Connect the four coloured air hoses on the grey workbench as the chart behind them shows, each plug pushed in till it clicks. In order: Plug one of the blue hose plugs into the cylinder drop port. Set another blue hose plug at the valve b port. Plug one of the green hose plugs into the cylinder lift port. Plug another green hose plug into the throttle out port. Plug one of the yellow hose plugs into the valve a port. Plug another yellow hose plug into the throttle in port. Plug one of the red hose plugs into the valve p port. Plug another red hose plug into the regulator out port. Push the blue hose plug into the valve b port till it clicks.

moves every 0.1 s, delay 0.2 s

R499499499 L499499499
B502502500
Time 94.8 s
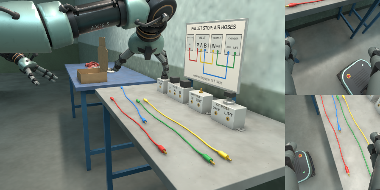C515 R499522410490566574599501513126t500425646i512574647m488574647e434496333 L385552501576563485487492401126t500575645i512426647m488426647e282464493

B507507499
B514513497
B521521495
B528527494
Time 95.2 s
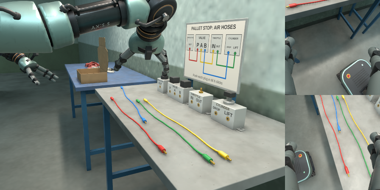C515 R500522411490566575599501513126t500425646i512574647m488574647e435496336 L386552503576563485486493401126t500575645i512426647m488426647e284463497

B534533494
B539538493
B543543491
B547546490
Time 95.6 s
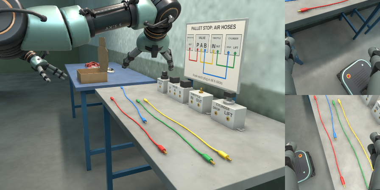C515 R507522427491566575599501511126t500425646i512574647m488574647e440496352 L394552522576563483485492401126t500575645i512426647m488426647e291464516

B550548490
B551549490
B552550490
B551550490
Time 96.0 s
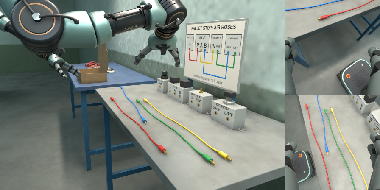C515 R516522450493566575600501508126t500425646i512574647m488574647e448496377 L407552547575563481482492402126t500575645i512426647m488426647e304463545

B549548490
B546545490
B544542491
B540538492
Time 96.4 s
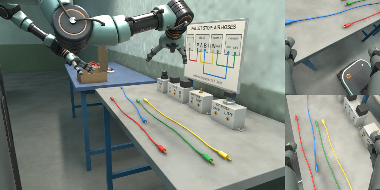C515 R527522473495566575600501505126t500425646i512574647m488574647e456496401 L420553574575563479479492403126t500575645i512426647m488426647e317463573

B534533493
B528527494
B522521496
B514514498
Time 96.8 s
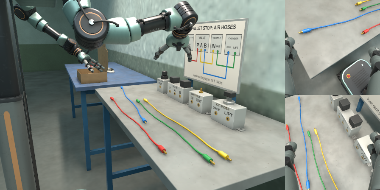C515 R535522489497566575600501503126t500425646i512574647m488574647e462496418 L431553592574563477477492403126t500575645i512426647m488426647e327463593

B507507499
hold
hold
hold
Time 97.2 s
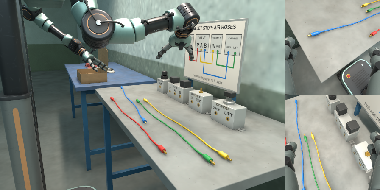C515 R537522493497566575600501503126t500425646i512574647m488574647e464496423 L433553596574563477476492403126t500575645i512426647m488426647e330463599

hold
hold
hold
hold
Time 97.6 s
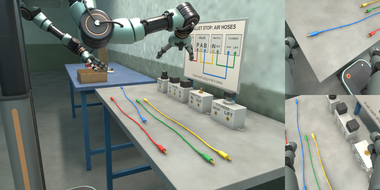C515 R537522492497566575600501503126t500425646i512574647m488574647e464496423 L433552595574563477476492403126t500575645i512426647m488426647e330463598

hold
hold
hold
R488502496496499498500t500506500i500494500m500494500 L503499488503505499500t500494500i500506500m500506500
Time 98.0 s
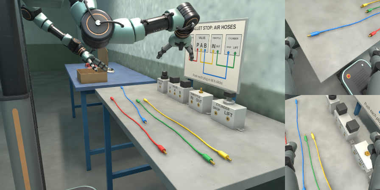C515 R537522493497566575600501503126t500425646i512574647m488574647e464496423 L433552596574563477476492403126t500575645i512426647m488426647e330463599

R476504493491498495500t500512500i500488500m500488500 L507498477506509497500t500488500i500512500m500512500
R470505491489497494500t500511500i500489500m500489500 L509497471507511497500t500488500i500512500m500512500
R472504491490497494500t500509499i500490499m500490499 L508496471508512497500t500490500i500511500m500511500
R476505492490498494500t500507500i500489500m500489500 L509496472508512498500t500493500i500511500m500511500
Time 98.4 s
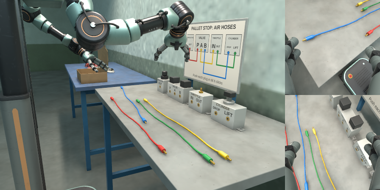C515 R530524490500573568600496505110t500436646i512563647m488563647e458498420 L436552588573563473467499406110t500564646i512437647m488437647e329468593

R480506493490499494500t500506500i500489500m500489500 L511496473509512499500t500495500i500511500m500511500
R483507493490499493500t500506500i500488500m500488500 L513495475510512500500t500495500i500511500m500511500
R483508493490499493500t500507500i500489500m500489500 L513493478511512500500t500494500i500511500m500511500
R483507492490500493500t500507500i500489500m500489500 L513491483512512501500t500492500i500511500m500511500
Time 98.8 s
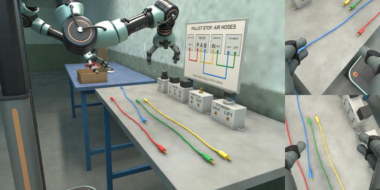C515 R521527487506582557599487509090t500444646i512550647m488550647e450501420 L440551577570565470451512414090t500557646i512450647m488450647e330476585

R482506491489500493500t500508500i500488500m500488500 L514489488514512503500t500492500i500511500m500511500
R482505490490500493500t500509500i500488500m500488500 L513487497515511504500t500491500i500512500m500512500
R480505489490500493500t500509500i500490500m500490500 L513485504516511504500t500491500i500511500m500511500
R479503488489500493500t500509500i500495500m500495500 L512485510516510505500t500491500i500505500m500505500
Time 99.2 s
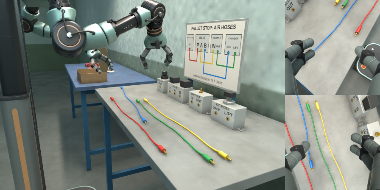C515 R515530483514588545597478511067t500453646i512536647m488536647e440504422 L446547572562573472437525426068t500548646i512463647m488463647e333483580

R479502487489500494500t500509500i500497500m500497500 L511485513516509505500t500491500i500504500m500504500
R479501486490500494500t500507500i500499500m500499500 L510485515516508506500t500489500
R480501485490500494500t500508498i500492498m500492498 L510485515517508506500t500493498i500508498m500508498
R481500484490500494500t500503500i500499500m500499500 L511486515517508506500t500497500i500501500m500501500
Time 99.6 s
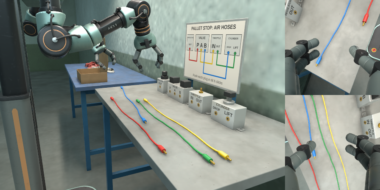C515 R507531478523592531595471515051t500463646i512531647m488531647e427506425 L451541578553583482426535443050t500536646i512469647m488469647e341488581

R481500484490501494500t500507499i500495499m500495499 L511486516517508506500t500498500i500499500m500499500
R481499483490501495500t500502501i500503501m500503501 L511486518517507507500
R481498482490501495500t500501500 L511485519517507507500
R480496480490501495500 L511484521517507507500
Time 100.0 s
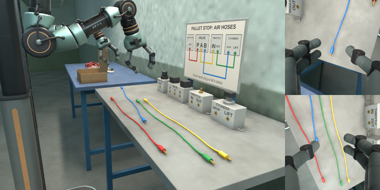C515 R499531471531593518592466519040t500470645i512527646m488527646e413505430 L455536586544590497417539461044t500532646i512471647m488471647e352496577

R480495480490501495500i500501500m500501500 L510484520516506507500
R487496486493500497500 L505489513510504505500
hold
R499500498 L499499500501500501500
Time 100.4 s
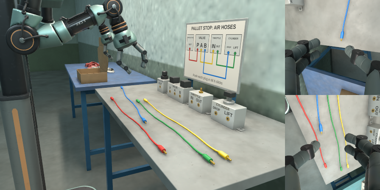C515 R493530464537593507590462522044t500469645i512530647m488530647e401503435 L459530593536592512411538475044t500531646i512470647m488470647e362501573

hold
L500499499
hold
hold
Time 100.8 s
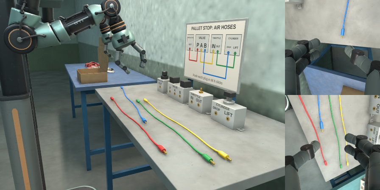C515 R492530463537593506590462523044t500469645i512530647m488530647e399502436 L459530594535593513410537476044t500531646i512470647m488470647e364502572

R498499500
hold
hold
hold
R499501499 L499500499
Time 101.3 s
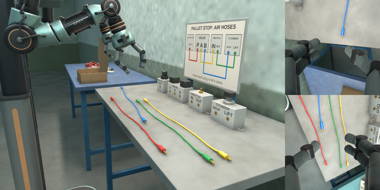C515 R492530463537593506590463523044t500469645i512530647m488530647e399502437 L459530594535593513410537476044t500531646i512470647m488470647e365502572

R499506499e500506500 L499505499e499506500
R499512499e501514500 L499512499e499514500
R500519500e501521500 L499519499e500520500
R500524500e500521499 L500524499e499522498
R500526500e499521499 L500526500e499522497
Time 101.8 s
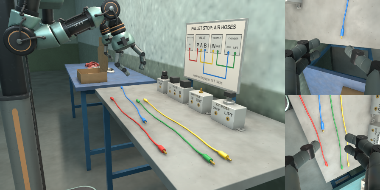C515 R492534463537593506590463523044t500469645i512530647m488530647e399506436 L459534594535593513410537476044t500531646i512470647m488470647e364506572

R499523499e499521499 L499523499e499521498
R499520499e500521500 L499520499e499521500
R499520499e500521500 L499519499e499521500
R499520499e500521500 L499520500e500521500
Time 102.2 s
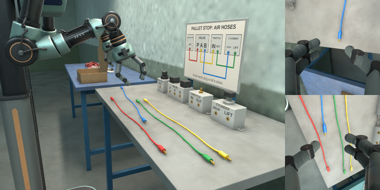C515 R492543463537593506590463523044t500469645i512530647m488530647e398513436 L459543594535593513410537476044t500531646i512470647m488470647e364513571

R499521499e500522500 L499521500e499521500
R500520499e501522500 L499520499e500522500
R500521500e501522500 L500520499e500522500
R499520500e500521500 L500520499e500521500
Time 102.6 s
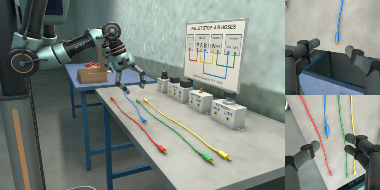C515 R492553463537593506590463523044t500469645i512530647m488530647e398524436 L459553594535593513410537476044t500531646i512470647m488470647e364524572

R499520499e500521500 L500520499e500521500
R499520499e500522500 L499520499e499522500
R499517499e501523501 L499517500e500521502
R500511500e502519502 L499511500e501517504
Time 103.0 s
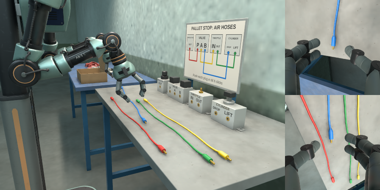C515 R492562463537593506590463523044t500469645i512530647m488530647e398533436 L459562594535593513410537476044t500531646i512470647m488470647e364533571

Re502510502 Le501509502
hold
hold
hold
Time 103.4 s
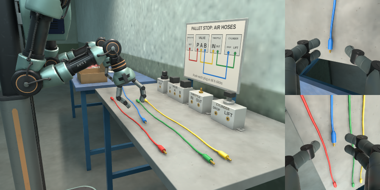C515 R492566463537593506590462523044t500469645i512530647m488530647e399538437 L459566594535593513410537476044t500531646i512470647m488470647e364538573

hold
R503505499499500504500t500505500i500495500m500495500 L503504502499500503500t500495500i500505500m500505500
R507510498498500508500t500510500 L506510506498500508500
R513515497497500512500t500505500i500495500m500495500 L511515510497500512500t500495500i500505500m500505500
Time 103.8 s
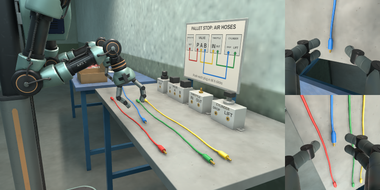C515 R492567463535593505591464523042t500470645i512529647m488529647e401538436 L459566594534593512410536476042t500530646i512471647m488471647e366538572

R516518497497501515500t500505500i500495500m500495500 L514517511497501515500t500495500i500505500m500505500
R518519497497501516500t500503500i500495500m500495500 L515518511497501516500t500495500i500505500m500505500
R516519496497500515500t500507498i500495498m500495498 L513518511497501515500t500496499i500502500m500502500
R511517497497500512500t500502500i500497500m500497500 L509517509497500512500t500488496i500509498m500509498
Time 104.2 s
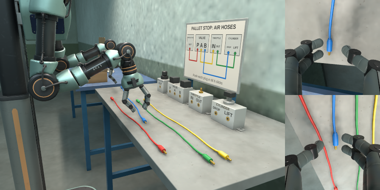C515 R498574462517599501596484523028t500477645i512523647m488523647e420542431 L464574599515599508404516476029t500524646i512477647m488477647e383540571

R506515498498500509500t500506498i500495499m500495499 L505516506498500508500t500496499i500503499m500503499
R502513499t500498501i500500501m500500501 L501513503499500504500t500491497i500508498m500508498
R500510499 L499509501t500505502i500498501m500497501
R499505499 L499504500i500497501m500497501
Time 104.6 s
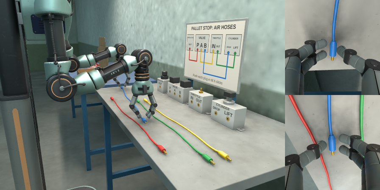C515 R502581461503600497597498524019t500482644i512518646m488518646e429542431 L467581602502600504403502476016t500516643i512483645m488483645e393539571

hold
hold
hold
L499500499
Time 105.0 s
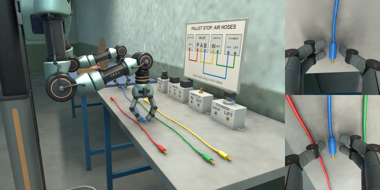C515 R502582461503600497597497524024t500479645i512520647m488520647e429542431 L466582602502600504403503476023t500521645i512481646m488481646e393539571

R500501499 L499501500
R500503498 L498502501
R500504497 L498503503
R499503497 L498504503
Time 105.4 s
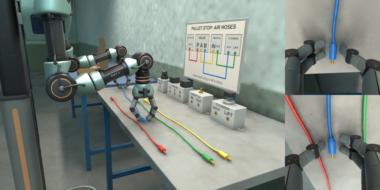C515 R502583461503600497597497524024t500479645i512520647m488520647e429542431 L466583602502600504403503476023t500521645i512480646m488480646e393539571

R499499500 L500498498
hold
Rt500499501
hold
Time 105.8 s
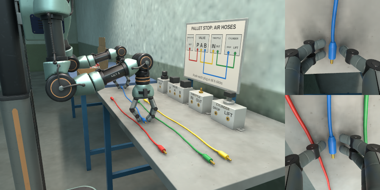C515 R502583461503600498597497524023t500479645i512520647m488520647e429542430 L466583602502600504403503476023t500521645i512480646m488480646e393539571

hold
hold
R498500499t500505500i500495500m500495500 L498499501t500495500i500504500m500504500
R498501498 L498500502
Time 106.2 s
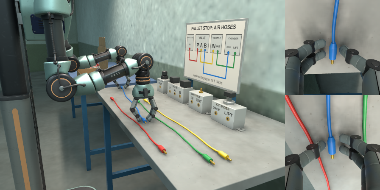C515 R502583461503600497597497524023t500479646i512520647m488520647e429542430 L466583602502600504403503476023t500521645i512480646m488480646e392539571

Rt500506500i500495500m500495500 L498500502i500504500m500504500
Rt500505500i500495500m500495500 Lt500495500i500504500m500504500
Rt500505500i500495500m500495500 Li500504500m500504500
Rt500503500i500495500m500499500 Lt500496500i500504500m500504500
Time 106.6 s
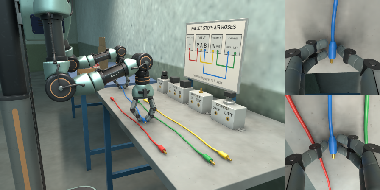C515 R501583461503600497597497524014t500484646i512515647m488515647e429542430 L466583603502600504403503476015t500516645i512484646m488484646e392539572

Rt500506497i500496498m500495498 Lt500501500i500504500m500499500
Rt500519491i500486494m500485494 Lt500493497i500504498m500504498
Rt500530482i500478488m500476488 Lt500481490i500513494m500514494
Rt500532480i500475486m500474486 Lt500471483i500520489m500522489
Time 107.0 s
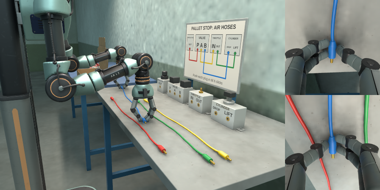C515 R502583461503600497597497524009t500487645i512512647m488513647e429542430 L466583603502600504403503476011t500514646i512487647m488486646e392539572

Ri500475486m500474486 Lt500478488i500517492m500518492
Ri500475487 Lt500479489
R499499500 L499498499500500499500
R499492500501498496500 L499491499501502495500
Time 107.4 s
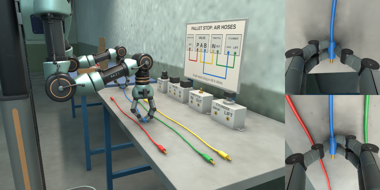C515 R502583461503600497597497524007t500488644i512512646m488512646e429542430 L466583603502600504403503476006t500511644i512488646m488487646e392539572

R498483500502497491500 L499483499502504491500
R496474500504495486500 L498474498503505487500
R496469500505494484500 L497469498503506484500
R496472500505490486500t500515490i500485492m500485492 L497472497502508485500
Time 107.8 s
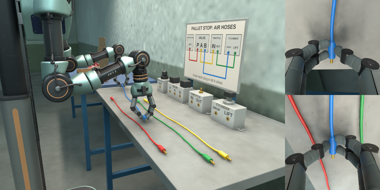C515 R501577461514599501595486528000t500502638i512502642m488502642e424542428 L466577602513599506403514480006t500511644i512488646m488487646e385539574

R497479500504487490500i500485492 L499479496500509489500t500478489i500518492m500519492
R498487501503487494500t500490508i500504505m500504505 L501486497500508493500t500477488i500520491m500520491
R500494501502493498500t500491508 L501494498500504497500
Rt500493506i500502503m500502503 Lt500477487
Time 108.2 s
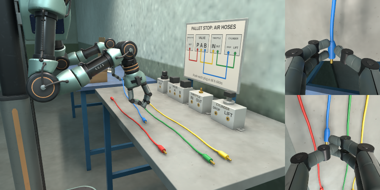C515 R500568462529595510586470541000t500501639i512502643m488502643e419539418 L466568601530595506405531492006t500511644i512488646m488487646e375536580

Rt500499501i500497499m500497499
Rt500502499i500495498m500495498
R498499498t500499501i500497499m500498499 L499499497
R496500492500503499500t500489503i500507501m500507501 L501499490
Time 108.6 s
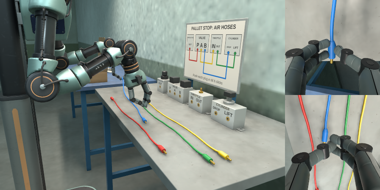C515 R501568462528595512585469542000t500499642i512503646m488503646e420539417 L466568601531595505405531493006t500511644i512488646m488487646e374536581

R493501485501506497500t500476503i500521501m500520501 L504499481
R490502477501509496500t500474503i500526501m500524501 L506498473
R489502475501510496500t500478501i500522500m500521500 L506498470
R490502478501510496500i500512500 L506499472
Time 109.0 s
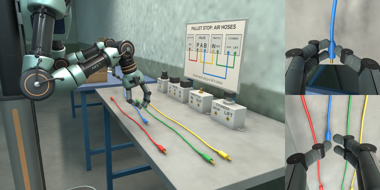C515 R499568457532594510587466536021t500480645i512518647m488518647e417535407 L468568595531595505405531493006t500511644i512488646m488487646e378540572

R493501484501507497500t500495500 L504500479
R496500492m500502500 L502499490
R498499498500501500500
hold
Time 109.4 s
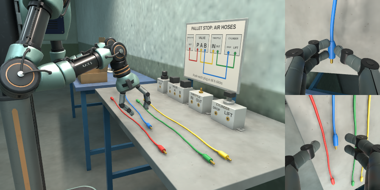C515 R496569449537593508589462527044t500469646i512530647m488530647e415527393 L470567586531595506405531493006t500511644i512488646m488487646e383542558

hold
hold
hold
hold
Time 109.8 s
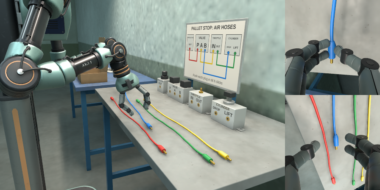C515 R496569450537593507589463526044t500469646i512530647m488530647e416527393 L470567586531595505405531493006t500511644i512488646m488487646e383542558

R499499499
hold
Lt500478488i500520490
hold
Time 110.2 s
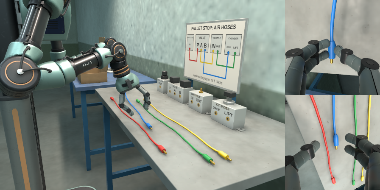C515 R496569449537593507589463526044t500469646i512530647m488530647e416527393 L470567586531595505405531493006t500511644i512488646m488487646e383542558

hold
B501503500
B504513500
B508527500
B511537500
B510535500
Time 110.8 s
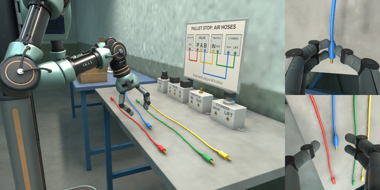C515 R496569451537593508589463526044t500469646i512530647m488530647e415527398 L470567588531595506405531493006t500511644i512488646m488487646e382542564

B507524500
hold
hold
R500502490501500500500
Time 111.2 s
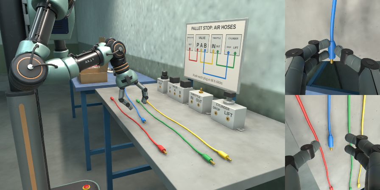C515 R494568467537593507589463526044t500469646i512530647m488530647e414527409 L468568604531595505405531492006t500511644i512488646m488487646e381542574

hold
hold
hold
hold
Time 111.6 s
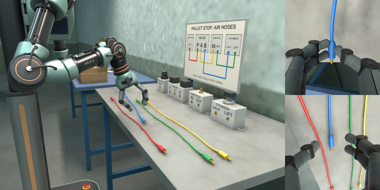C515 R494569463537593508589463526044t500469646i512530647m488530647e414527408 L469567600531595506405531493006t500511644i512488646m488487646e381542574

hold
hold
Li500521489
hold
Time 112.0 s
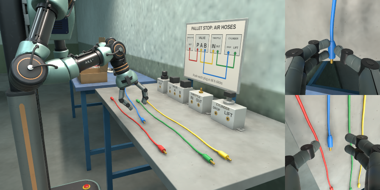C515 R494569465537593507589463526044t500469646i512530647m488530647e414527409 L469568602531595505405531493006t500511644i512488646m488487646e381542574

hold
hold
R502503499499500504500t500508500i500492500m500493500
R505507497498501509500t500504499i500497499m500497500
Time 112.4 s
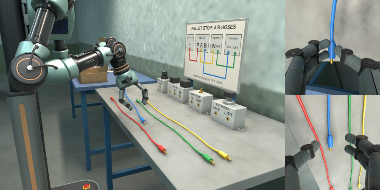C515 R494569465537593507589463526044t500469646i512530647m488530647e414527409 L469567602531595505405531493006t500511644i512488646m488487646e381542574

R509511496496502514500t500515496i500488497m500489498
R511514495495501516500t500505500i500494500m500495500
R511515496495501517500i500496501
R509515495496501516500t500498501i500501500
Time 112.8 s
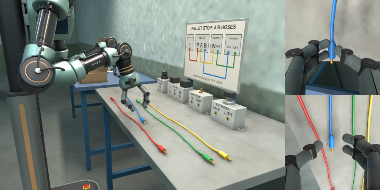C515 R497573464523597503594477526027t500479644i512522645m488523646e423532415 L469567601531595506405531493006t500511644i512488646m488487646e381542574

R506515496497501511500t500513496i500490497m500489497
R503515496498501506500t500501500i500498500m500498500
R500513497t500506498i500495499m500495498
R500510497500500500500t500495502i500503501m500503501
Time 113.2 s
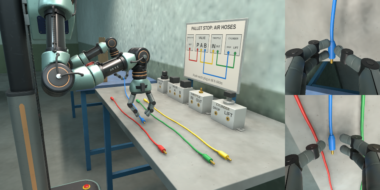C515 R500580462504600497597497525015t500484643i512517645m488517645e431536422 L469568602531595505405531493006t500511644i512488646m488487646e381542574

Rt500496502i500503501
R500501500m500503502
R499500500
hold
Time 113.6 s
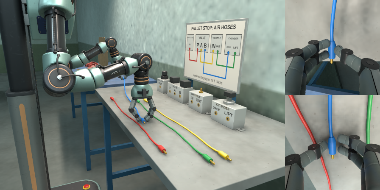C515 R501583461503600497597497525019t500482645i512518646m488518646e431536423 L469567601531595505405531493006t500511644i512488646m488487646e381542574

Rt500498501
Rt500504501i500495501m500494500
Ri500495500
Rt500505500i500495500m500494500
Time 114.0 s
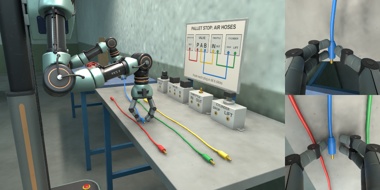C515 R501583461503600497597497525020t500482645i512519646m488519647e431536423 L469567602531595505405531493006t500511644i512488646m488487646e381542574

Rt500506500i500494500m500494500
Rt500504500i500494500m500497500
Rt500500499i500494500m500499499
R500501500t500509496i500494497m500492497
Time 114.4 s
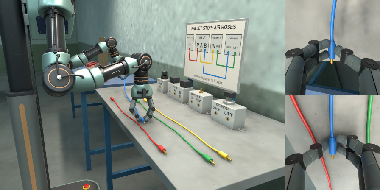C515 R500583461503600497597498525011t500485646i512513647m488514648e431536423 L469567602531595505405531493006t500511644i512488646m488487646e381542574

Rt500522489i500485492m500482492
Rt500533480i500478487m500474487
Rt500533479i500476487m500474486
Rt500532480m500473486
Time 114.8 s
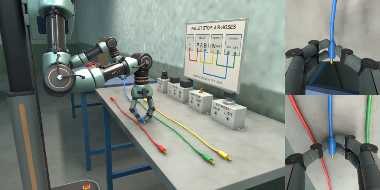C515 R501583461503600497597498525008t500487645i512511646m488512647e431536423 L469568602531595505405531493006t500511644i512488646m488487646e381542574

Ri500475487 Lt500479489m500521490
hold
hold
hold
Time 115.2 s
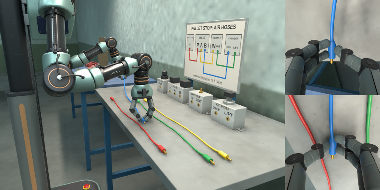C515 R501583461503600497597497525006t500488644i512511646m488512647e431536423 L469567602531595505405531493006t500511644i512488646m488488646e381542574

hold
hold
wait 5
R499492500501499496500 L500497499500502499500
R498483500503497491500 L500495498500504498500
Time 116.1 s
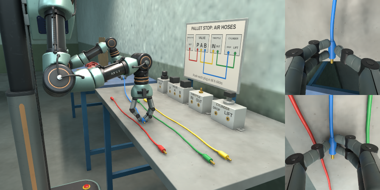C515 R501583461504600497597497525006t500488644i512511646m488512647e431536423 L469567602531595505405531493006t500511644i512489645m488488646e381542574

R497474500504495486500 L500494498500506497500
R497470500505494484500 L499493497500507496500
R497472501506491486500 L500493497499507496500
R497478502505487490500 L501493497499507497500
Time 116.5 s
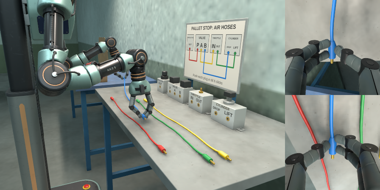C515 R500576461518598502594482530006t500488644i512511646m488512647e427529410 L469566601534594503406534499006t500511644i512489645m488488646e379542576

R498485503504484493500 L501493498500507497500
R499488504503482495500 L501493498500506497500
R499489505502482497500 L500494497499506497500
R498489506501481497500 L500494497499506496500
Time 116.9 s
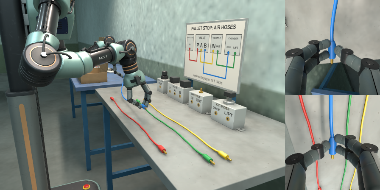C515 R500568462530595513583468545006t500488644i512511646m488512647e431514393 L470563600539592499408539508006t500511644i512489645m488488646e378542579

R500489509500481497500 L500494498500506496500
R501489510499481498500 L500493498500506497500
R502489512499481499500 L501493498499507497500
R503489512499481500500 L501494498499507497500
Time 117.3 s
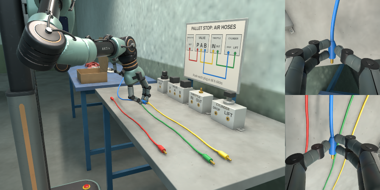C515 R500563465529593521567464565006t500488644i512511646m488512647e437506389 L471561598543590496411543515006t500511644i512489645m488488646e376541582

R501491508500484500500 L500495499500505497500
R500493503502488499500 L499495499500504498500
R498496500502494499500
R499498500501498500500 L499498499
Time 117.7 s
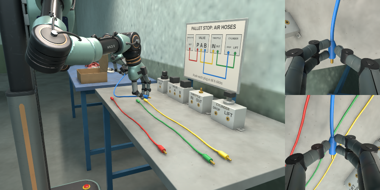C515 R501559470523593527548465580006t500488644i512511646m488512647e442503388 L471559598546589491414546523006t500511644i512489645m488488646e374540586

hold
hold
hold
Lt500477487i500517492m500518492
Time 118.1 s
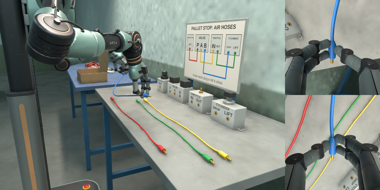C515 R501559470522593529546463581006t500488644i512511646m488512647e443502387 L471558597546588491415547524006t500512644i512489645m488488646e374540586

Lt500481490i500514494m500515494
L499499501t500485493i500511496m500511496
Lt500487494i500509497m500510496
R499499501
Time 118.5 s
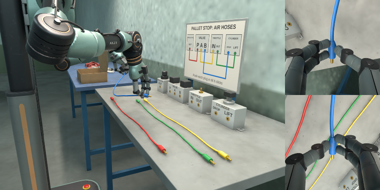C515 R501559470523593529546463581006t500488644i512511646m488512647e443502387 L471558597546588491415547524006t500511644i512488646m488487646e374540586

hold
Lt500486494i500511496m500511496
Lt500485493i500512495m500512495
hold
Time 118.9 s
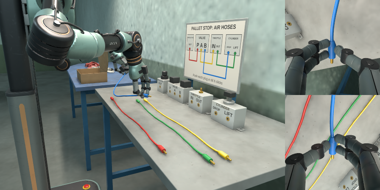C515 R501559470523593529546464581006t500488644i512511646m488512647e442503388 L471558598546588491415547524007t500512645i512488646m488487646e374540586

Lt500483492i500513494m500514494 B500497500
L498500500 B500489500
Lt500482491i500514494m500515494 B500478500
B500467500
B500457499
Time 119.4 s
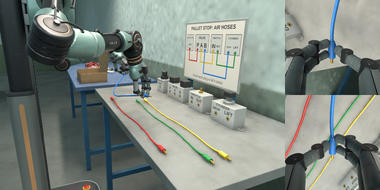C515 R502559467523593529546464581006t500488644i512511646m488512647e444503384 L472559595546588490415547523006t500511645i512488646m488487646e375540583

B500448499
B501441499
B501436499
L500499499 B500433499
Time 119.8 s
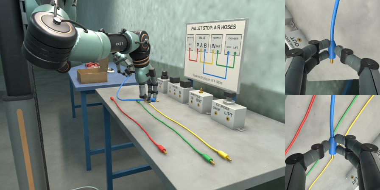C515 R510559447523593529546464581006t500488644i512511646m488512647e451503365 L481558575546588491415547524006t500511645i512488646m488487646e384540564

B500430499
R498498500 B500428499
B500431499
B500432499
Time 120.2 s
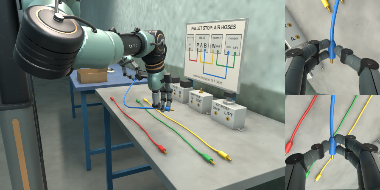C515 R521559420523593529546463581006t500488644i512511646m488512647e462503338 L492558548546588491415547524006t500511645i512488646m488487646e395540537

B501437499
B501442499
B500449499
B500459499
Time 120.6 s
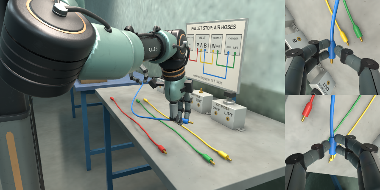C515 R531559394523593529546463581006t500488644i512511646m488512647e472502313 L502558522546588491415547524006t500511645i512488646m488487646e405540512

B500469499
B500479500
Li500515493 B500490500
hold
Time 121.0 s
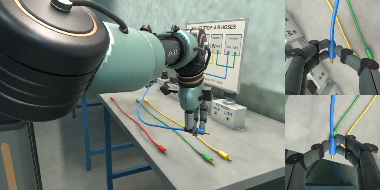C515 R536559381523593529547463581006t500488644i512511646m488512647e477503300 L508558509546588491415546525006t500511645i512488646m488487646e410540500

hold
hold
hold
hold
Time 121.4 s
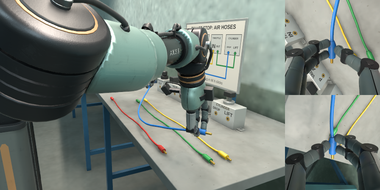C515 R536559381523593529546463581006t500488644i512511646m488512647e477503299 L508558509546588490415547524006t500511645i512488646m488487646e410540499

hold
hold
hold
hold
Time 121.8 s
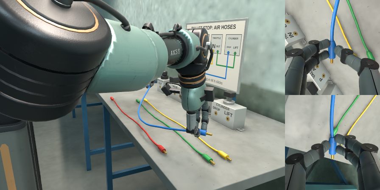C515 R537559381523593529547463581006t500488644i512511646m488512647e477502299 L508558509546588490415547525006t500511645i512488646m488487646e411540499

hold
R503499509500497500500 L501499503500502500500
R506500519500494500500 L504500506500504500500
R508500528501492500500 L506501509500505500500
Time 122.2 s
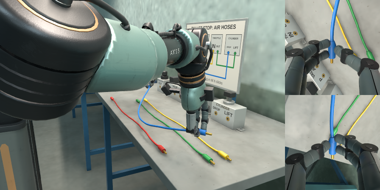C515 R537559382523593529545464581006t500488644i512511646m488512647e476507302 L508558509546588490415547525006t500511645i512488646m488487646e411539500

R509500531500491500500 L507501510500506500500
R510500534500490500500 L508501510500507500500
R511500538501489500500 L508501511501507500500
R514500542501487499500 L509501513501508500500
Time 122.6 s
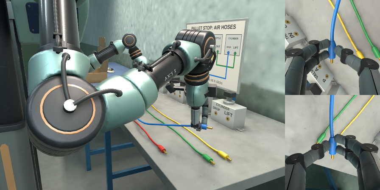C515 R541559394518593533535463586006t500488644i512511646m488512647e472532329 L512559513544589486418546533006t500511645i512488646m488487646e414538505

R516501548501485499500 L511501514500509500500
R517501553501484500500 L513501515500510500500
R517501555501484500500 L513501516501511500500
R517500553501484499500 L513501515501511500500
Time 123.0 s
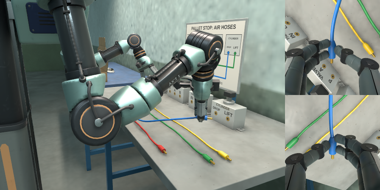C515 R548560414511592537516461591006t500488644i512511646m488512647e476541363 L516560519542589481422546543006t500511645i512488646m488487646e420536510

R517500552501484499500 L513501514501510500500
R517501552501484499500 L513502513501510500500m500515493
R516503548501484500500 L513503512501511500500
R514507539501485500500 L514508508501514500500
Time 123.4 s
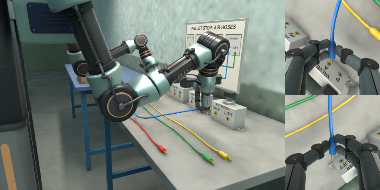C515 R555561436502592540495460592006t500488644i512511646m488512647e484537387 L522561525539589476430545555006t500511645i512488646m488487646e428533514

R511512529501487499500 L514513503501516501500
R509517520501489499500 L515517497501518501500
R507519514502490499500 L515518495501519500500
R506519511502490500500 L515519494502519500500
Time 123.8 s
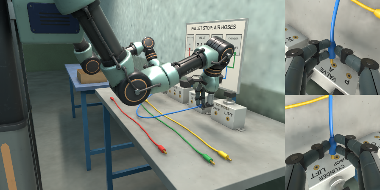C515 R560566450494591540477460588006t500488644i512511646m488512647e492531396 L528567527531590469444544570006t500511645i512488646m488488646e438531514

R506519512501489500500 L515519494502519500500
R505516511501491499500 L512516495501516500500
R504513508501493499500 L509512496501513500500
R501506504 L504506497501507500500
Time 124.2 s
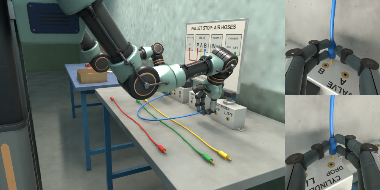C515 R562574456488591541464458583006t500488644i512511646m488512647e497527397 L534575525522590463464543583006t500511645i512488646m488488646e450528511

R500500500500499500500
L499499499
hold
hold
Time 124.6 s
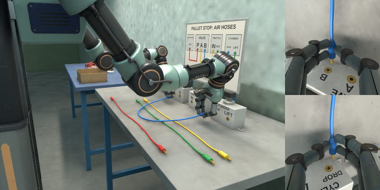C515 R563576457487591540461458582006t500488644i512511646m488512647e499526398 L535577524520590462469543585006t500511645i512488646m488488646e453527510

hold
hold
R499499499 L499498498
hold
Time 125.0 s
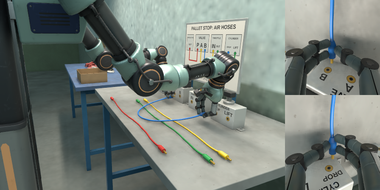C515 R563576457487591540462458582006t500488644i512511646m488512647e499526398 L536577525520590462469543585006t500511645i512488646m488488646e453527510

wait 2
R499499499
hold
R500499498 L501498499
R504499498 L504498498
R507499497 L507498497501501500500
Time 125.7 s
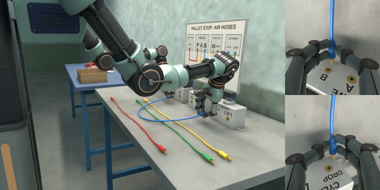C515 R563576457487591540462458582006t500488644i512511646m488512647e499526398 L535577524520590462469543585006t500511645i512488646m488488646e453527510

R509499496500499500500 L509499497
R509499497 L509498498
R509498500 L509499500
R508498502 L509498502500500500500
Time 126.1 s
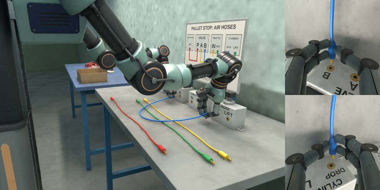C515 R565576456487591540461458582006t500488644i512511646m488512647e501525397 L538576524519591462470542586006t500511645i512488646m488488646e456525509

R509498503500500499500 L509499504
R508499503 L508498503
hold
L502498500
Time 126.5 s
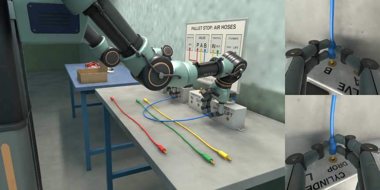C515 R570576457487591540461458582006t500488644i512511646m488512647e506521398 L543577525519591462470542586006t500511645i512488646m488488646e461521510

hold
hold
hold
R504499501 L504499501
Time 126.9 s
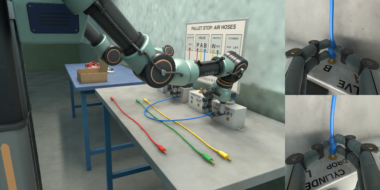C515 R570576457487591540460458582006t500488644i512511646m488512647e507521398 L543576525519591462470542586006t500511645i512488646m488488646e462521510

R507499502 L507499503
R510499503 L510498504
R512499503 L511499504
R512499503 L512498504
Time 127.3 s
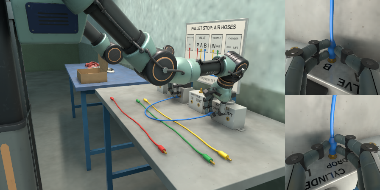C515 R572576458487591540460458582006t500488644i512511646m488512647e509518399 L545576526518591462470542586006t500511645i512488646m488488646e464519511

R513498504 L514499505
R513499504 L514499505
R512499504
R505499501 L505501501t500487494i500510496m500510496
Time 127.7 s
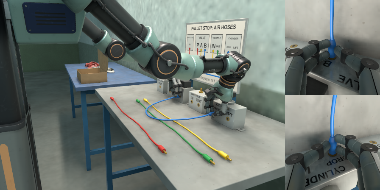C515 R573576459486591540460458582006t500488644i512511646m488512647e513514399 L546576527518591462470542586003t500509644i512489645m488489645e467515512

R501499500 L501501499t500491496i500507498m500507498
R499499498 L499501498t500495498i500504499m500503499
R497499497 L497501497t500498500i500502500m500501500
R497499497 L497501497
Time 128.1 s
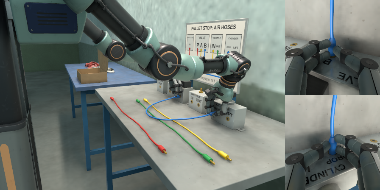C515 R573576459487591540460458582006t500488644i512511646m488512647e511517399 L546576527519591462470542586004t500510644i512488646m488489645e465517511

R497499498
hold
hold
R498499498t500527484i500479489m500477488 L498502497t500499500i500502500m500501500
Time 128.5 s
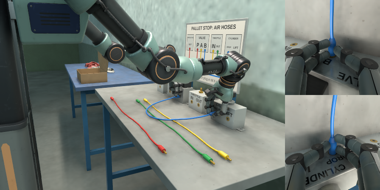C515 R573576459488591540460458582006t500488644i512511646m488512647e509518399 L546576527519591463470542586005t500510645i512488646m488488646e464519511

R499499498t500510494i500494495m500493495 L499502497t500499500i500501500m500501500
Rt500489500i500512499m500511499 Lt500502500i500498500m500498500
R499497498t500481501i500518500m500517500 L499500498t500503500i500497500m500497500
R497489496t500479502i500520502m500519501 L495493498t500504500i500495500m500495500
R494482492500501500500t500487501i500512501m500512500 L491484499500499500500t500510500i500491500m500491500
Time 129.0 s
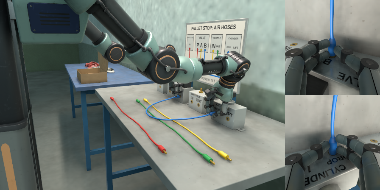C515 R573576458487591540460458582022t500480644i512519645m488519646e509518398 L546576527519591462470542586008t500512645i512486646m488487646e464519511

R490479489500504500500t500496500i500504500m500504500 L485479500500495500500t500518500i500484500m500484500
R486481486500507500500 L480480500500490501500i500487501m500487501
R483487484500511501500t500501500 L476487498500485501500t500510501
R482493483500513501500 L475493497500482501500i500497500
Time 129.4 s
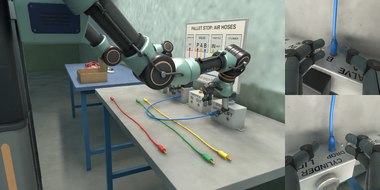C515 R570569454490591541465458584045t500468645i512530646m488530646e504524396 L541569527521591464464542583037t500528645i512473646m488474646e457523511

R483496483500514501500 L476497496499480501500
R483497483500515501500 L476497496499480500500m500499500
R482497482499515501500 L475497496500480501500
R482497482499515501500 L476497497500480501500
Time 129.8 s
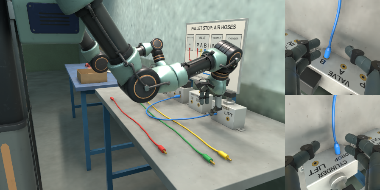C515 R563567448497591542483458589044t500469645i512530646m488530646e493531392 L531567526530591471442541570044t500531646i512470646m488471647e443531511

R483497480500516500500 L477498496500480501500
R485499478500517500500 L478499495500482500500
R486501473499519501500 L479500494500482500500
R487501470499519501500 L479501494500483501500
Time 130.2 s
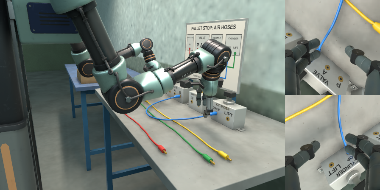C515 R557566440507591541504459591044t500469645i512530646m488530646e482537388 L522567525536591481424540551044t500531646i512470646m488470647e429535510

R487501469499520501500 L480501495500483501500
R487502470500520501500 L480501495500483501500
R488502471500520501500 L480501494500483500500
R488502471499520500500 L480501494500483500500
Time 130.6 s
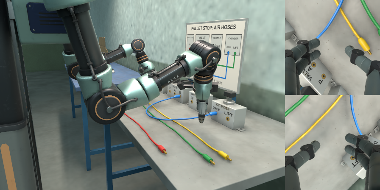C515 R552567427517591537531460586044t500469645i512530646m488530646e472541380 L514567523538592490413539531044t500531646i512470646m488470647e418537507

R487501470499520500500 L480501494500483501500
R487501470499520501500 L480501495500483501500
R487502470499520501500 L480501495500483501500
R488502470499520501500 L480501494500483501500
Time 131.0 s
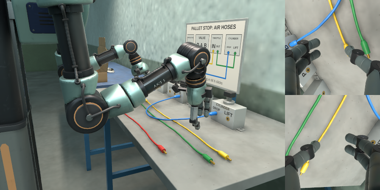C515 R547567415526592530554461574044t500469645i512530646m488530646e463543371 L506568521539592499408539509044t500531646i512470646m488470647e409538503

R488502470500520500500 L480501494500483501500
R488501469500521500500 L480502495500483501500
R487501470499521501500 L480502495500483501500
R487501471499520501500 L480501494500483500500
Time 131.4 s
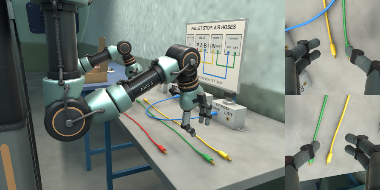C515 R543568402532592521573461556044t500469645i512530646m488530646e455542361 L498569519537593509408538486044t500531646i512470646m488470647e402539498

R489501475499517501500 L483501495500486500500
R492501480500513500500 L487501497501489501500
R495500489500507500500 L492500498501493501500
R498500496
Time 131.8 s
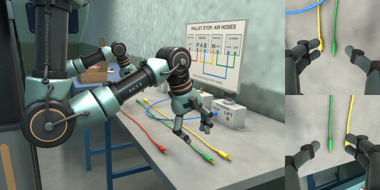C515 R539569392536593512585462536044t500469645i512530646m488530646e450541352 L491570517534593516413537467044t500531646i512470646m488470647e398539490

hold
hold
hold
hold
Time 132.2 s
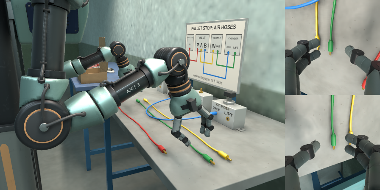C515 R538569391536593511586463535044t500469645i512530646m488530646e450540351 L490570517533593517414537465044t500531646i512470646m488470647e397540489

R503503499498501504500t500508500i500492500m500492500 L502502503498500504500t500494500i500508500m500505500
R508507499496501509500t500503500i500498500m500497500 L505507506496500508500i500510500
R513512499495501513500t500514496i500489497m500489497 L509511511495501513500t500494500i500505500m500505500
R516515499494501516500t500505500i500496500m500495500 L511514513494501516500t500494500i500504500m500505500
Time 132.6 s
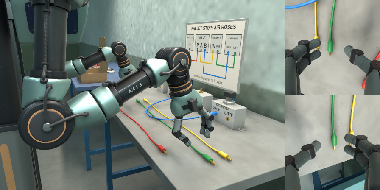C515 R540570391530595509588469535036t500473645i512526646m488526647e455541353 L491571518528595515412532465036t500527646i512476646m488473647e402540491

R516515498493501517500 L511514513494501517500i500502500m500505500
R514514498494501515500t500499502i500498502m500499502 L508514511494500515500t500497499m500502500
R508515497496501510500t500508498i500494499m500494499 L504514508496500510500t500491497i500508498m500507498
R503515496498500505500t500520492i500485495m500485495 L500514505498500505500t500499500i500501500m500502500
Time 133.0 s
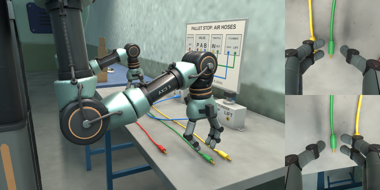C515 R545576390511599500593490535026t500479645i512522646m488521646e467542358 L495577523509599507407511464026t500522646i512479646m488478647e414541495

R500512496499500502500t500499501i500499500m500501500 L498512503499500502500
R500509497t500492503i500504502m500505502 L498510502
R500505499t500487505
Rt500493502m500503501 L500502500t500501500
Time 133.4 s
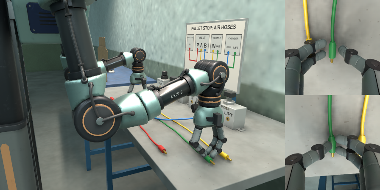C515 R547582389503600497594498535015t500484644i512517646m488517646e474541360 L495583525501600503407502464022t500520645i512481646m488480646e421540497

R500500500t500497501
Lt500501500
Rt500503500i500495500m500495500 Lt500496500i500504500m500504500
Rt500504500 Lm500505500
Rt500505500i500494500m500495500 Lt500495500i500504500m500505500
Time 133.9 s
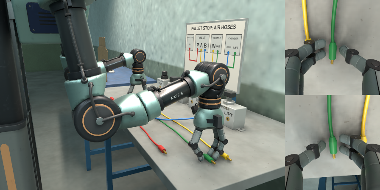C515 R547583389503600497594498535023t500480645i512520647m488520647e474541360 L495583525501600504407502464023t500521645i512481646m488480647e421540497

Rt500505500i500494500m500494500 Lt500495500i500504500m500505500
Rt500505500i500495500m500494500 Lt500495500i500504500m500505500
Rt500505500i500495500m500494500 Lt500495500i500504500m500505500
Rt500501499i500499499m500498499 Lt500501500i500505500m500500499
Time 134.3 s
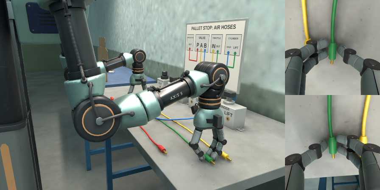C515 R547583389503600497594498535012t500484645i512513647m488514647e474541360 L495583525501600504407502464013t500515645i512486646m488486647e421540497

Rt500513494i500490495m500489495 Lt500499499i500501500m500502499
Rt500525486i500481490m500480489 Lt500487494i500509496m500511495
Rt500533480i500474487m500474486 Lt500474487i500517491m500521491
Rt500531481i500475487 Lt500467480i500524487m500527487
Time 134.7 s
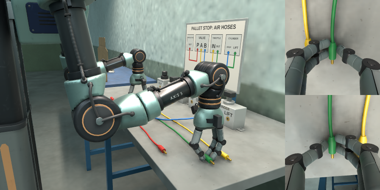C515 R547583389503600497594498535009t500486645i512511646m488512647e473541360 L495583525501600504407502464011t500515645i512488647m488487647e421540497

hold
hold
R499492500502499496500 L498491499502501496500
R498483500504497491500 L497482498503503491500m500526486
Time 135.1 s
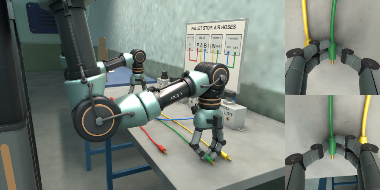C515 R547583389503600497594498535007t500487644i512511646m488511646e473542360 L495583525501600504407502464006t500512644i512489646m488488646e421540497

R496475500505496487500 L496474497505504487500
R496471500506495486500 L495471497505505485500
R497473500506492487500 L496473497504507486500
R498477501506488490500 L497478497503510489500
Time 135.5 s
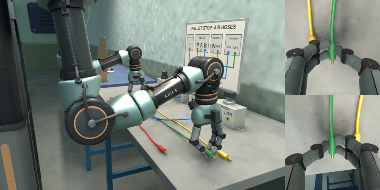C515 R547576389517599503591483538007t500487644i512511646m488511646e467541353 L495576525515599509407517468006t500512644i512489646m488488646e410540499

R498483502505485492500 L497483495501513491500
R498486502505484494500 L496486495500516493500
R497488502505483495500 L495487495500516494500
R496487501505482496500 L495487495500517494500
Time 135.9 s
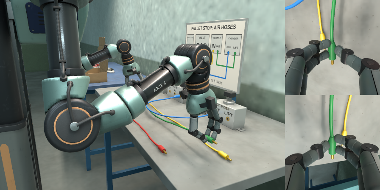C515 R546567390529595515579468552007t500487644i512511646m488511646e465538341 L494567523531595508407532484006t500512644i512489646m488488646e399535507

R496488501504482496500 L495488495499517493500
R497488502504482495500 L496488495499517494500
R499488504504482495500 L498489493500516494500
R501490506504483497500 L503490491500516495500
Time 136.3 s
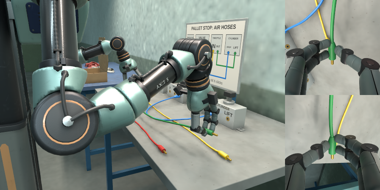C515 R545562391529591528562460568007t500487644i512511646m488511646e469532327 L492562521541591500409540506006t500512644i512489646m488488646e390524521

R505493511503484498500 L511493488500516496500
R508497516502486498500 L520496486500514498500
R512499521501486499500 L527499482500514499500
R514500524500487499500 L532500479501514500500
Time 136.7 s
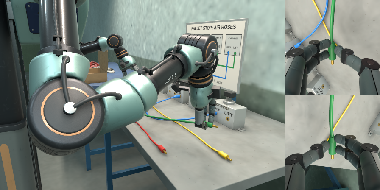C515 R546559395525589539542454578007t500487644i512511646m488511646e473530326 L495559517545589490415546526006t500512644i512489646m488488646e393526520

R516500527499487499500 L537501476501515500500
R516501530499486500500 L540501473501516500500
R517501531499486500500 L542502473501516501500
R518502533499485500500 L544502471501517501500
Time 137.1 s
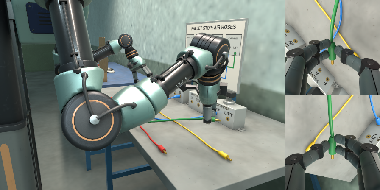C515 R552559406518589543526454585007t500487644i512511646m488511646e479538346 L510559508542589481423546544006t500512644i512489646m488488646e417540499

R519502533499485499500 L545501470501517500500
R518502533499485499500 L543502471501517500500
R517503531499485499500 L541504474501517500500
R516506530499484499500 L538507477501517500500
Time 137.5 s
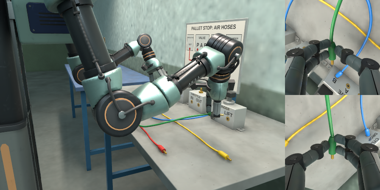C515 R559561418510589544509455589007t500487644i512511646m488511646e486539362 L526561497537589474434545560006t500511644i512489646m488488647e436540486

R514513526499483499500 L531513482501516500500
R511519522499482499500 L525519488501515500500
R509523519499482499500 L520523492501515500500
R508523518499482499500 L518524494501515500500
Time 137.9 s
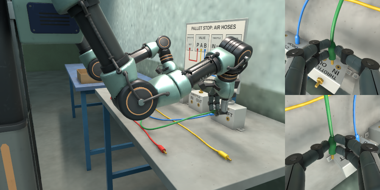C515 R566565431499590544485456589007t500487644i512511646m488511646e496534379 L543565487528590466452544576006t500511644i512489646m488488647e456533480

R506521514499485499500 L514521495501512500500
R505516511499488500500 L511516496501509500500
R502508506499494500500 L505508497501505500500
R500501502500498499500
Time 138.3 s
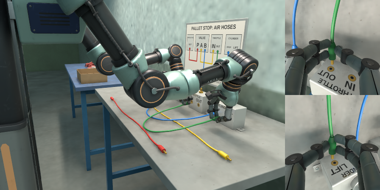C515 R570575438489590541464457583007t500487644i512511646m488511646e503529385 L550575485520591462467542585006t500511644i512489646m488488647e463528482

L498499499500500499500
L498498500
hold
hold
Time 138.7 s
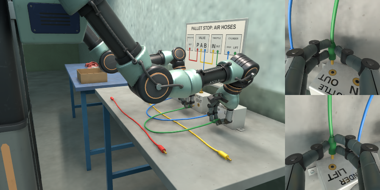C515 R570576439488590541461458582007t500487644i512511646m488511646e503528386 L551576484519591462470542586006t500511644i512489646m488488647e464528482

hold
L499499500
hold
hold
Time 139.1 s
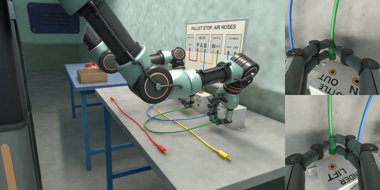C515 R570576439488590541461458582007t500487644i512511646m488511646e503528386 L551577484519591462470542586006t500511644i512489646m488488647e464528482

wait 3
R505499502 L505499503500501500500
R510499504499499501500 L510500505
R512499505 L512499506500501500500
R510499505 L510499505
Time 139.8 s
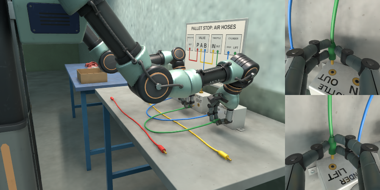C515 R572576440488590541461458582007t500487644i512511646m488511646e506526387 L553577485519591462471542586006t500511644i512489646m488488647e466526484

R509498504 L509498504
R508498503 L507498503
L504499502
R501499500
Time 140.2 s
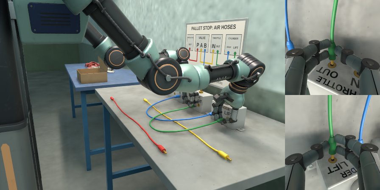C515 R577576442486591540461458582007t500487644i512511646m488511646e511522389 L557577487518591462471542586006t500511644i512489646m488488647e470522486

L501499501
hold
hold
R502499501 L502499502
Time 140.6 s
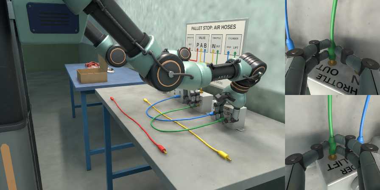C515 R577576442486591540461458582007t500487644i512511646m488511646e511521389 L558577487518591462471542586006t500511644i512489646m488488647e471521487

R505499502 L506499503
R508498503 L509499504
R511499504 L511499505
R511499504 L511499505
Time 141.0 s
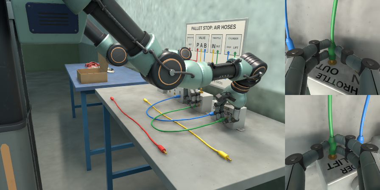C515 R578576442486591540461458582007t500487644i512511646m488511646e513519389 L559577488518591462471542586006t500511644i512489646m488488647e473520488

R512498505 L513498506
R513499505 L513499506
L513499506
R507500503 L507500503
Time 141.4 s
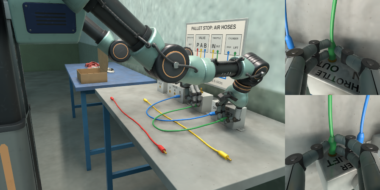C515 R580576443486591540461458582007t500487644i512511646m488511646e516515391 L561576488517591461471542586006t500511644i512489646m488488647e476516490

R502499501501501498500 L503500502
R499499499 L500500500
R497499498 L497500499
R496499498 L497500499
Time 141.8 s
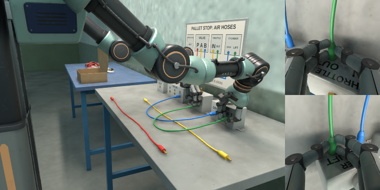C515 R580576443487591540461458582007t500487644i512511646m488511646e514518390 L561577488518591461471542586006t500511644i512489646m488488647e474518489

hold
hold
R498499499t500529483i500476487m500475487 Lt500471483i500523488m500526487
Rt500517491i500487493m500486493 L499500500t500483490i500513493m500515492
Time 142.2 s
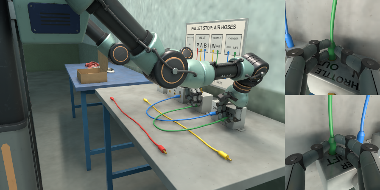C515 R580576443487591540461458582007t500487644i512511646m488511646e513519389 L561577488518591462471542586006t500511644i512489646m488488647e473519488

R499499500t500497499i500506499m500505499 Lt500504499i500494499m500496498
R499498499t500483501i500518500m500517500 L499498500t500518502i500483501m500484500
R496490496t500480502i500519501m500519500 L495490501t500521502i500481501m500482500
R493481493500501500500 L491481501500499500500t500518502m500485501
R490478489500505500500t500494500i500506500m500506500 L485479501500496500500t500507500i500494500m500494500
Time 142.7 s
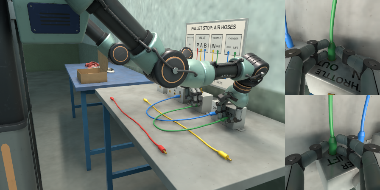C515 R580576443487591540461458582025t500479644i512521646m488520646e513520389 L561576488518591462471542586024t500521645i512479646m488479646e473520488

R487481487499510500500t500499500 L481481500500492500500t500501500
R484487485499514501500 L477487500500488500500
R482492484500518501500 L476492499500486501500
R481496483500520501500 L475496499500484501500
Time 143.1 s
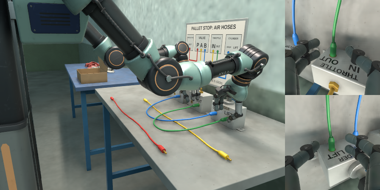C515 R576568438491591541469459586045t500468645i512530646m488530646e506526385 L555568489522591464465542584045t500532645i512470646m488470646e465527485

R481497483500520501500 L475496499500484501500
R482496484499519501500 L476496500500484500500
R482496484499520501500 L476496501500484500500
R484497484499519500500 L476498504500484501500
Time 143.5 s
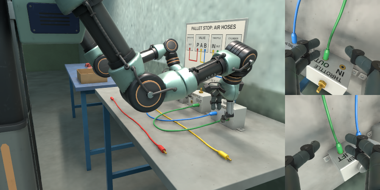C515 R569566431502591541494459591045t500469645i512530646m488530646e494535378 L545567489528591470446541573044t500531645i512470646m488470646e454534479

R486499482499518500500 L476499508500483501500
R489500482500517500500 L477500512500481501500
R490501482500517501500 L477501516500480501500
R491501482500517501500 L477501518500480501500
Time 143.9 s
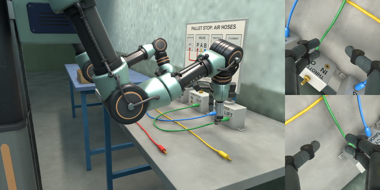C515 R563566424512592538519460590045t500469645i512530646m488530646e485539373 L535566491534591477430541558044t500531645i512470646m488470646e444538476

R492501482499517501500 L477502518500481500500
R492501482499517500500 L477502518500481500500
R491501482499517500500 L477501518500480501500
R491501482499516500500 L478501518500480501500
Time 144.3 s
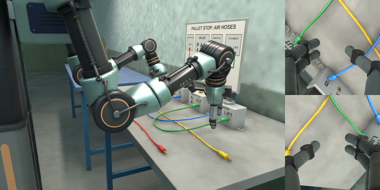C515 R560567416520592534541461582045t500469645i512530646m488530646e478541368 L526567499539591488416541536044t500531645i512470646m488470646e433541477

R492501481499517501500 L477501518500480501500
R492501481500517501500 L478501518500480501500
R491501482500517500500 L477501518500480501500
R491502482499516500500 L477502518500480500500
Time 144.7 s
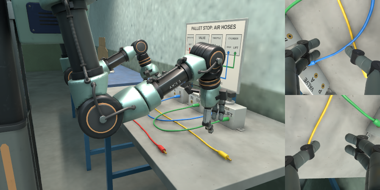C515 R557567409527592527560462570045t500469645i512530646m488530646e472542362 L517568506539592499409539510044t500531645i512470646m488470646e424542480

R491502482499517500500 L477501518501480500500
R492501482499517500500 L478501518501480501500
R492501482499516500500 L479501517500481501500
R493501484500514501500 L481501515500483501500
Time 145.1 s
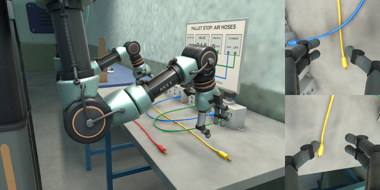C515 R554568401533592519575462554045t500469645i512530646m488530646e466542358 L508568514538592511409539484044t500531645i512470646m488470646e415543484

R494500488500511501500 L485501512500487500500
R497500493500506500500 L491500506500493500500
hold
hold
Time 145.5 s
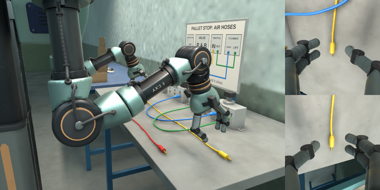C515 R552569395535593513584463540045t500469645i512530646m488530646e464542355 L501569520534592518414538465044t500531645i512470646m488470646e410542487

hold
hold
hold
R498499501
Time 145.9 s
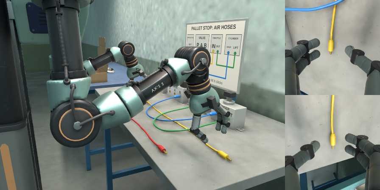C515 R552569395535593513584463539045t500469645i512530646m488530646e464542355 L501569520533592518415538464044t500531645i512470646m488470646e409542487

hold
hold
hold
R503503499498501504500t500508500i500492500m500492500 L502503503499500504500t500492500i500508500m500508500
R508507498496502509500t500504500i500498500m500497500 L505507507497500509500t500496500i500503500m500502500
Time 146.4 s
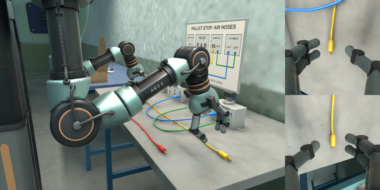C515 R552569395535593513584463539045t500469645i512530646m488530646e464542356 L501569520533592518415538464044t500531645i512470646m488470646e409542487

R513512498494502513500t500514496i500489498m500489498 L509511511494501513500t500485496i500511498m500511498
R515515499493502516500t500505500i500496500m500495500 L510514513493501516500t500495500i500505500m500504500
R515515499493503516500 L509514513493501516500t500497501m500504501
R513515498494503515500i500501501m500500501 L508514512494502515500t500501501i500500501m500499501
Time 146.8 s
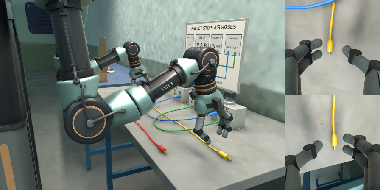C515 R555573394523597506589477539028t500478644i512523645m488523646e475541362 L503573523521597513410524463027t500521644i512477646m488477646e421541493

R508515497496502510500t500512496i500490498m500490497 L504514508496501510500t500487495i500510497m500510497
R504514496498500505500t500501500i500498500m500499500 L501514505498501506500t500500501i500501500m500502500
R501512497499500502500t500506498i500495499m500495499 L498513503t500495499i500505499m500505499
R500510497t500494502i500503501m500504501 L498510502t500507503i500496502m500497502
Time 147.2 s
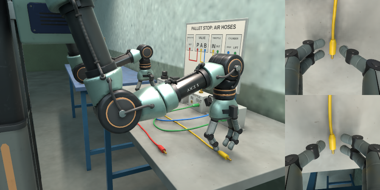C515 R560580394504600498593497537017t500484643i512518645m488517645e485539366 L506580528502600505407504463016t500515643i512483645m488482645e432539497

R499506499m500503501 Lm500498501
Rm500503501 Li500497501
L500500500t500502500
Rt500498501
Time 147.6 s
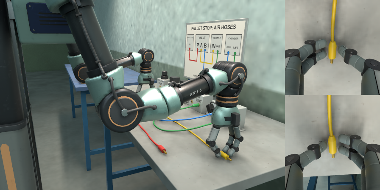C515 R560583393503600497593498537022t500481645i512519646m488519646e485539366 L505583529501600504407503464022t500520646i512481647m488481646e432539498

Rt500502501i500497500m500497500 L499500499t500495500i500505500m500504500
Rt500503501i500496501m500496501 Lm500505500
Rt500504500m500496500 Li500505500m500505500
Rt500505500i500495500m500495500 Lt500495500i500505500m500505500
Rt500505500i500494500m500494500 Lt500495500i500505500m500505500
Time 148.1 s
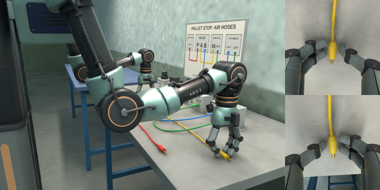C515 R560583393503600497593498537018t500482645i512517647m488517647e485539366 L505583529501600505407503464016t500517646i512484647m488484647e432539497

Rt500504500 Lt500495500i500505500m500505500
Rt500499500i500495500m500500499 Lt500499499i500501499m500501499
Rt500507497i500495497m500494497 Lt500487494i500510496m500510496
Rt500520490i500486493m500484493 Lt500475486i500519490m500520490
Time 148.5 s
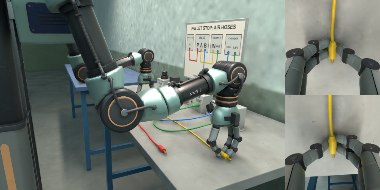C515 R560583393503600497593498537011t500485646i512513647m488514647e485539366 L505583528501600504407503464010t500515646i512487647m488487647e432539497

Rt500531482i500478488m500476488 Lt500467479i500526486m500526486
Rt500532480i500476487m500475487 Lt500469481
Rt500531481
Rt500530482
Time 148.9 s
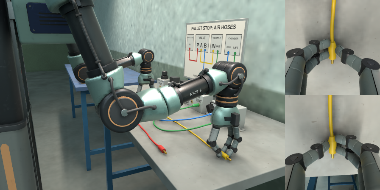C515 R560583393503600497593498537007t500488644i512512646m488512646e485539366 L505583529501600504407503464007t500512644i512489646m488488646e432539497

Lm500525487
hold
R499498499500500499500 L499498500
R497491499502498495500 L498491499501501496500
R495483498504497491500 L496482498503502491500
R491474497506496487500 L492473496504504487500
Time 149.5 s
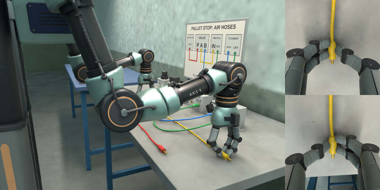C515 R560583393504600497593498537007t500488644i512512646m488512646e485539366 L505583529501600505407503464006t500512644i512489646m488488646e431539497

R488469496507494485500 L491468495505506484500
R486471496507490486500 L490471494504509485500
R484477496506486490500 L489477493502512488500
R483483496506484493500 L488483492500515491500
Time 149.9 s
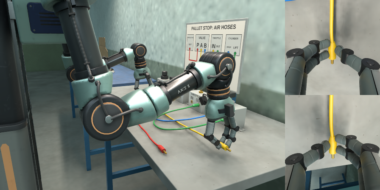C515 R558574392520598506589479542007t500488644i512512646m488512646e476541358 L504574527519598509407521469006t500512644i512489646m488488646e420540499

R481486496505482495500 L488486491500518493500
R479487495505481495500 L487487491500519493500
R479486495505480495500 L486486491500519493500
R479486495505480495500 L485486491500518493500
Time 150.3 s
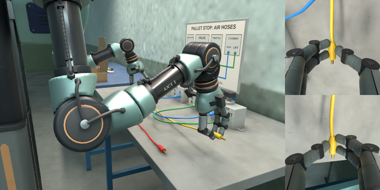C515 R550565391529593521572464560007t500488644i512512646m488512646e469536335 L499565524535593505407535493006t500512644i512489646m488488646e402535510

R480487495505481496500 L486487491499518493500
R483490496504484497500 L489489492499515495500
R487491497504487497500 L492491494499512496500
R492495499 L495495496499507497500
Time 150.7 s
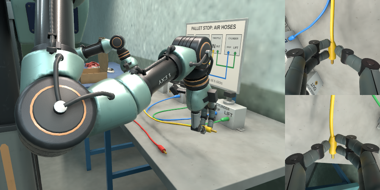C515 R542560389528590534551456574007t500488644i512512646m488512646e470520312 L494560520544590495412544516006t500512644i512489646m488488646e389521525

R497498499
hold
R500499500500499500500
hold
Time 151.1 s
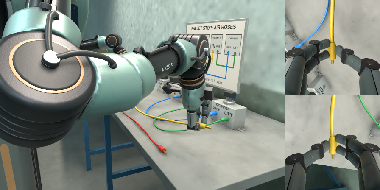C515 R539558389526588539544453577007t500488644i512512646m488512646e472513306 L492558518546588490415547523006t500512644i512489646m488488646e386515530

R499499499
hold
hold
hold
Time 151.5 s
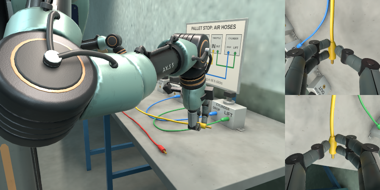C515 R539558389526588539543453577007t500488644i512512646m488512646e472513306 L492558519546588490415547523006t500512644i512489646m488488646e386515530

hold
B500504500
B500514501
B500529502
L498500503500500500500 B499544503
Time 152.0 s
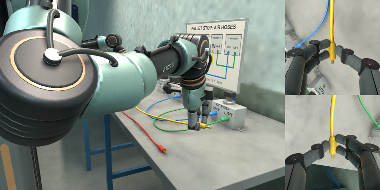C515 R539559390526588540543453577007t500488644i512512646m488512646e472513308 L492558520546588491415547523006t500512644i512489646m488488646e386515532

B499555503
B499560504
B499561504
L500498498 B499556504
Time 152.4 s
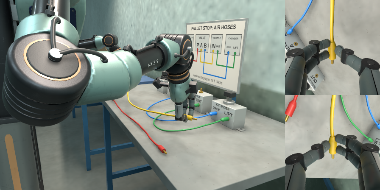C515 R530558412526588540542453578007t500488644i512512646m488512646e465513327 L482558541546588491414547522006t500512644i512489646m488488646e377515550

B499545503
B500531502
B500516501
hold
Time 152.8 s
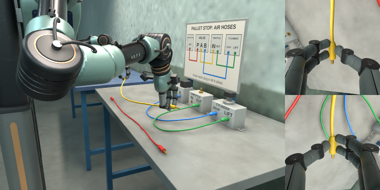C515 R523558431526588539541453578007t500488644i512512646m488512646e458513346 L473558560546588491414547521006t500512644i512489646m488488646e368516568

hold
hold
hold
Rt500529482i500475486m500475487
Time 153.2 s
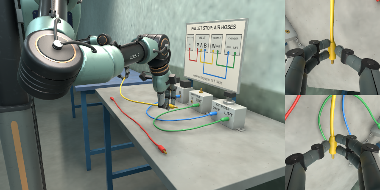C515 R523559430525588540541453578007t500488644i512512646m488512646e458513346 L474558559546588492414547521006t500512644i512489646m488488646e368516569

hold
hold
hold
R503500508500497500500 L508499494501503500500
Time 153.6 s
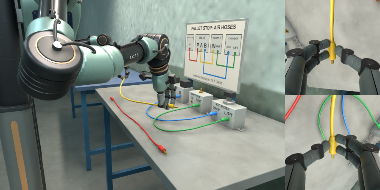C515 R523558432525588540541453578007t500488644i512512646m488512646e458513347 L473558560546588492414547521006t500512644i512489646m488488646e368516569

R506501520499493500500 L517500489501507500500
R509501531499490500500 L525501485500510500500
R510501535498489500500 L528501484501512500500
R511501538498488500500 L532501482501513500500
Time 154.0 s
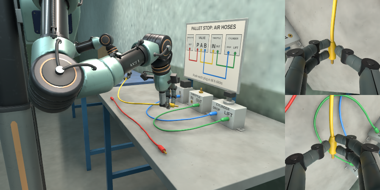C515 R525559438522588541535453581007t500488644i512512646m488512646e455529363 L479559556545588488416547529006t500512644i512489646m488488646e377528558

R512501541498487500500 L534501479501514500500
R513501545498485499500 L537501476501515501500
R513501549498484499500 L539502475502516501500
R514501552498483500500 L542502474502518500500
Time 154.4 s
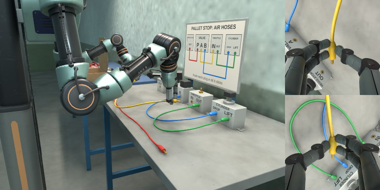C515 R530560455514590542518456588007t500488644i512512646m488512646e458541397 L494560548542589481424546545006t500512644i512489646m488488646e400540539

R515502551498483500500 L542502475501518500500
R515503550498483499500 L542502475501518500500
R515505545498483499500 L539505478502518500500
R515511536498484499500 L533512485502518500500
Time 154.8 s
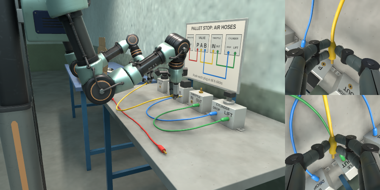C515 R535561475505591542499458591007t500488644i512512646m488512646e463540420 L510561539536589473436545562006t500512644i512489646m488488646e418540528

R515517527499484499500 L528518491501518500500
R516523521498484499500 L525524497501518500500
R516526516498484499500 L522526500501517500500
R514523512499486500500 L518523501501515500500
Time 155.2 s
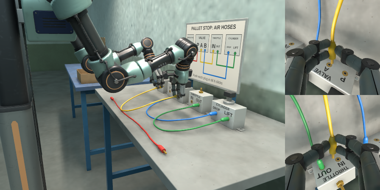C515 R543568490495592539474461588007t500488644i512512646m488512646e475532435 L525568533526590465457543579006t500512644i512489646m488488646e437533525

R511518508499490500500 L514517501501512499500
R506509504500494499500 L507509500501507499500
R500502501500498499500
hold
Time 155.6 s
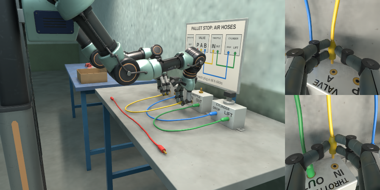C515 R548576494489593536461463584007t500488644i512512646m488512646e482528437 L531576534520590462471542586006t500512644i512489646m488488646e443529528

hold
hold
hold
R500499500
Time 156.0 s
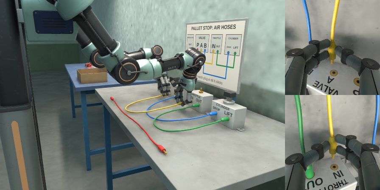C515 R547576494489593536460463584007t500488644i512512646m488512646e482527437 L531576534520591463472542586006t500512644i512489646m488488646e444528528

R500499500
hold
hold
hold
hold
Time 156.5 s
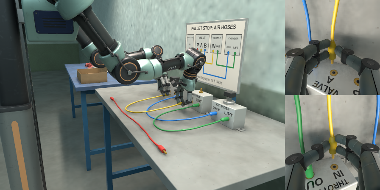C515 R548577494489593536460463584007t500488644i512512646m488512646e483527437 L531576534520591463472542586006t500512644i512489646m488488646e444528528

hold
R505499503 L506499504500499500500
R511498507500501500500 L512499507500498501500
R513498507 L514499508
R511499505 L511499505500499500500
R509499503 L509498504
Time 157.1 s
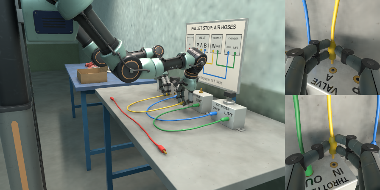C515 R551576496489593536461463584007t500488644i512512646m488512646e487524439 L534577536520591463470542586006t500512644i512489646m488488646e448525530

R507498503 L508498503
R504498502 L504498502
R502499500
hold
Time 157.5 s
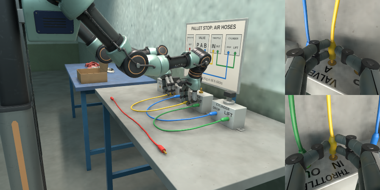C515 R554576498489593536461463584007t500488644i512512646m488512646e490521440 L538577537520591463469542586006t500512644i512489646m488488646e451522532

hold
R504499501 L504499502
R507499502 L507499503
R510498503 L510499504
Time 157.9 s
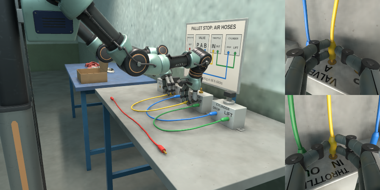C515 R555576498489593536461463584007t500488644i512512646m488512646e491520440 L538577537520591463470542586006t500512644i512489646m488488646e452522532

R511499504 L511499505
R512499504 L512498505
R513499505 L513498506
R513499504 L513499506
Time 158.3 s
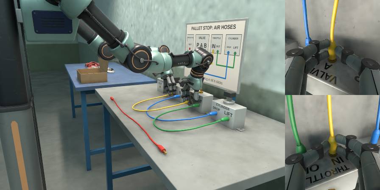C515 R556576499488593536461463584007t500488644i512512646m488512646e494516441 L540577538519591462469542585006t500512644i512488646m488488646e455518534

Ri500475487
R506499501 L506499502
R502499500 L502499501
R499499499 L499499500
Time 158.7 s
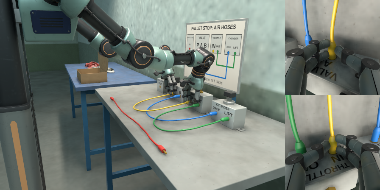C515 R558576499488593536461463584007t500488644i512512646m488512646e495515441 L541577538519591462470542585006t500512644i512488646m488488646e456517535

R497499498 L497499499
R497499498
L498499499
hold
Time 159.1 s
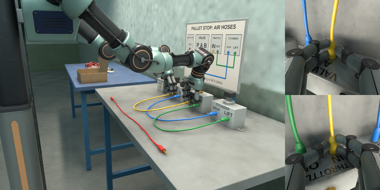C515 R557576499489593536461463584007t500488644i512512646m488512646e493518440 L541577538520591463470542586006t500512644i512489646m488488646e454520533

hold
Rt500516493i500487495m500487495 Lt500474484i500521489m500522489
R499499499t500499500i500499500m500499500 L499499500t500491494i500506496m500507496
Rt500499500i500501500m500501500 L500499500t500511501i500488500m500489500
R499498499t500498500i500502500m500502500 L500498500t500519502i500482501m500483501
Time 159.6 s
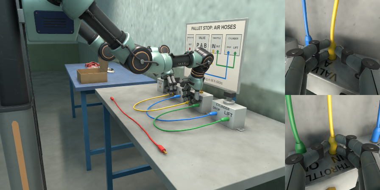C515 R557576499490593536461463584008t500488644i512512646m488513646e493519440 L541577538520591463470542586007t500512644i512488646m488488646e453520533

R497490496t500497499i500503499m500503499 L496489500t500521502i500480501m500481501
R494481492500501500500t500492500i500508500m500508500 L490481501500499500500t500513501i500489501m500489501
R489478487500505500500t500485501i500515500m500515500 L483478501500495500500t500504500i500496500m500496500
R484480484500509500500 L476481500500490500500
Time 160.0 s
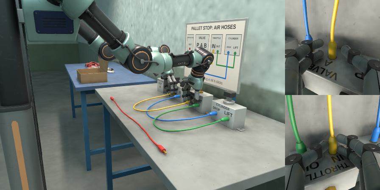C515 R557575498489593536461463584013t500485644i512515646m488515646e492519440 L540575539520591463469542586037t500528646i512474647m488474647e453520533

R479486480500514500500t500491501 L471486499500485501500t500499500
R477491479500517501500 L469492499499482501500
R476495478500518501500 L468495499499480501500
R478495478500518500500 L469496499500481501500
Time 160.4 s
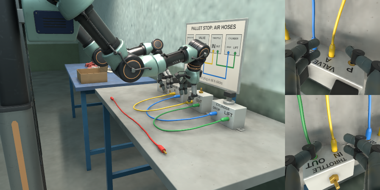C515 R550567491495593537475463589042t500470645i512529646m488529646e480529435 L530567539526591467455541579045t500532646i512470647m488470647e440531529

R479497477500519501500 L469496501500481501500
R481498475500519501500 L469498503500480501500
R483500472500519500500 L469500506500480501500
R485501470500519500500 L470501507500480501500
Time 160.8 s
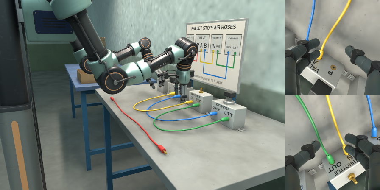C515 R542566481505593538500462593043t500470646i512530646m488530646e467537430 L517566540533591475434541563045t500532646i512470647m488470647e426538524

R487502469500520501500 L470501509500480501500
R487501469500520501500 L470501509499480501500
R486502469500520500500 L470502509500480501500
R486502469500520500500 L469502509500480501500
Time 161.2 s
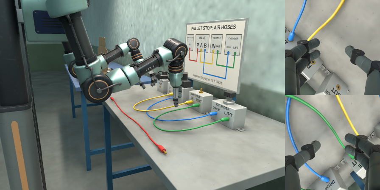C515 R536566469515593535526462589043t500470646i512530646m488530646e457541420 L505566543538591485419540542045t500532646i512470647m488470647e413541523

R487501470500519500500 L470501508500481500500
R487501470500519500500 L471501508500481501500
R486502469500520500500 L470502508500480501500
R487502469500520501500 L471501509500480501500
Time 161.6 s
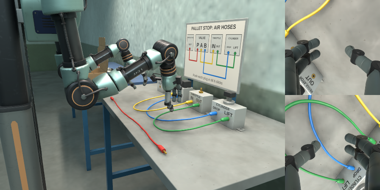C515 R531567456524592530550462578043t500470646i512530646m488530646e448543410 L493567547540592496410540517045t500532646i512470647m488470647e399543522

R486501469500520501500 L470501509500479501500
R487501470500520500500 L471501509500480501500
R486502470499520500500 L470502509500480501500
R487501471500519500500 L471501508500481501500
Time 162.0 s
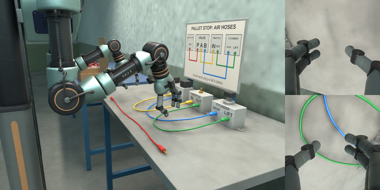C515 R526568443531593522570462560043t500470646i512530646m488530646e440542397 L481568551538592507408538489045t500532646i512470647m488470647e387542522

R489501475500516500500 L475501507500483500500
R491501480500513500500 L480501506500487500500
R495500489500508500500 L489500503500492500500
R498500496 L496500502
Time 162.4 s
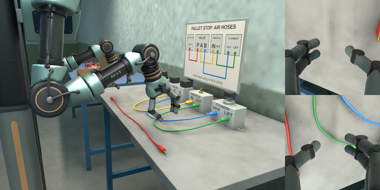C515 R522569432535593514583462541043t500470646i512530646m488530646e435539386 L470569554534592516414538466045t500532646i512470647m488470647e377539524

hold
hold
B499499500
B493494500
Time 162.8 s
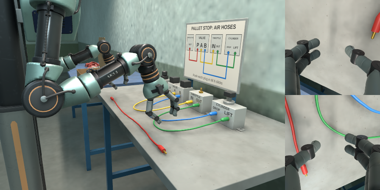C515 R521569430536593512585462537043t500470646i512530646m488530646e435539385 L468569555533593518415538462045t500532646i512470647m488470647e376539524

B481485500
B469475500
L496496494501500500500 B461468500
B459467500
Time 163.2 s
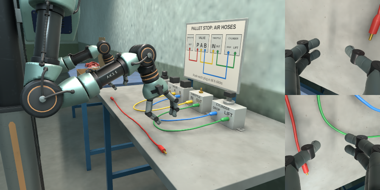C515 R519569426535593511585463537043t500470646i512530646m488530646e430539377 L466570551533593517415537462045t500532646i512470647m488470647e371539516

B463470500
B475480500
B488490500
hold
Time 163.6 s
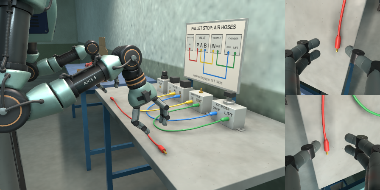C515 R507569405536592513585462537043t500470646i512530646m488530646e422539360 L454568530533592519415538463045t500532646i512470647m488470647e363539499

R503500506499500501500
hold
hold
hold
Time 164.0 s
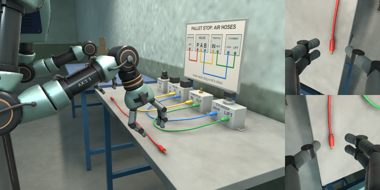C515 R508569406535593512585463537043t500470646i512530646m488530646e421539360 L455569530533593518415537462045t500532646i512470647m488470647e363539499

hold
hold
hold
R503503500498500504500t500503500i500497500m500497500 L502503504498500504500t500496500i500504500m500504500
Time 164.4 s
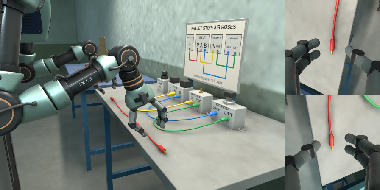C515 R507569405535593512585463537043t500470646i512530646m488530646e422539360 L454569529533593518415538463045t500532646i512470647m488470647e363539498

R506507499496500509500t500505500i500495500m500490500 L504507506496501509500t500490500i500510500m500506500
R511512498495500513500t500505500m500494500 L507512510495501513500t500495500i500505500
R513515498494501515500t500505500i500496500m500495500 L509515512494502516500t500495500i500505500m500506500
R513515498493501516500t500505500i500496500m500496500 L509515512493502516500t500496500i500504500m500506500
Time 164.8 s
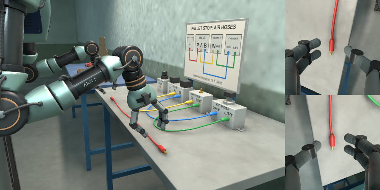C515 R509571405528596508588471538036t500473646i512526646m488525647e429540364 L455571531525596514412529462034t500526646i512475647m488474647e370541503

R511515498493500515500i500496500 L508514511494501515500t500493498i500506499m500505499
R508515497496500510500i500499500m500498500 L504515508496501510500t500498500i500502500m500502500
R503515497498500505500t500509497i500494498m500494498 L500515505498501506500i500501500
R501513496499500502500t500502500i500499500m500499500 L498513503
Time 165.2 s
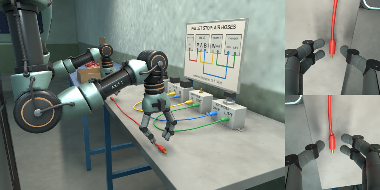C515 R514578404507600499592494539026t500478645i512522646m488520646e442541371 L459578536504600505408506462023t500520645i512480646m488480646e384541508

R499510497t500499501i500499501m500501501 L498509502
L498505501
L499502500
R500501500t500498500
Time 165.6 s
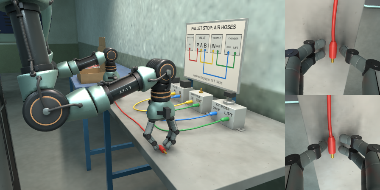C515 R515583403503600498592498539022t500481645i512520646m488519647e442541371 L458583537501600504407502463024t500521646i512480647m488479647e385541509

Rt500498500
Rt500504500i500495500m500495500 Lt500496500i500504500m500505500
Ri500494500m500494500 Lt500495500i500505500
Rm500494499 Li500505500m500506500
Rt500505500i500494499m500494499 Lt500495500i500505500m500506500
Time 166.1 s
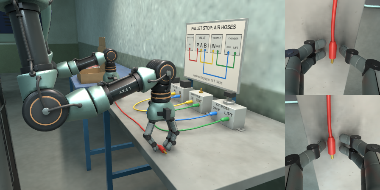C515 R515583403503600498592498539018t500482645i512517647m488517647e443541371 L458583537501600504407502463019t500518645i512483647m488483647e385541508

Rt500505500i500494500m500494500 Lt500495500i500505500m500506500
Ri500495500 Li500505500m500506500
Rt500499500i500498500m500501500 Lt500501500i500502500m500501499
Rt500513494i500491496m500490495 Lt500487494i500509496m500511495
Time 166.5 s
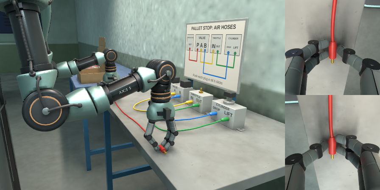C515 R515583403503600498592498539011t500485646i512512647m488513648e443541371 L458583537501600504407502463011t500515646i512487647m488487648e385541509

Rt500525487i500482491m500480490 Lt500475487i500518491m500520490
Rt500533479i500476486m500474486 Lt500467479i500525486m500526486
Rt500532481i500476487 Lt500468480i500524487
Lt500469481
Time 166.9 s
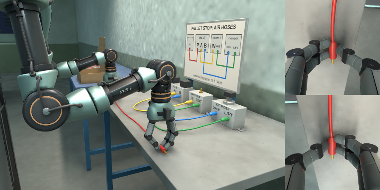C515 R515583403503600498592498539007t500486645i512510646m488511646e443541371 L458583538501600504407502463007t500513645i512489646m488489646e385541508

hold
hold
R498491500502499495500 L499491499501501496500
R498482500504498491500 L499482499503502491500
R497473499506496487500 L498472498505504486500
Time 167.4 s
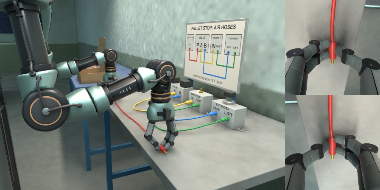C515 R515583403504600498592497539007t500487644i512510646m488511646e441541370 L458583537501600504407503463007t500513644i512489646m488489646e383541509

R496469499507495485500 L497468497505505484500
R496471500507491486500 L498471496504509485500
R497477502507487490500 L499477497502513488500
R498483503506484493500 L500482497501516491500
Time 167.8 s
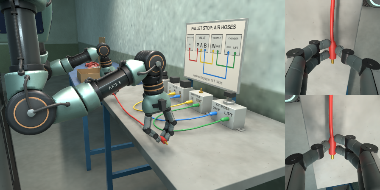C515 R514572403522597507587477544006t500487644i512510646m488511646e436539359 L458572537521597510408523469007t500513644i512489646m488489646e371539513

R498486503505482495500 L501486496500518493500
R498487502505481495500 L501487496500518493500
R497487502505481495500 L500487496500518493500
R496486502505482495500 L499486496500519493500
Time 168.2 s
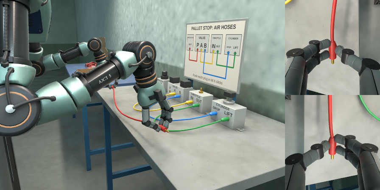C515 R514565405529594521571465560006t500487644i512510646m488511646e438532343 L459565535535594505407535492007t500513644i512489646m488489646e362532524

R497486502505482495500 L499487496499519493500
R498489502504484496500 L500489497499516494500
R499492502504488497500 L500492497500512496500
R499495501503493498500 L500494498500507497500
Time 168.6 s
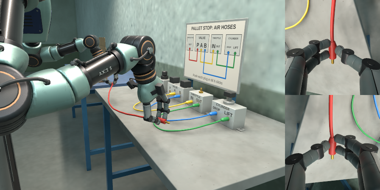C515 R513560406528590534551456574006t500487644i512510646m488511646e443521329 L459560534544590495412544516007t500512644i512489646m488489646e355521539

hold
hold
R499498499500500500500
hold
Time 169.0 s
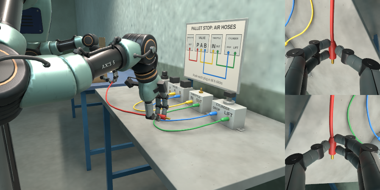C515 R513558406526588539543453577006t500487644i512510646m488511646e445516325 L460558533546588491415547523007t500512644i512489646m488489646e354517542

R499499500
hold
hold
hold
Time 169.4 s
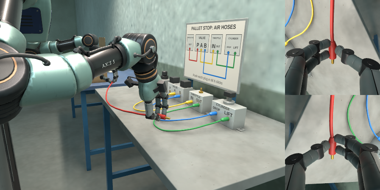C515 R513558406526588539544453577006t500487644i512510646m488511646e445516325 L460558533546588491415547523007t500512644i512489646m488489646e354517542

hold
R499499499
hold
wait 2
B501503500
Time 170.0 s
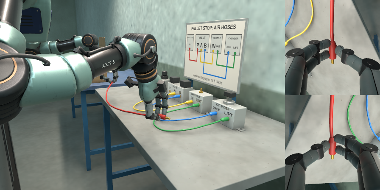C515 R513558406526588539544453577006t500487644i512510646m488511646e445516324 L460558533546588491415547523007t500512644i512489646m488489646e354517542

B503510500
B507522500
B511534500
B515545500
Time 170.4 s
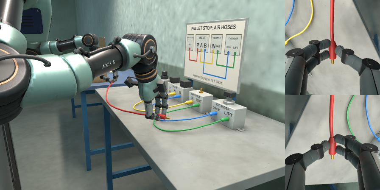C515 R512559409526588540544452576006t500487644i512510646m488511646e444516328 L460558536546588491415547523007t500512644i512489646m488489646e354517546

B518554500
B520560500
L499500501 B520563500
B520564500
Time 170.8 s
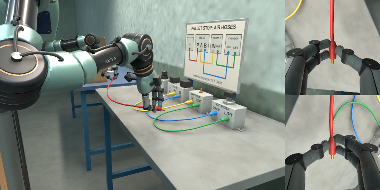C515 R511558433526588539543453577006t500487644i512510646m488511646e443516351 L458558559546588491415547523007t500512644i512489646m488489646e352517569

B520564500
R498499498 B520562500
B518556500
B516548500
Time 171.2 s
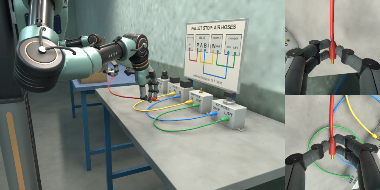C515 R508558460526588539544453577006t500487644i512510646m488511646e440516378 L455558587546588491415547523007t500512644i512489646m488489646e349517596

B513539500
B509528500
B506517500
hold
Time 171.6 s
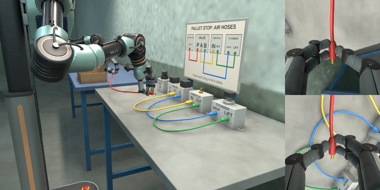C515 R507558479526588539544453577006t500487644i512510646m488511646e439515396 L454559606546588490415547523007t500512644i512489646m488489646e348517614

hold
hold
hold
hold
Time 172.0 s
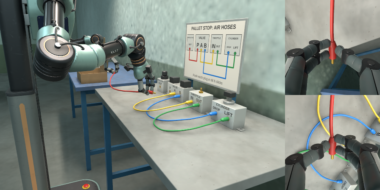C515 R507558479526588539544453577006t500487644i512510646m488511646e439515397 L454558606546588491415547523007t500512644i512489646m488489646e348517616

hold
hold
hold
hold
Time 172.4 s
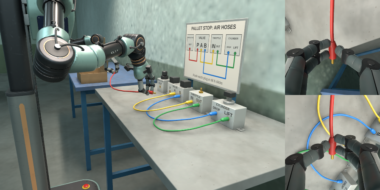C515 R507558480526588539544453577006t500487644i512510646m488511646e439516397 L454558607546588491415547523007t500512644i512489646m488489646e348517616

R503500510500496500500 L509500494501504500500
R506500522499492500500 L520500489501508500500
R509501533499489500500 L529501484500510500500
R511501537498488500500 L534501482501512501500
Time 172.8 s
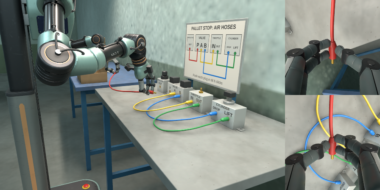C515 R507558482525588540541453578006t500487644i512510646m488511646e438519400 L456558605546588490416547526007t500512644i512489646m488489646e350520613

R512502540498486500500 L537502479501514501500
R513501543498485499500 L539501476501515500500
R513501545498484499500 L541501475501515500500
R513501548498484500500 L543501474501516501500
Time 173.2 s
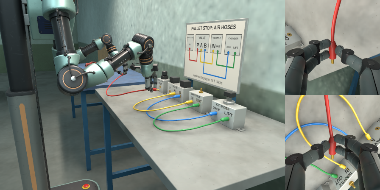C515 R513560500517589542523455586006t500488644i512510646m488511646e440540439 L473560596542589481423546544007t500512644i512489646m488489646e378540588

R514501549498483500500 L544501474501517501500
R514502548498483499500 L544502474501517500500
R513503547498483499500 L543503475502517500500
R512506543498483499500 L540506477502516500500
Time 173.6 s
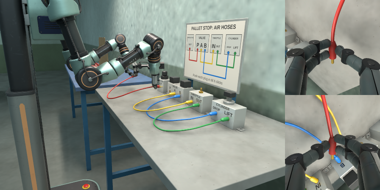C515 R519561521506590542501457590006t500488644i512510646m488511646e447539468 L492561585536589472435545561007t500512644i512489646m488489646e403539573

R512511536498483499500 L534512482501516500500
R511518530498483499500 L529518486501516500500
R510523524498484499500 L524523491501516500500
R508525520498484500500 L521525492501516500500
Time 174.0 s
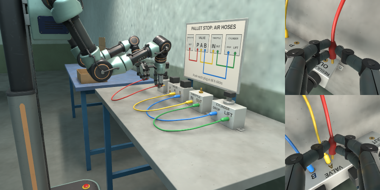C515 R524566536497592540479460589006t500488644i512510646m488511646e455533482 L507566578528590466451543576007t500512644i512489646m488489646e418533569

R506521515499487500500 L516522494501513500500
R505517511499490499500 L512517495501511499500
R503509506500494499500 L506509498
hold
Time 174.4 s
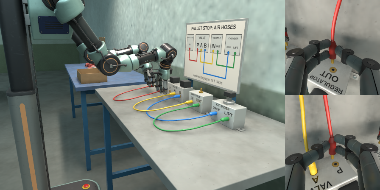C515 R526575543489592537463462585006t500488644i512510646m488511646e460529486 L514575575520591463466542584007t500512644i512489646m488489646e425529571

L499499500500500500500
hold
hold
L499499500
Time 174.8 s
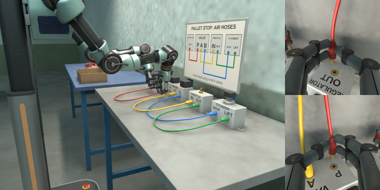C515 R527576544489592536460462583006t500488644i512510646m488511646e462527487 L515576575520591462469542585007t500512644i512489646m488489646e427527572

hold
R500499501 L500498501
R505499504499500500500 L505499505
R510500508 L509499509501501499500
R511500508 L511499509
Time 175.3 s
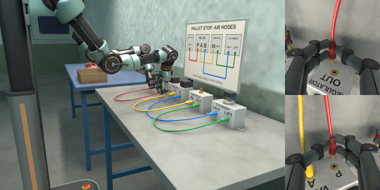C515 R527576544489592536460462583006t500488644i512510646m488511646e463527487 L515576575520591462469542585006t500512644i512489646m488489646e427527572

R510499505 L510499506
R509498503 L509498504
R508498502 L507498502
L504498501
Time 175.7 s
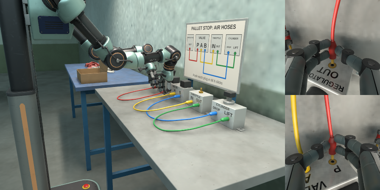C515 R532577547488593535460463584006t500488644i512510646m488511646e469522489 L520577579520591463470542586006t500512644i512489646m488489646e432522576

R501499500500501499500
L501499501
hold
hold
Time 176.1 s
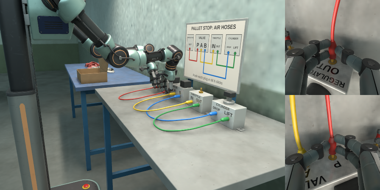C515 R534576548489593535460463584006t500488644i512510646m488511646e470521489 L521576579520591463470542586006t500512644i512489646m488489646e434521576

R501499500
R504499501 L504498502
R507499503 L507498503
R510499503 L510498504
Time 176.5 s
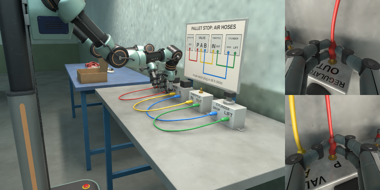C515 R534576548489593535460463584006t500488644i512511646m488511646e470520489 L521577579519591463470542586006t500512644i512489646m488489646e434521577

R511499504 L511499504
R512499504 L512498505
R514499505 L513498506
L514499506
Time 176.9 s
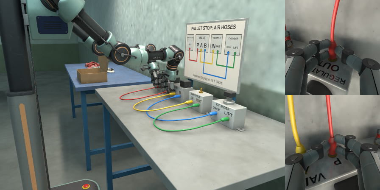C515 R535576549488593535460463584006t500488644i512511646m488512646e474517490 L523576580519591462470542586007t500512644i512489646m488489646e437517579

hold
R505500502 L506499502
R502500500 L502499501
R499500499 L499499500
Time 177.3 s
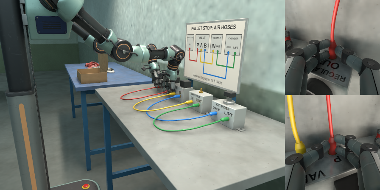C515 R536576549488593535460463584006t500488644i512511646m488511646e475516490 L524576580519591462470542586006t500512644i512489646m488489646e438516579

R497499498 L497499499
R497499498
L498499499
hold
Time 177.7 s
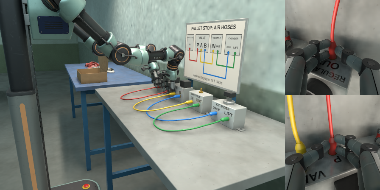C515 R536576549489593536460463584006t500488644i512511646m488512646e472519490 L524576580520591463470542586006t500512644i512489646m488488646e436519578

hold
R498500499t500526485i500479489m500478489 Lt500474485i500521489m500522489
R499500499t500509495i500494496m500493496 L499499500t500490495i500506496m500507496
Rt500489501i500512500m500511500 L500499500t500511501i500488500m500488500
R499498499t500481501i500518500m500518500 L500498500t500519501i500482500m500482500
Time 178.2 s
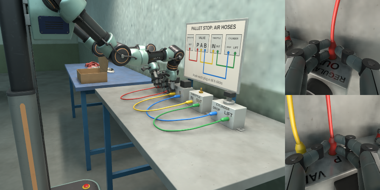C515 R536576549489593536460463584007t500488644i512511646m488512646e472519490 L524576580520591463470542586007t500512644i512488646m488488647e436519578

R497491497t500479502i500520501m500519501 L496491500t500521502i500481501m500481500
R495484494t500486501i500512501m500512501 L491484500t500512501i500489501m500489500
R491480489501500498500t500491500i500504500m500504500 L486480501501500498500t500504500m500496500
R489479486502499497500t500498500 L482479501501500496500
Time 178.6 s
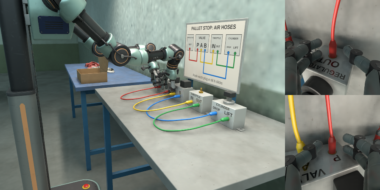C515 R536574548489593535460463584044t500469645i512530647m488530647e471520489 L522574580520591463470542586044t500532646i512470647m488470646e434520577

R486479483502499495500t500502500m500499500 L478479501502500495500t500499500
R485480482502500494500 L476480502502500495500i500501500m500501500
R482482481503500493500 L474482502503500494500
R481483479503500493500 L472483502503500492500
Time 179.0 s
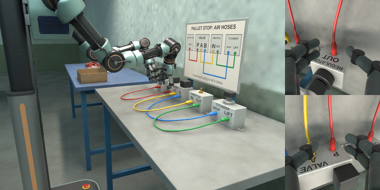C515 R531565541496592538457464583045t500468645i512530646m488530647e463527486 L515565581526590466473541587045t500531645i512470647m488469646e426528574

R480483477503500492500 L470484502503501492500
R480482476503500491500 L468483502503501492500
R479482475504500491500 L467482503504500491500
R479483475504500491500 L467482503504500491500
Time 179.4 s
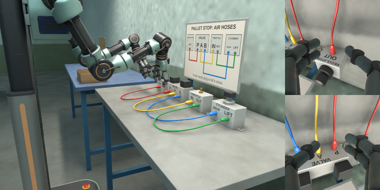C515 R523558532507590542453465581044t500469645i512530646m488530647e451535480 L503558582536588470478540589044t500531645i512470647m488470646e413535571

R480484476504500492500 L469483502503500491500
R483486481503500493500 L475486502503500493500
R490491488 L484492501502500496500
hold
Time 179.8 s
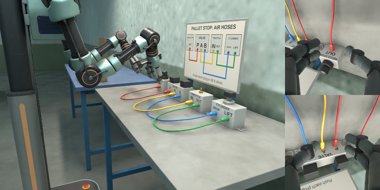C515 R516552523517586547449467579044t500469645i512530646m488530647e441540471 L491552584547584475482537591044t500531645i512470647m488470646e399540571

hold
hold
hold
hold
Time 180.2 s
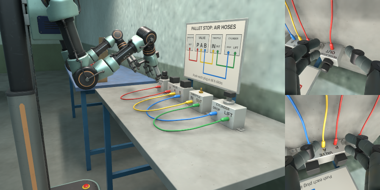C515 R515551522518586548449467579044t500469645i512530646m488530647e440540470 L490551584548584475483537591044t500531645i512470647m488470646e397541571

R497498499 L498498498
L498498498
hold
hold
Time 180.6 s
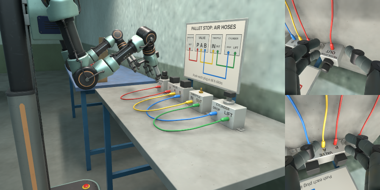C515 R515551522518586548449467579044t500469645i512530646m488530647e440540470 L489551583548584475483537591044t500531645i512470647m488470646e398541571

hold
hold
R507503498500500503500
R517507496499500506500
R526510493498500509500
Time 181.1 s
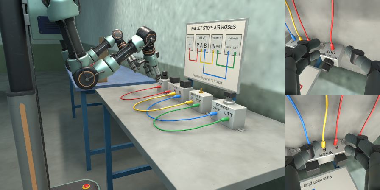C515 R516551522517586547449466579044t500469645i512530646m488530647e441540469 L489551584548584475483537591044t500531645i512470647m488470646e398541571

R531511492497500511500
R532512491497500511500
R530511492498500511500
R528511492498500510500
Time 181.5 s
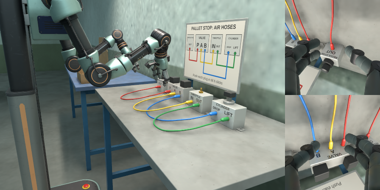C515 R528556519504590544454462581044t500469645i512530646m488530647e458535465 L490551583548584475483537591044t500531645i512470647m488470646e398541571

R527510493498500509500
R524510494498500508500
R521508495498500507500
R512504497499500504500
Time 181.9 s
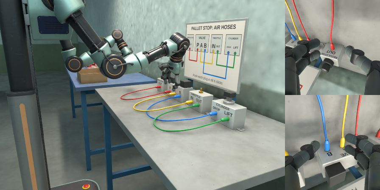C515 R539561516491591541460459582044t500469645i512530646m488530647e472527465 L489551583548584475483537591044t500531645i512470647m488470646e397541570

hold
hold
hold
R501503503t500504500i500496500m500495500
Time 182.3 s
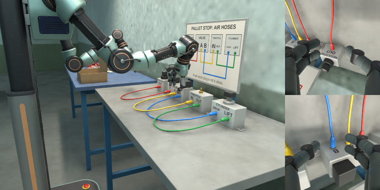C515 R542563515487590541462458582044t500469645i512530646m488530647e476524465 L489551583548584475483537591044t500531645i512470647m488470646e397541570

R504508506t500510500i500490500
R507512510t500505500i500494500m500494500
R507514512t500505500i500495500m500494500
R506516512t500501500i500499500m500498500
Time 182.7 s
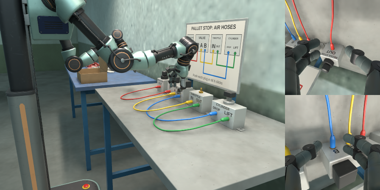C515 R544566518487591541462458582032t500475645i512523646m488525647e477523468 L489551583548584475483537591044t500531645i512470647m488470646e397541570

R505515511t500508498i500495499m500495498
R502514509t500502500i500498500m500497500
R500512507t500506498i500495499m500494499
R498510504t500499501i500500501m500500501
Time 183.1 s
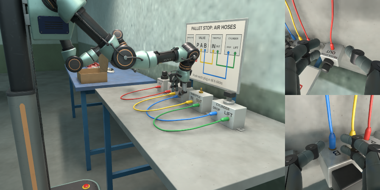C515 R547572522487590541462458582023t500480644i512520646m488520646e479520472 L489551583548584475483537591044t500531645i512470647m488470646e397541570

R498507503
R498504502
hold
hold
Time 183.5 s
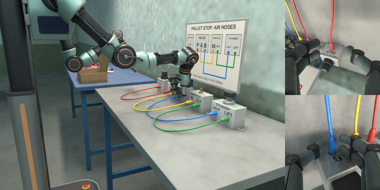C515 R546576524487591541462458582023t500480645i512520647m488520647e479520473 L489551583548584475483537591044t500531645i512470647m488470646e397541570

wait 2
Rt500504500i500495500m500495500
Rt500505500i500494500
Rt500505500i500494500m500494500
Rt500505500i500494500m500494500
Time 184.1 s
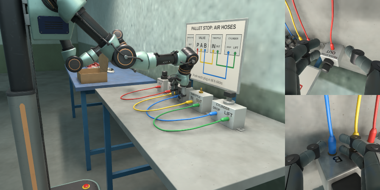C515 R546576524487591541462458582018t500482645i512517647m488517647e479520473 L489551583548584475483537591044t500531645i512470647m488470646e397541570

Rt500505500i500494500m500494500
Rt500499500i500494500m500494500
Rt500507497i500494497m500494497
Rt500520490i500485493m500485493
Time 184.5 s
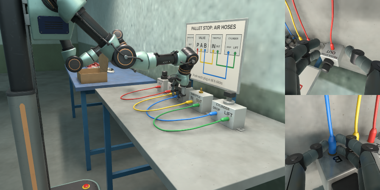C515 R546576524487591541462458582011t500485646i512513648m488513648e479520473 L489551583548584475483537591044t500531645i512470647m488470646e397541570

Rt500532481i500478487m500477487
Rt500533480i500476487m500475487
Ri500475486m500475486
Ri500475487
hold
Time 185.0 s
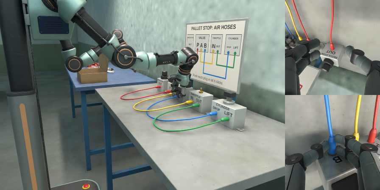C515 R546576524487591541462458582007t500487645i512511646m488511646e479520473 L489551583548584475483537591044t500531645i512470647m488470646e397541570

Rm500475487
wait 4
R500499500
hold
hold
L499499500
hold
R499499499
R496499498
R491499496
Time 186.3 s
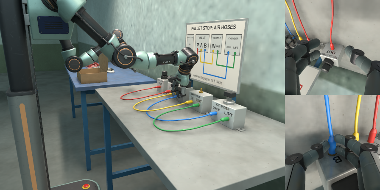C515 R546576524487591541462458582007t500487645i512511646m488511646e479520473 L489551583548584475483537591044t500531645i512470647m488470646e397541571

R487499495
R484499493
R485498493
R487498495
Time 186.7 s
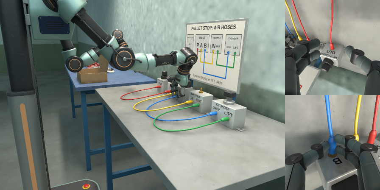C515 R544576523488591541462458582007t500487645i512511646m488511646e475524471 L490551584548584475483537591044t500531645i512470647m488470646e397541571

R489499496
R490500497
R493499498
hold
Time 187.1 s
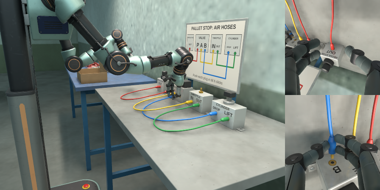C515 R539576521488591540462458582007t500487645i512511646m488511646e471527469 L489551583548584475483537591044t500531645i512470647m488470646e397541571

hold
R499499499
hold
hold
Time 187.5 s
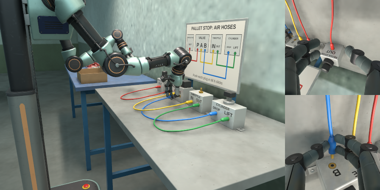C515 R538576520487591541462458582007t500487645i512511646m488511646e470528469 L489551583548584475483537591044t500531645i512470647m488470646e397541571

hold
R500499500
hold
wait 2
R504499501500499500500
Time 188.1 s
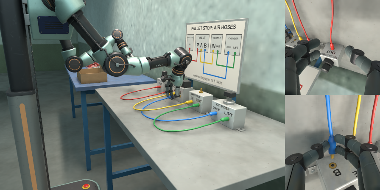C515 R538576521487591540462458582007t500487645i512511646m488511646e471528469 L489551583548584475483537591044t500531645i512470647m488470646e397541571

R508498503
R510498504500499500500
R508499504
R508499504
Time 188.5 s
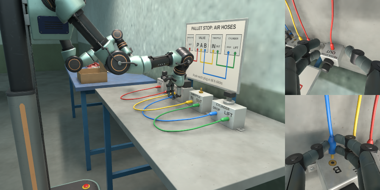C515 R541576522487591540461458582007t500487645i512511646m488511646e474525470 L489551583548584475483537591044t500531645i512470647m488470646e397541571

R508499504
R505498502
hold
hold
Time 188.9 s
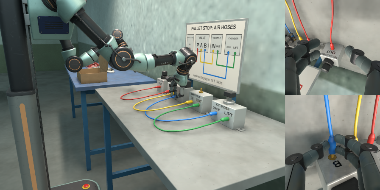C515 R544576523486591540461458582007t500487645i512511646m488511646e477522472 L489551583548584475483537591044t500531645i512470647m488470646e397541571

hold
R503499501
R506499503
R508498504
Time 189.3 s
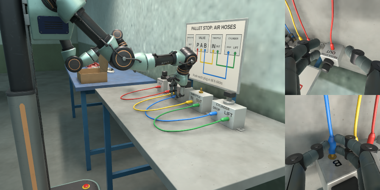C515 R544576523486591540461458582007t500487645i512511646m488511646e477522472 L489551583548584475483537591044t500531645i512470647m488470646e397541571

R509498504
R510498504
R511498504
R511498504
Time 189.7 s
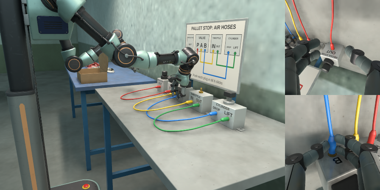C515 R546576524485590540461458582007t500487645i512511646m488511646e480518474 L489550583548584475483537591044t500531645i512470647m488470646e397541571

hold
R504498501
R501498500
R498498499
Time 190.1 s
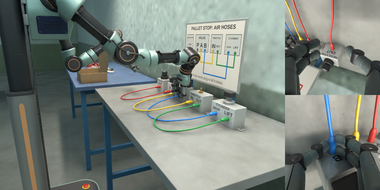C515 R547576524486591540461458582007t500487644i512511647m488511646e481517474 L489551583548584475483537591044t500531645i512470647m488470646e398541571

R496498498
hold
hold
hold
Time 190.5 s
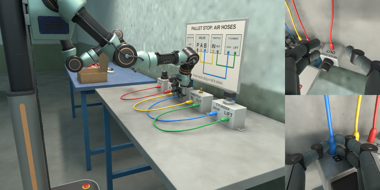C515 R547576524487591540461458582007t500487644i512511647m488511646e479520473 L490551584548584475483537591044t500531645i512470647m488470646e398541571

Rt500527484i500478489m500479489
R498499500t500511494i500494496m500494496
R499499500t500490500i500512500m500512500
R499497499t500482501i500518500m500518500
R497490497t500480501i500520500m500520500
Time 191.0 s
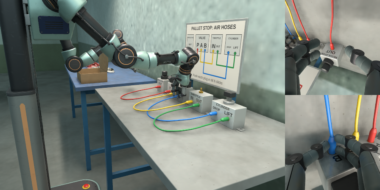C515 R547576524487591540461458582009t500487644i512512646m488512646e479520473 L489551584548584475483537591044t500531645i512470647m488470646e397541571

R494483494t500488501i500512500m500512500
R489477489501500498500t500496500i500504500m500504500
R484475486502500496500
R480477483503500493500t500501500
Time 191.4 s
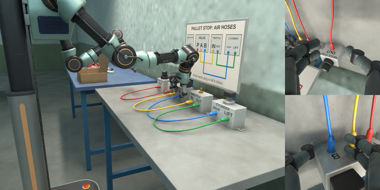C515 R546572523487591540460458582045t500468645i512531646m488531646e477523471 L489551583548584475483537591044t500531645i512470647m488470646e397541571

R477478482503500492500
R475480481504500491500
R474480481504500491500
R473480479505500490500
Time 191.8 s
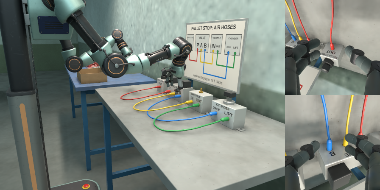C515 R538562516497590544456459580044t500469645i512530646m488530646e466532461 L489551583548584475483537591044t500531645i512470647m488470646e397541571

R471479478505500489500
R473480480504499490500
R477483484504499492500
R486490491503500495500
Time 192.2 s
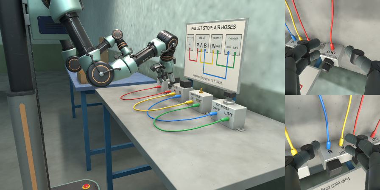C515 R527554507511586550450461578044t500469645i512530646m488530646e454536444 L489551583548584475483537591044t500531645i512470647m488470646e397541571

R494496497
hold
hold
hold
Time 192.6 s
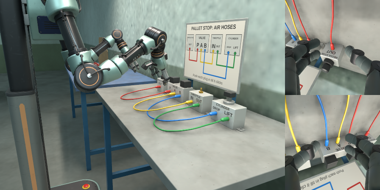C515 R522550504516584552448462576044t500469645i512530646m488530646e451536438 L489551583548584475483537591044t500531645i512470647m488470646e397541571

hold
R498499499
R497499500
R498499500
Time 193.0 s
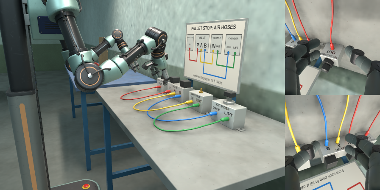C515 R523551504515584552448462576044t500469645i512530646m488530646e451536438 L489551583548584475483537591044t500531645i512470647m488470646e397541571

hold
hold
hold
hold
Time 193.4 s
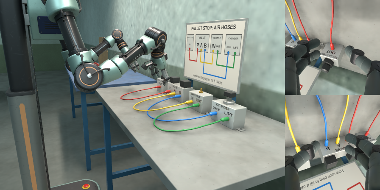C515 R522551504515584552448462576044t500469645i512530646m488530646e451536437 L489551583548584475483537591044t500531645i512470647m488470646e397541571

hold
hold
hold
hold
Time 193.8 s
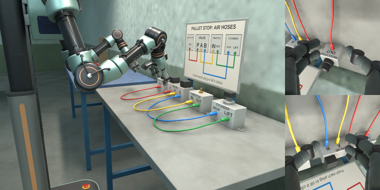C515 R522550504515584552448462576044t500469645i512530646m488530646e451536437 L489551583548584475483537591044t500531645i512470647m488470646e397541571

hold
hold
hold
hold
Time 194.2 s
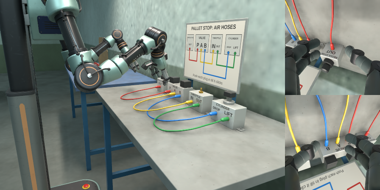C515 R522550504515584552448462576044t500469645i512530646m488530646e451536437 L489551583548584475483537591044t500531645i512470647m488470646e397541571

done
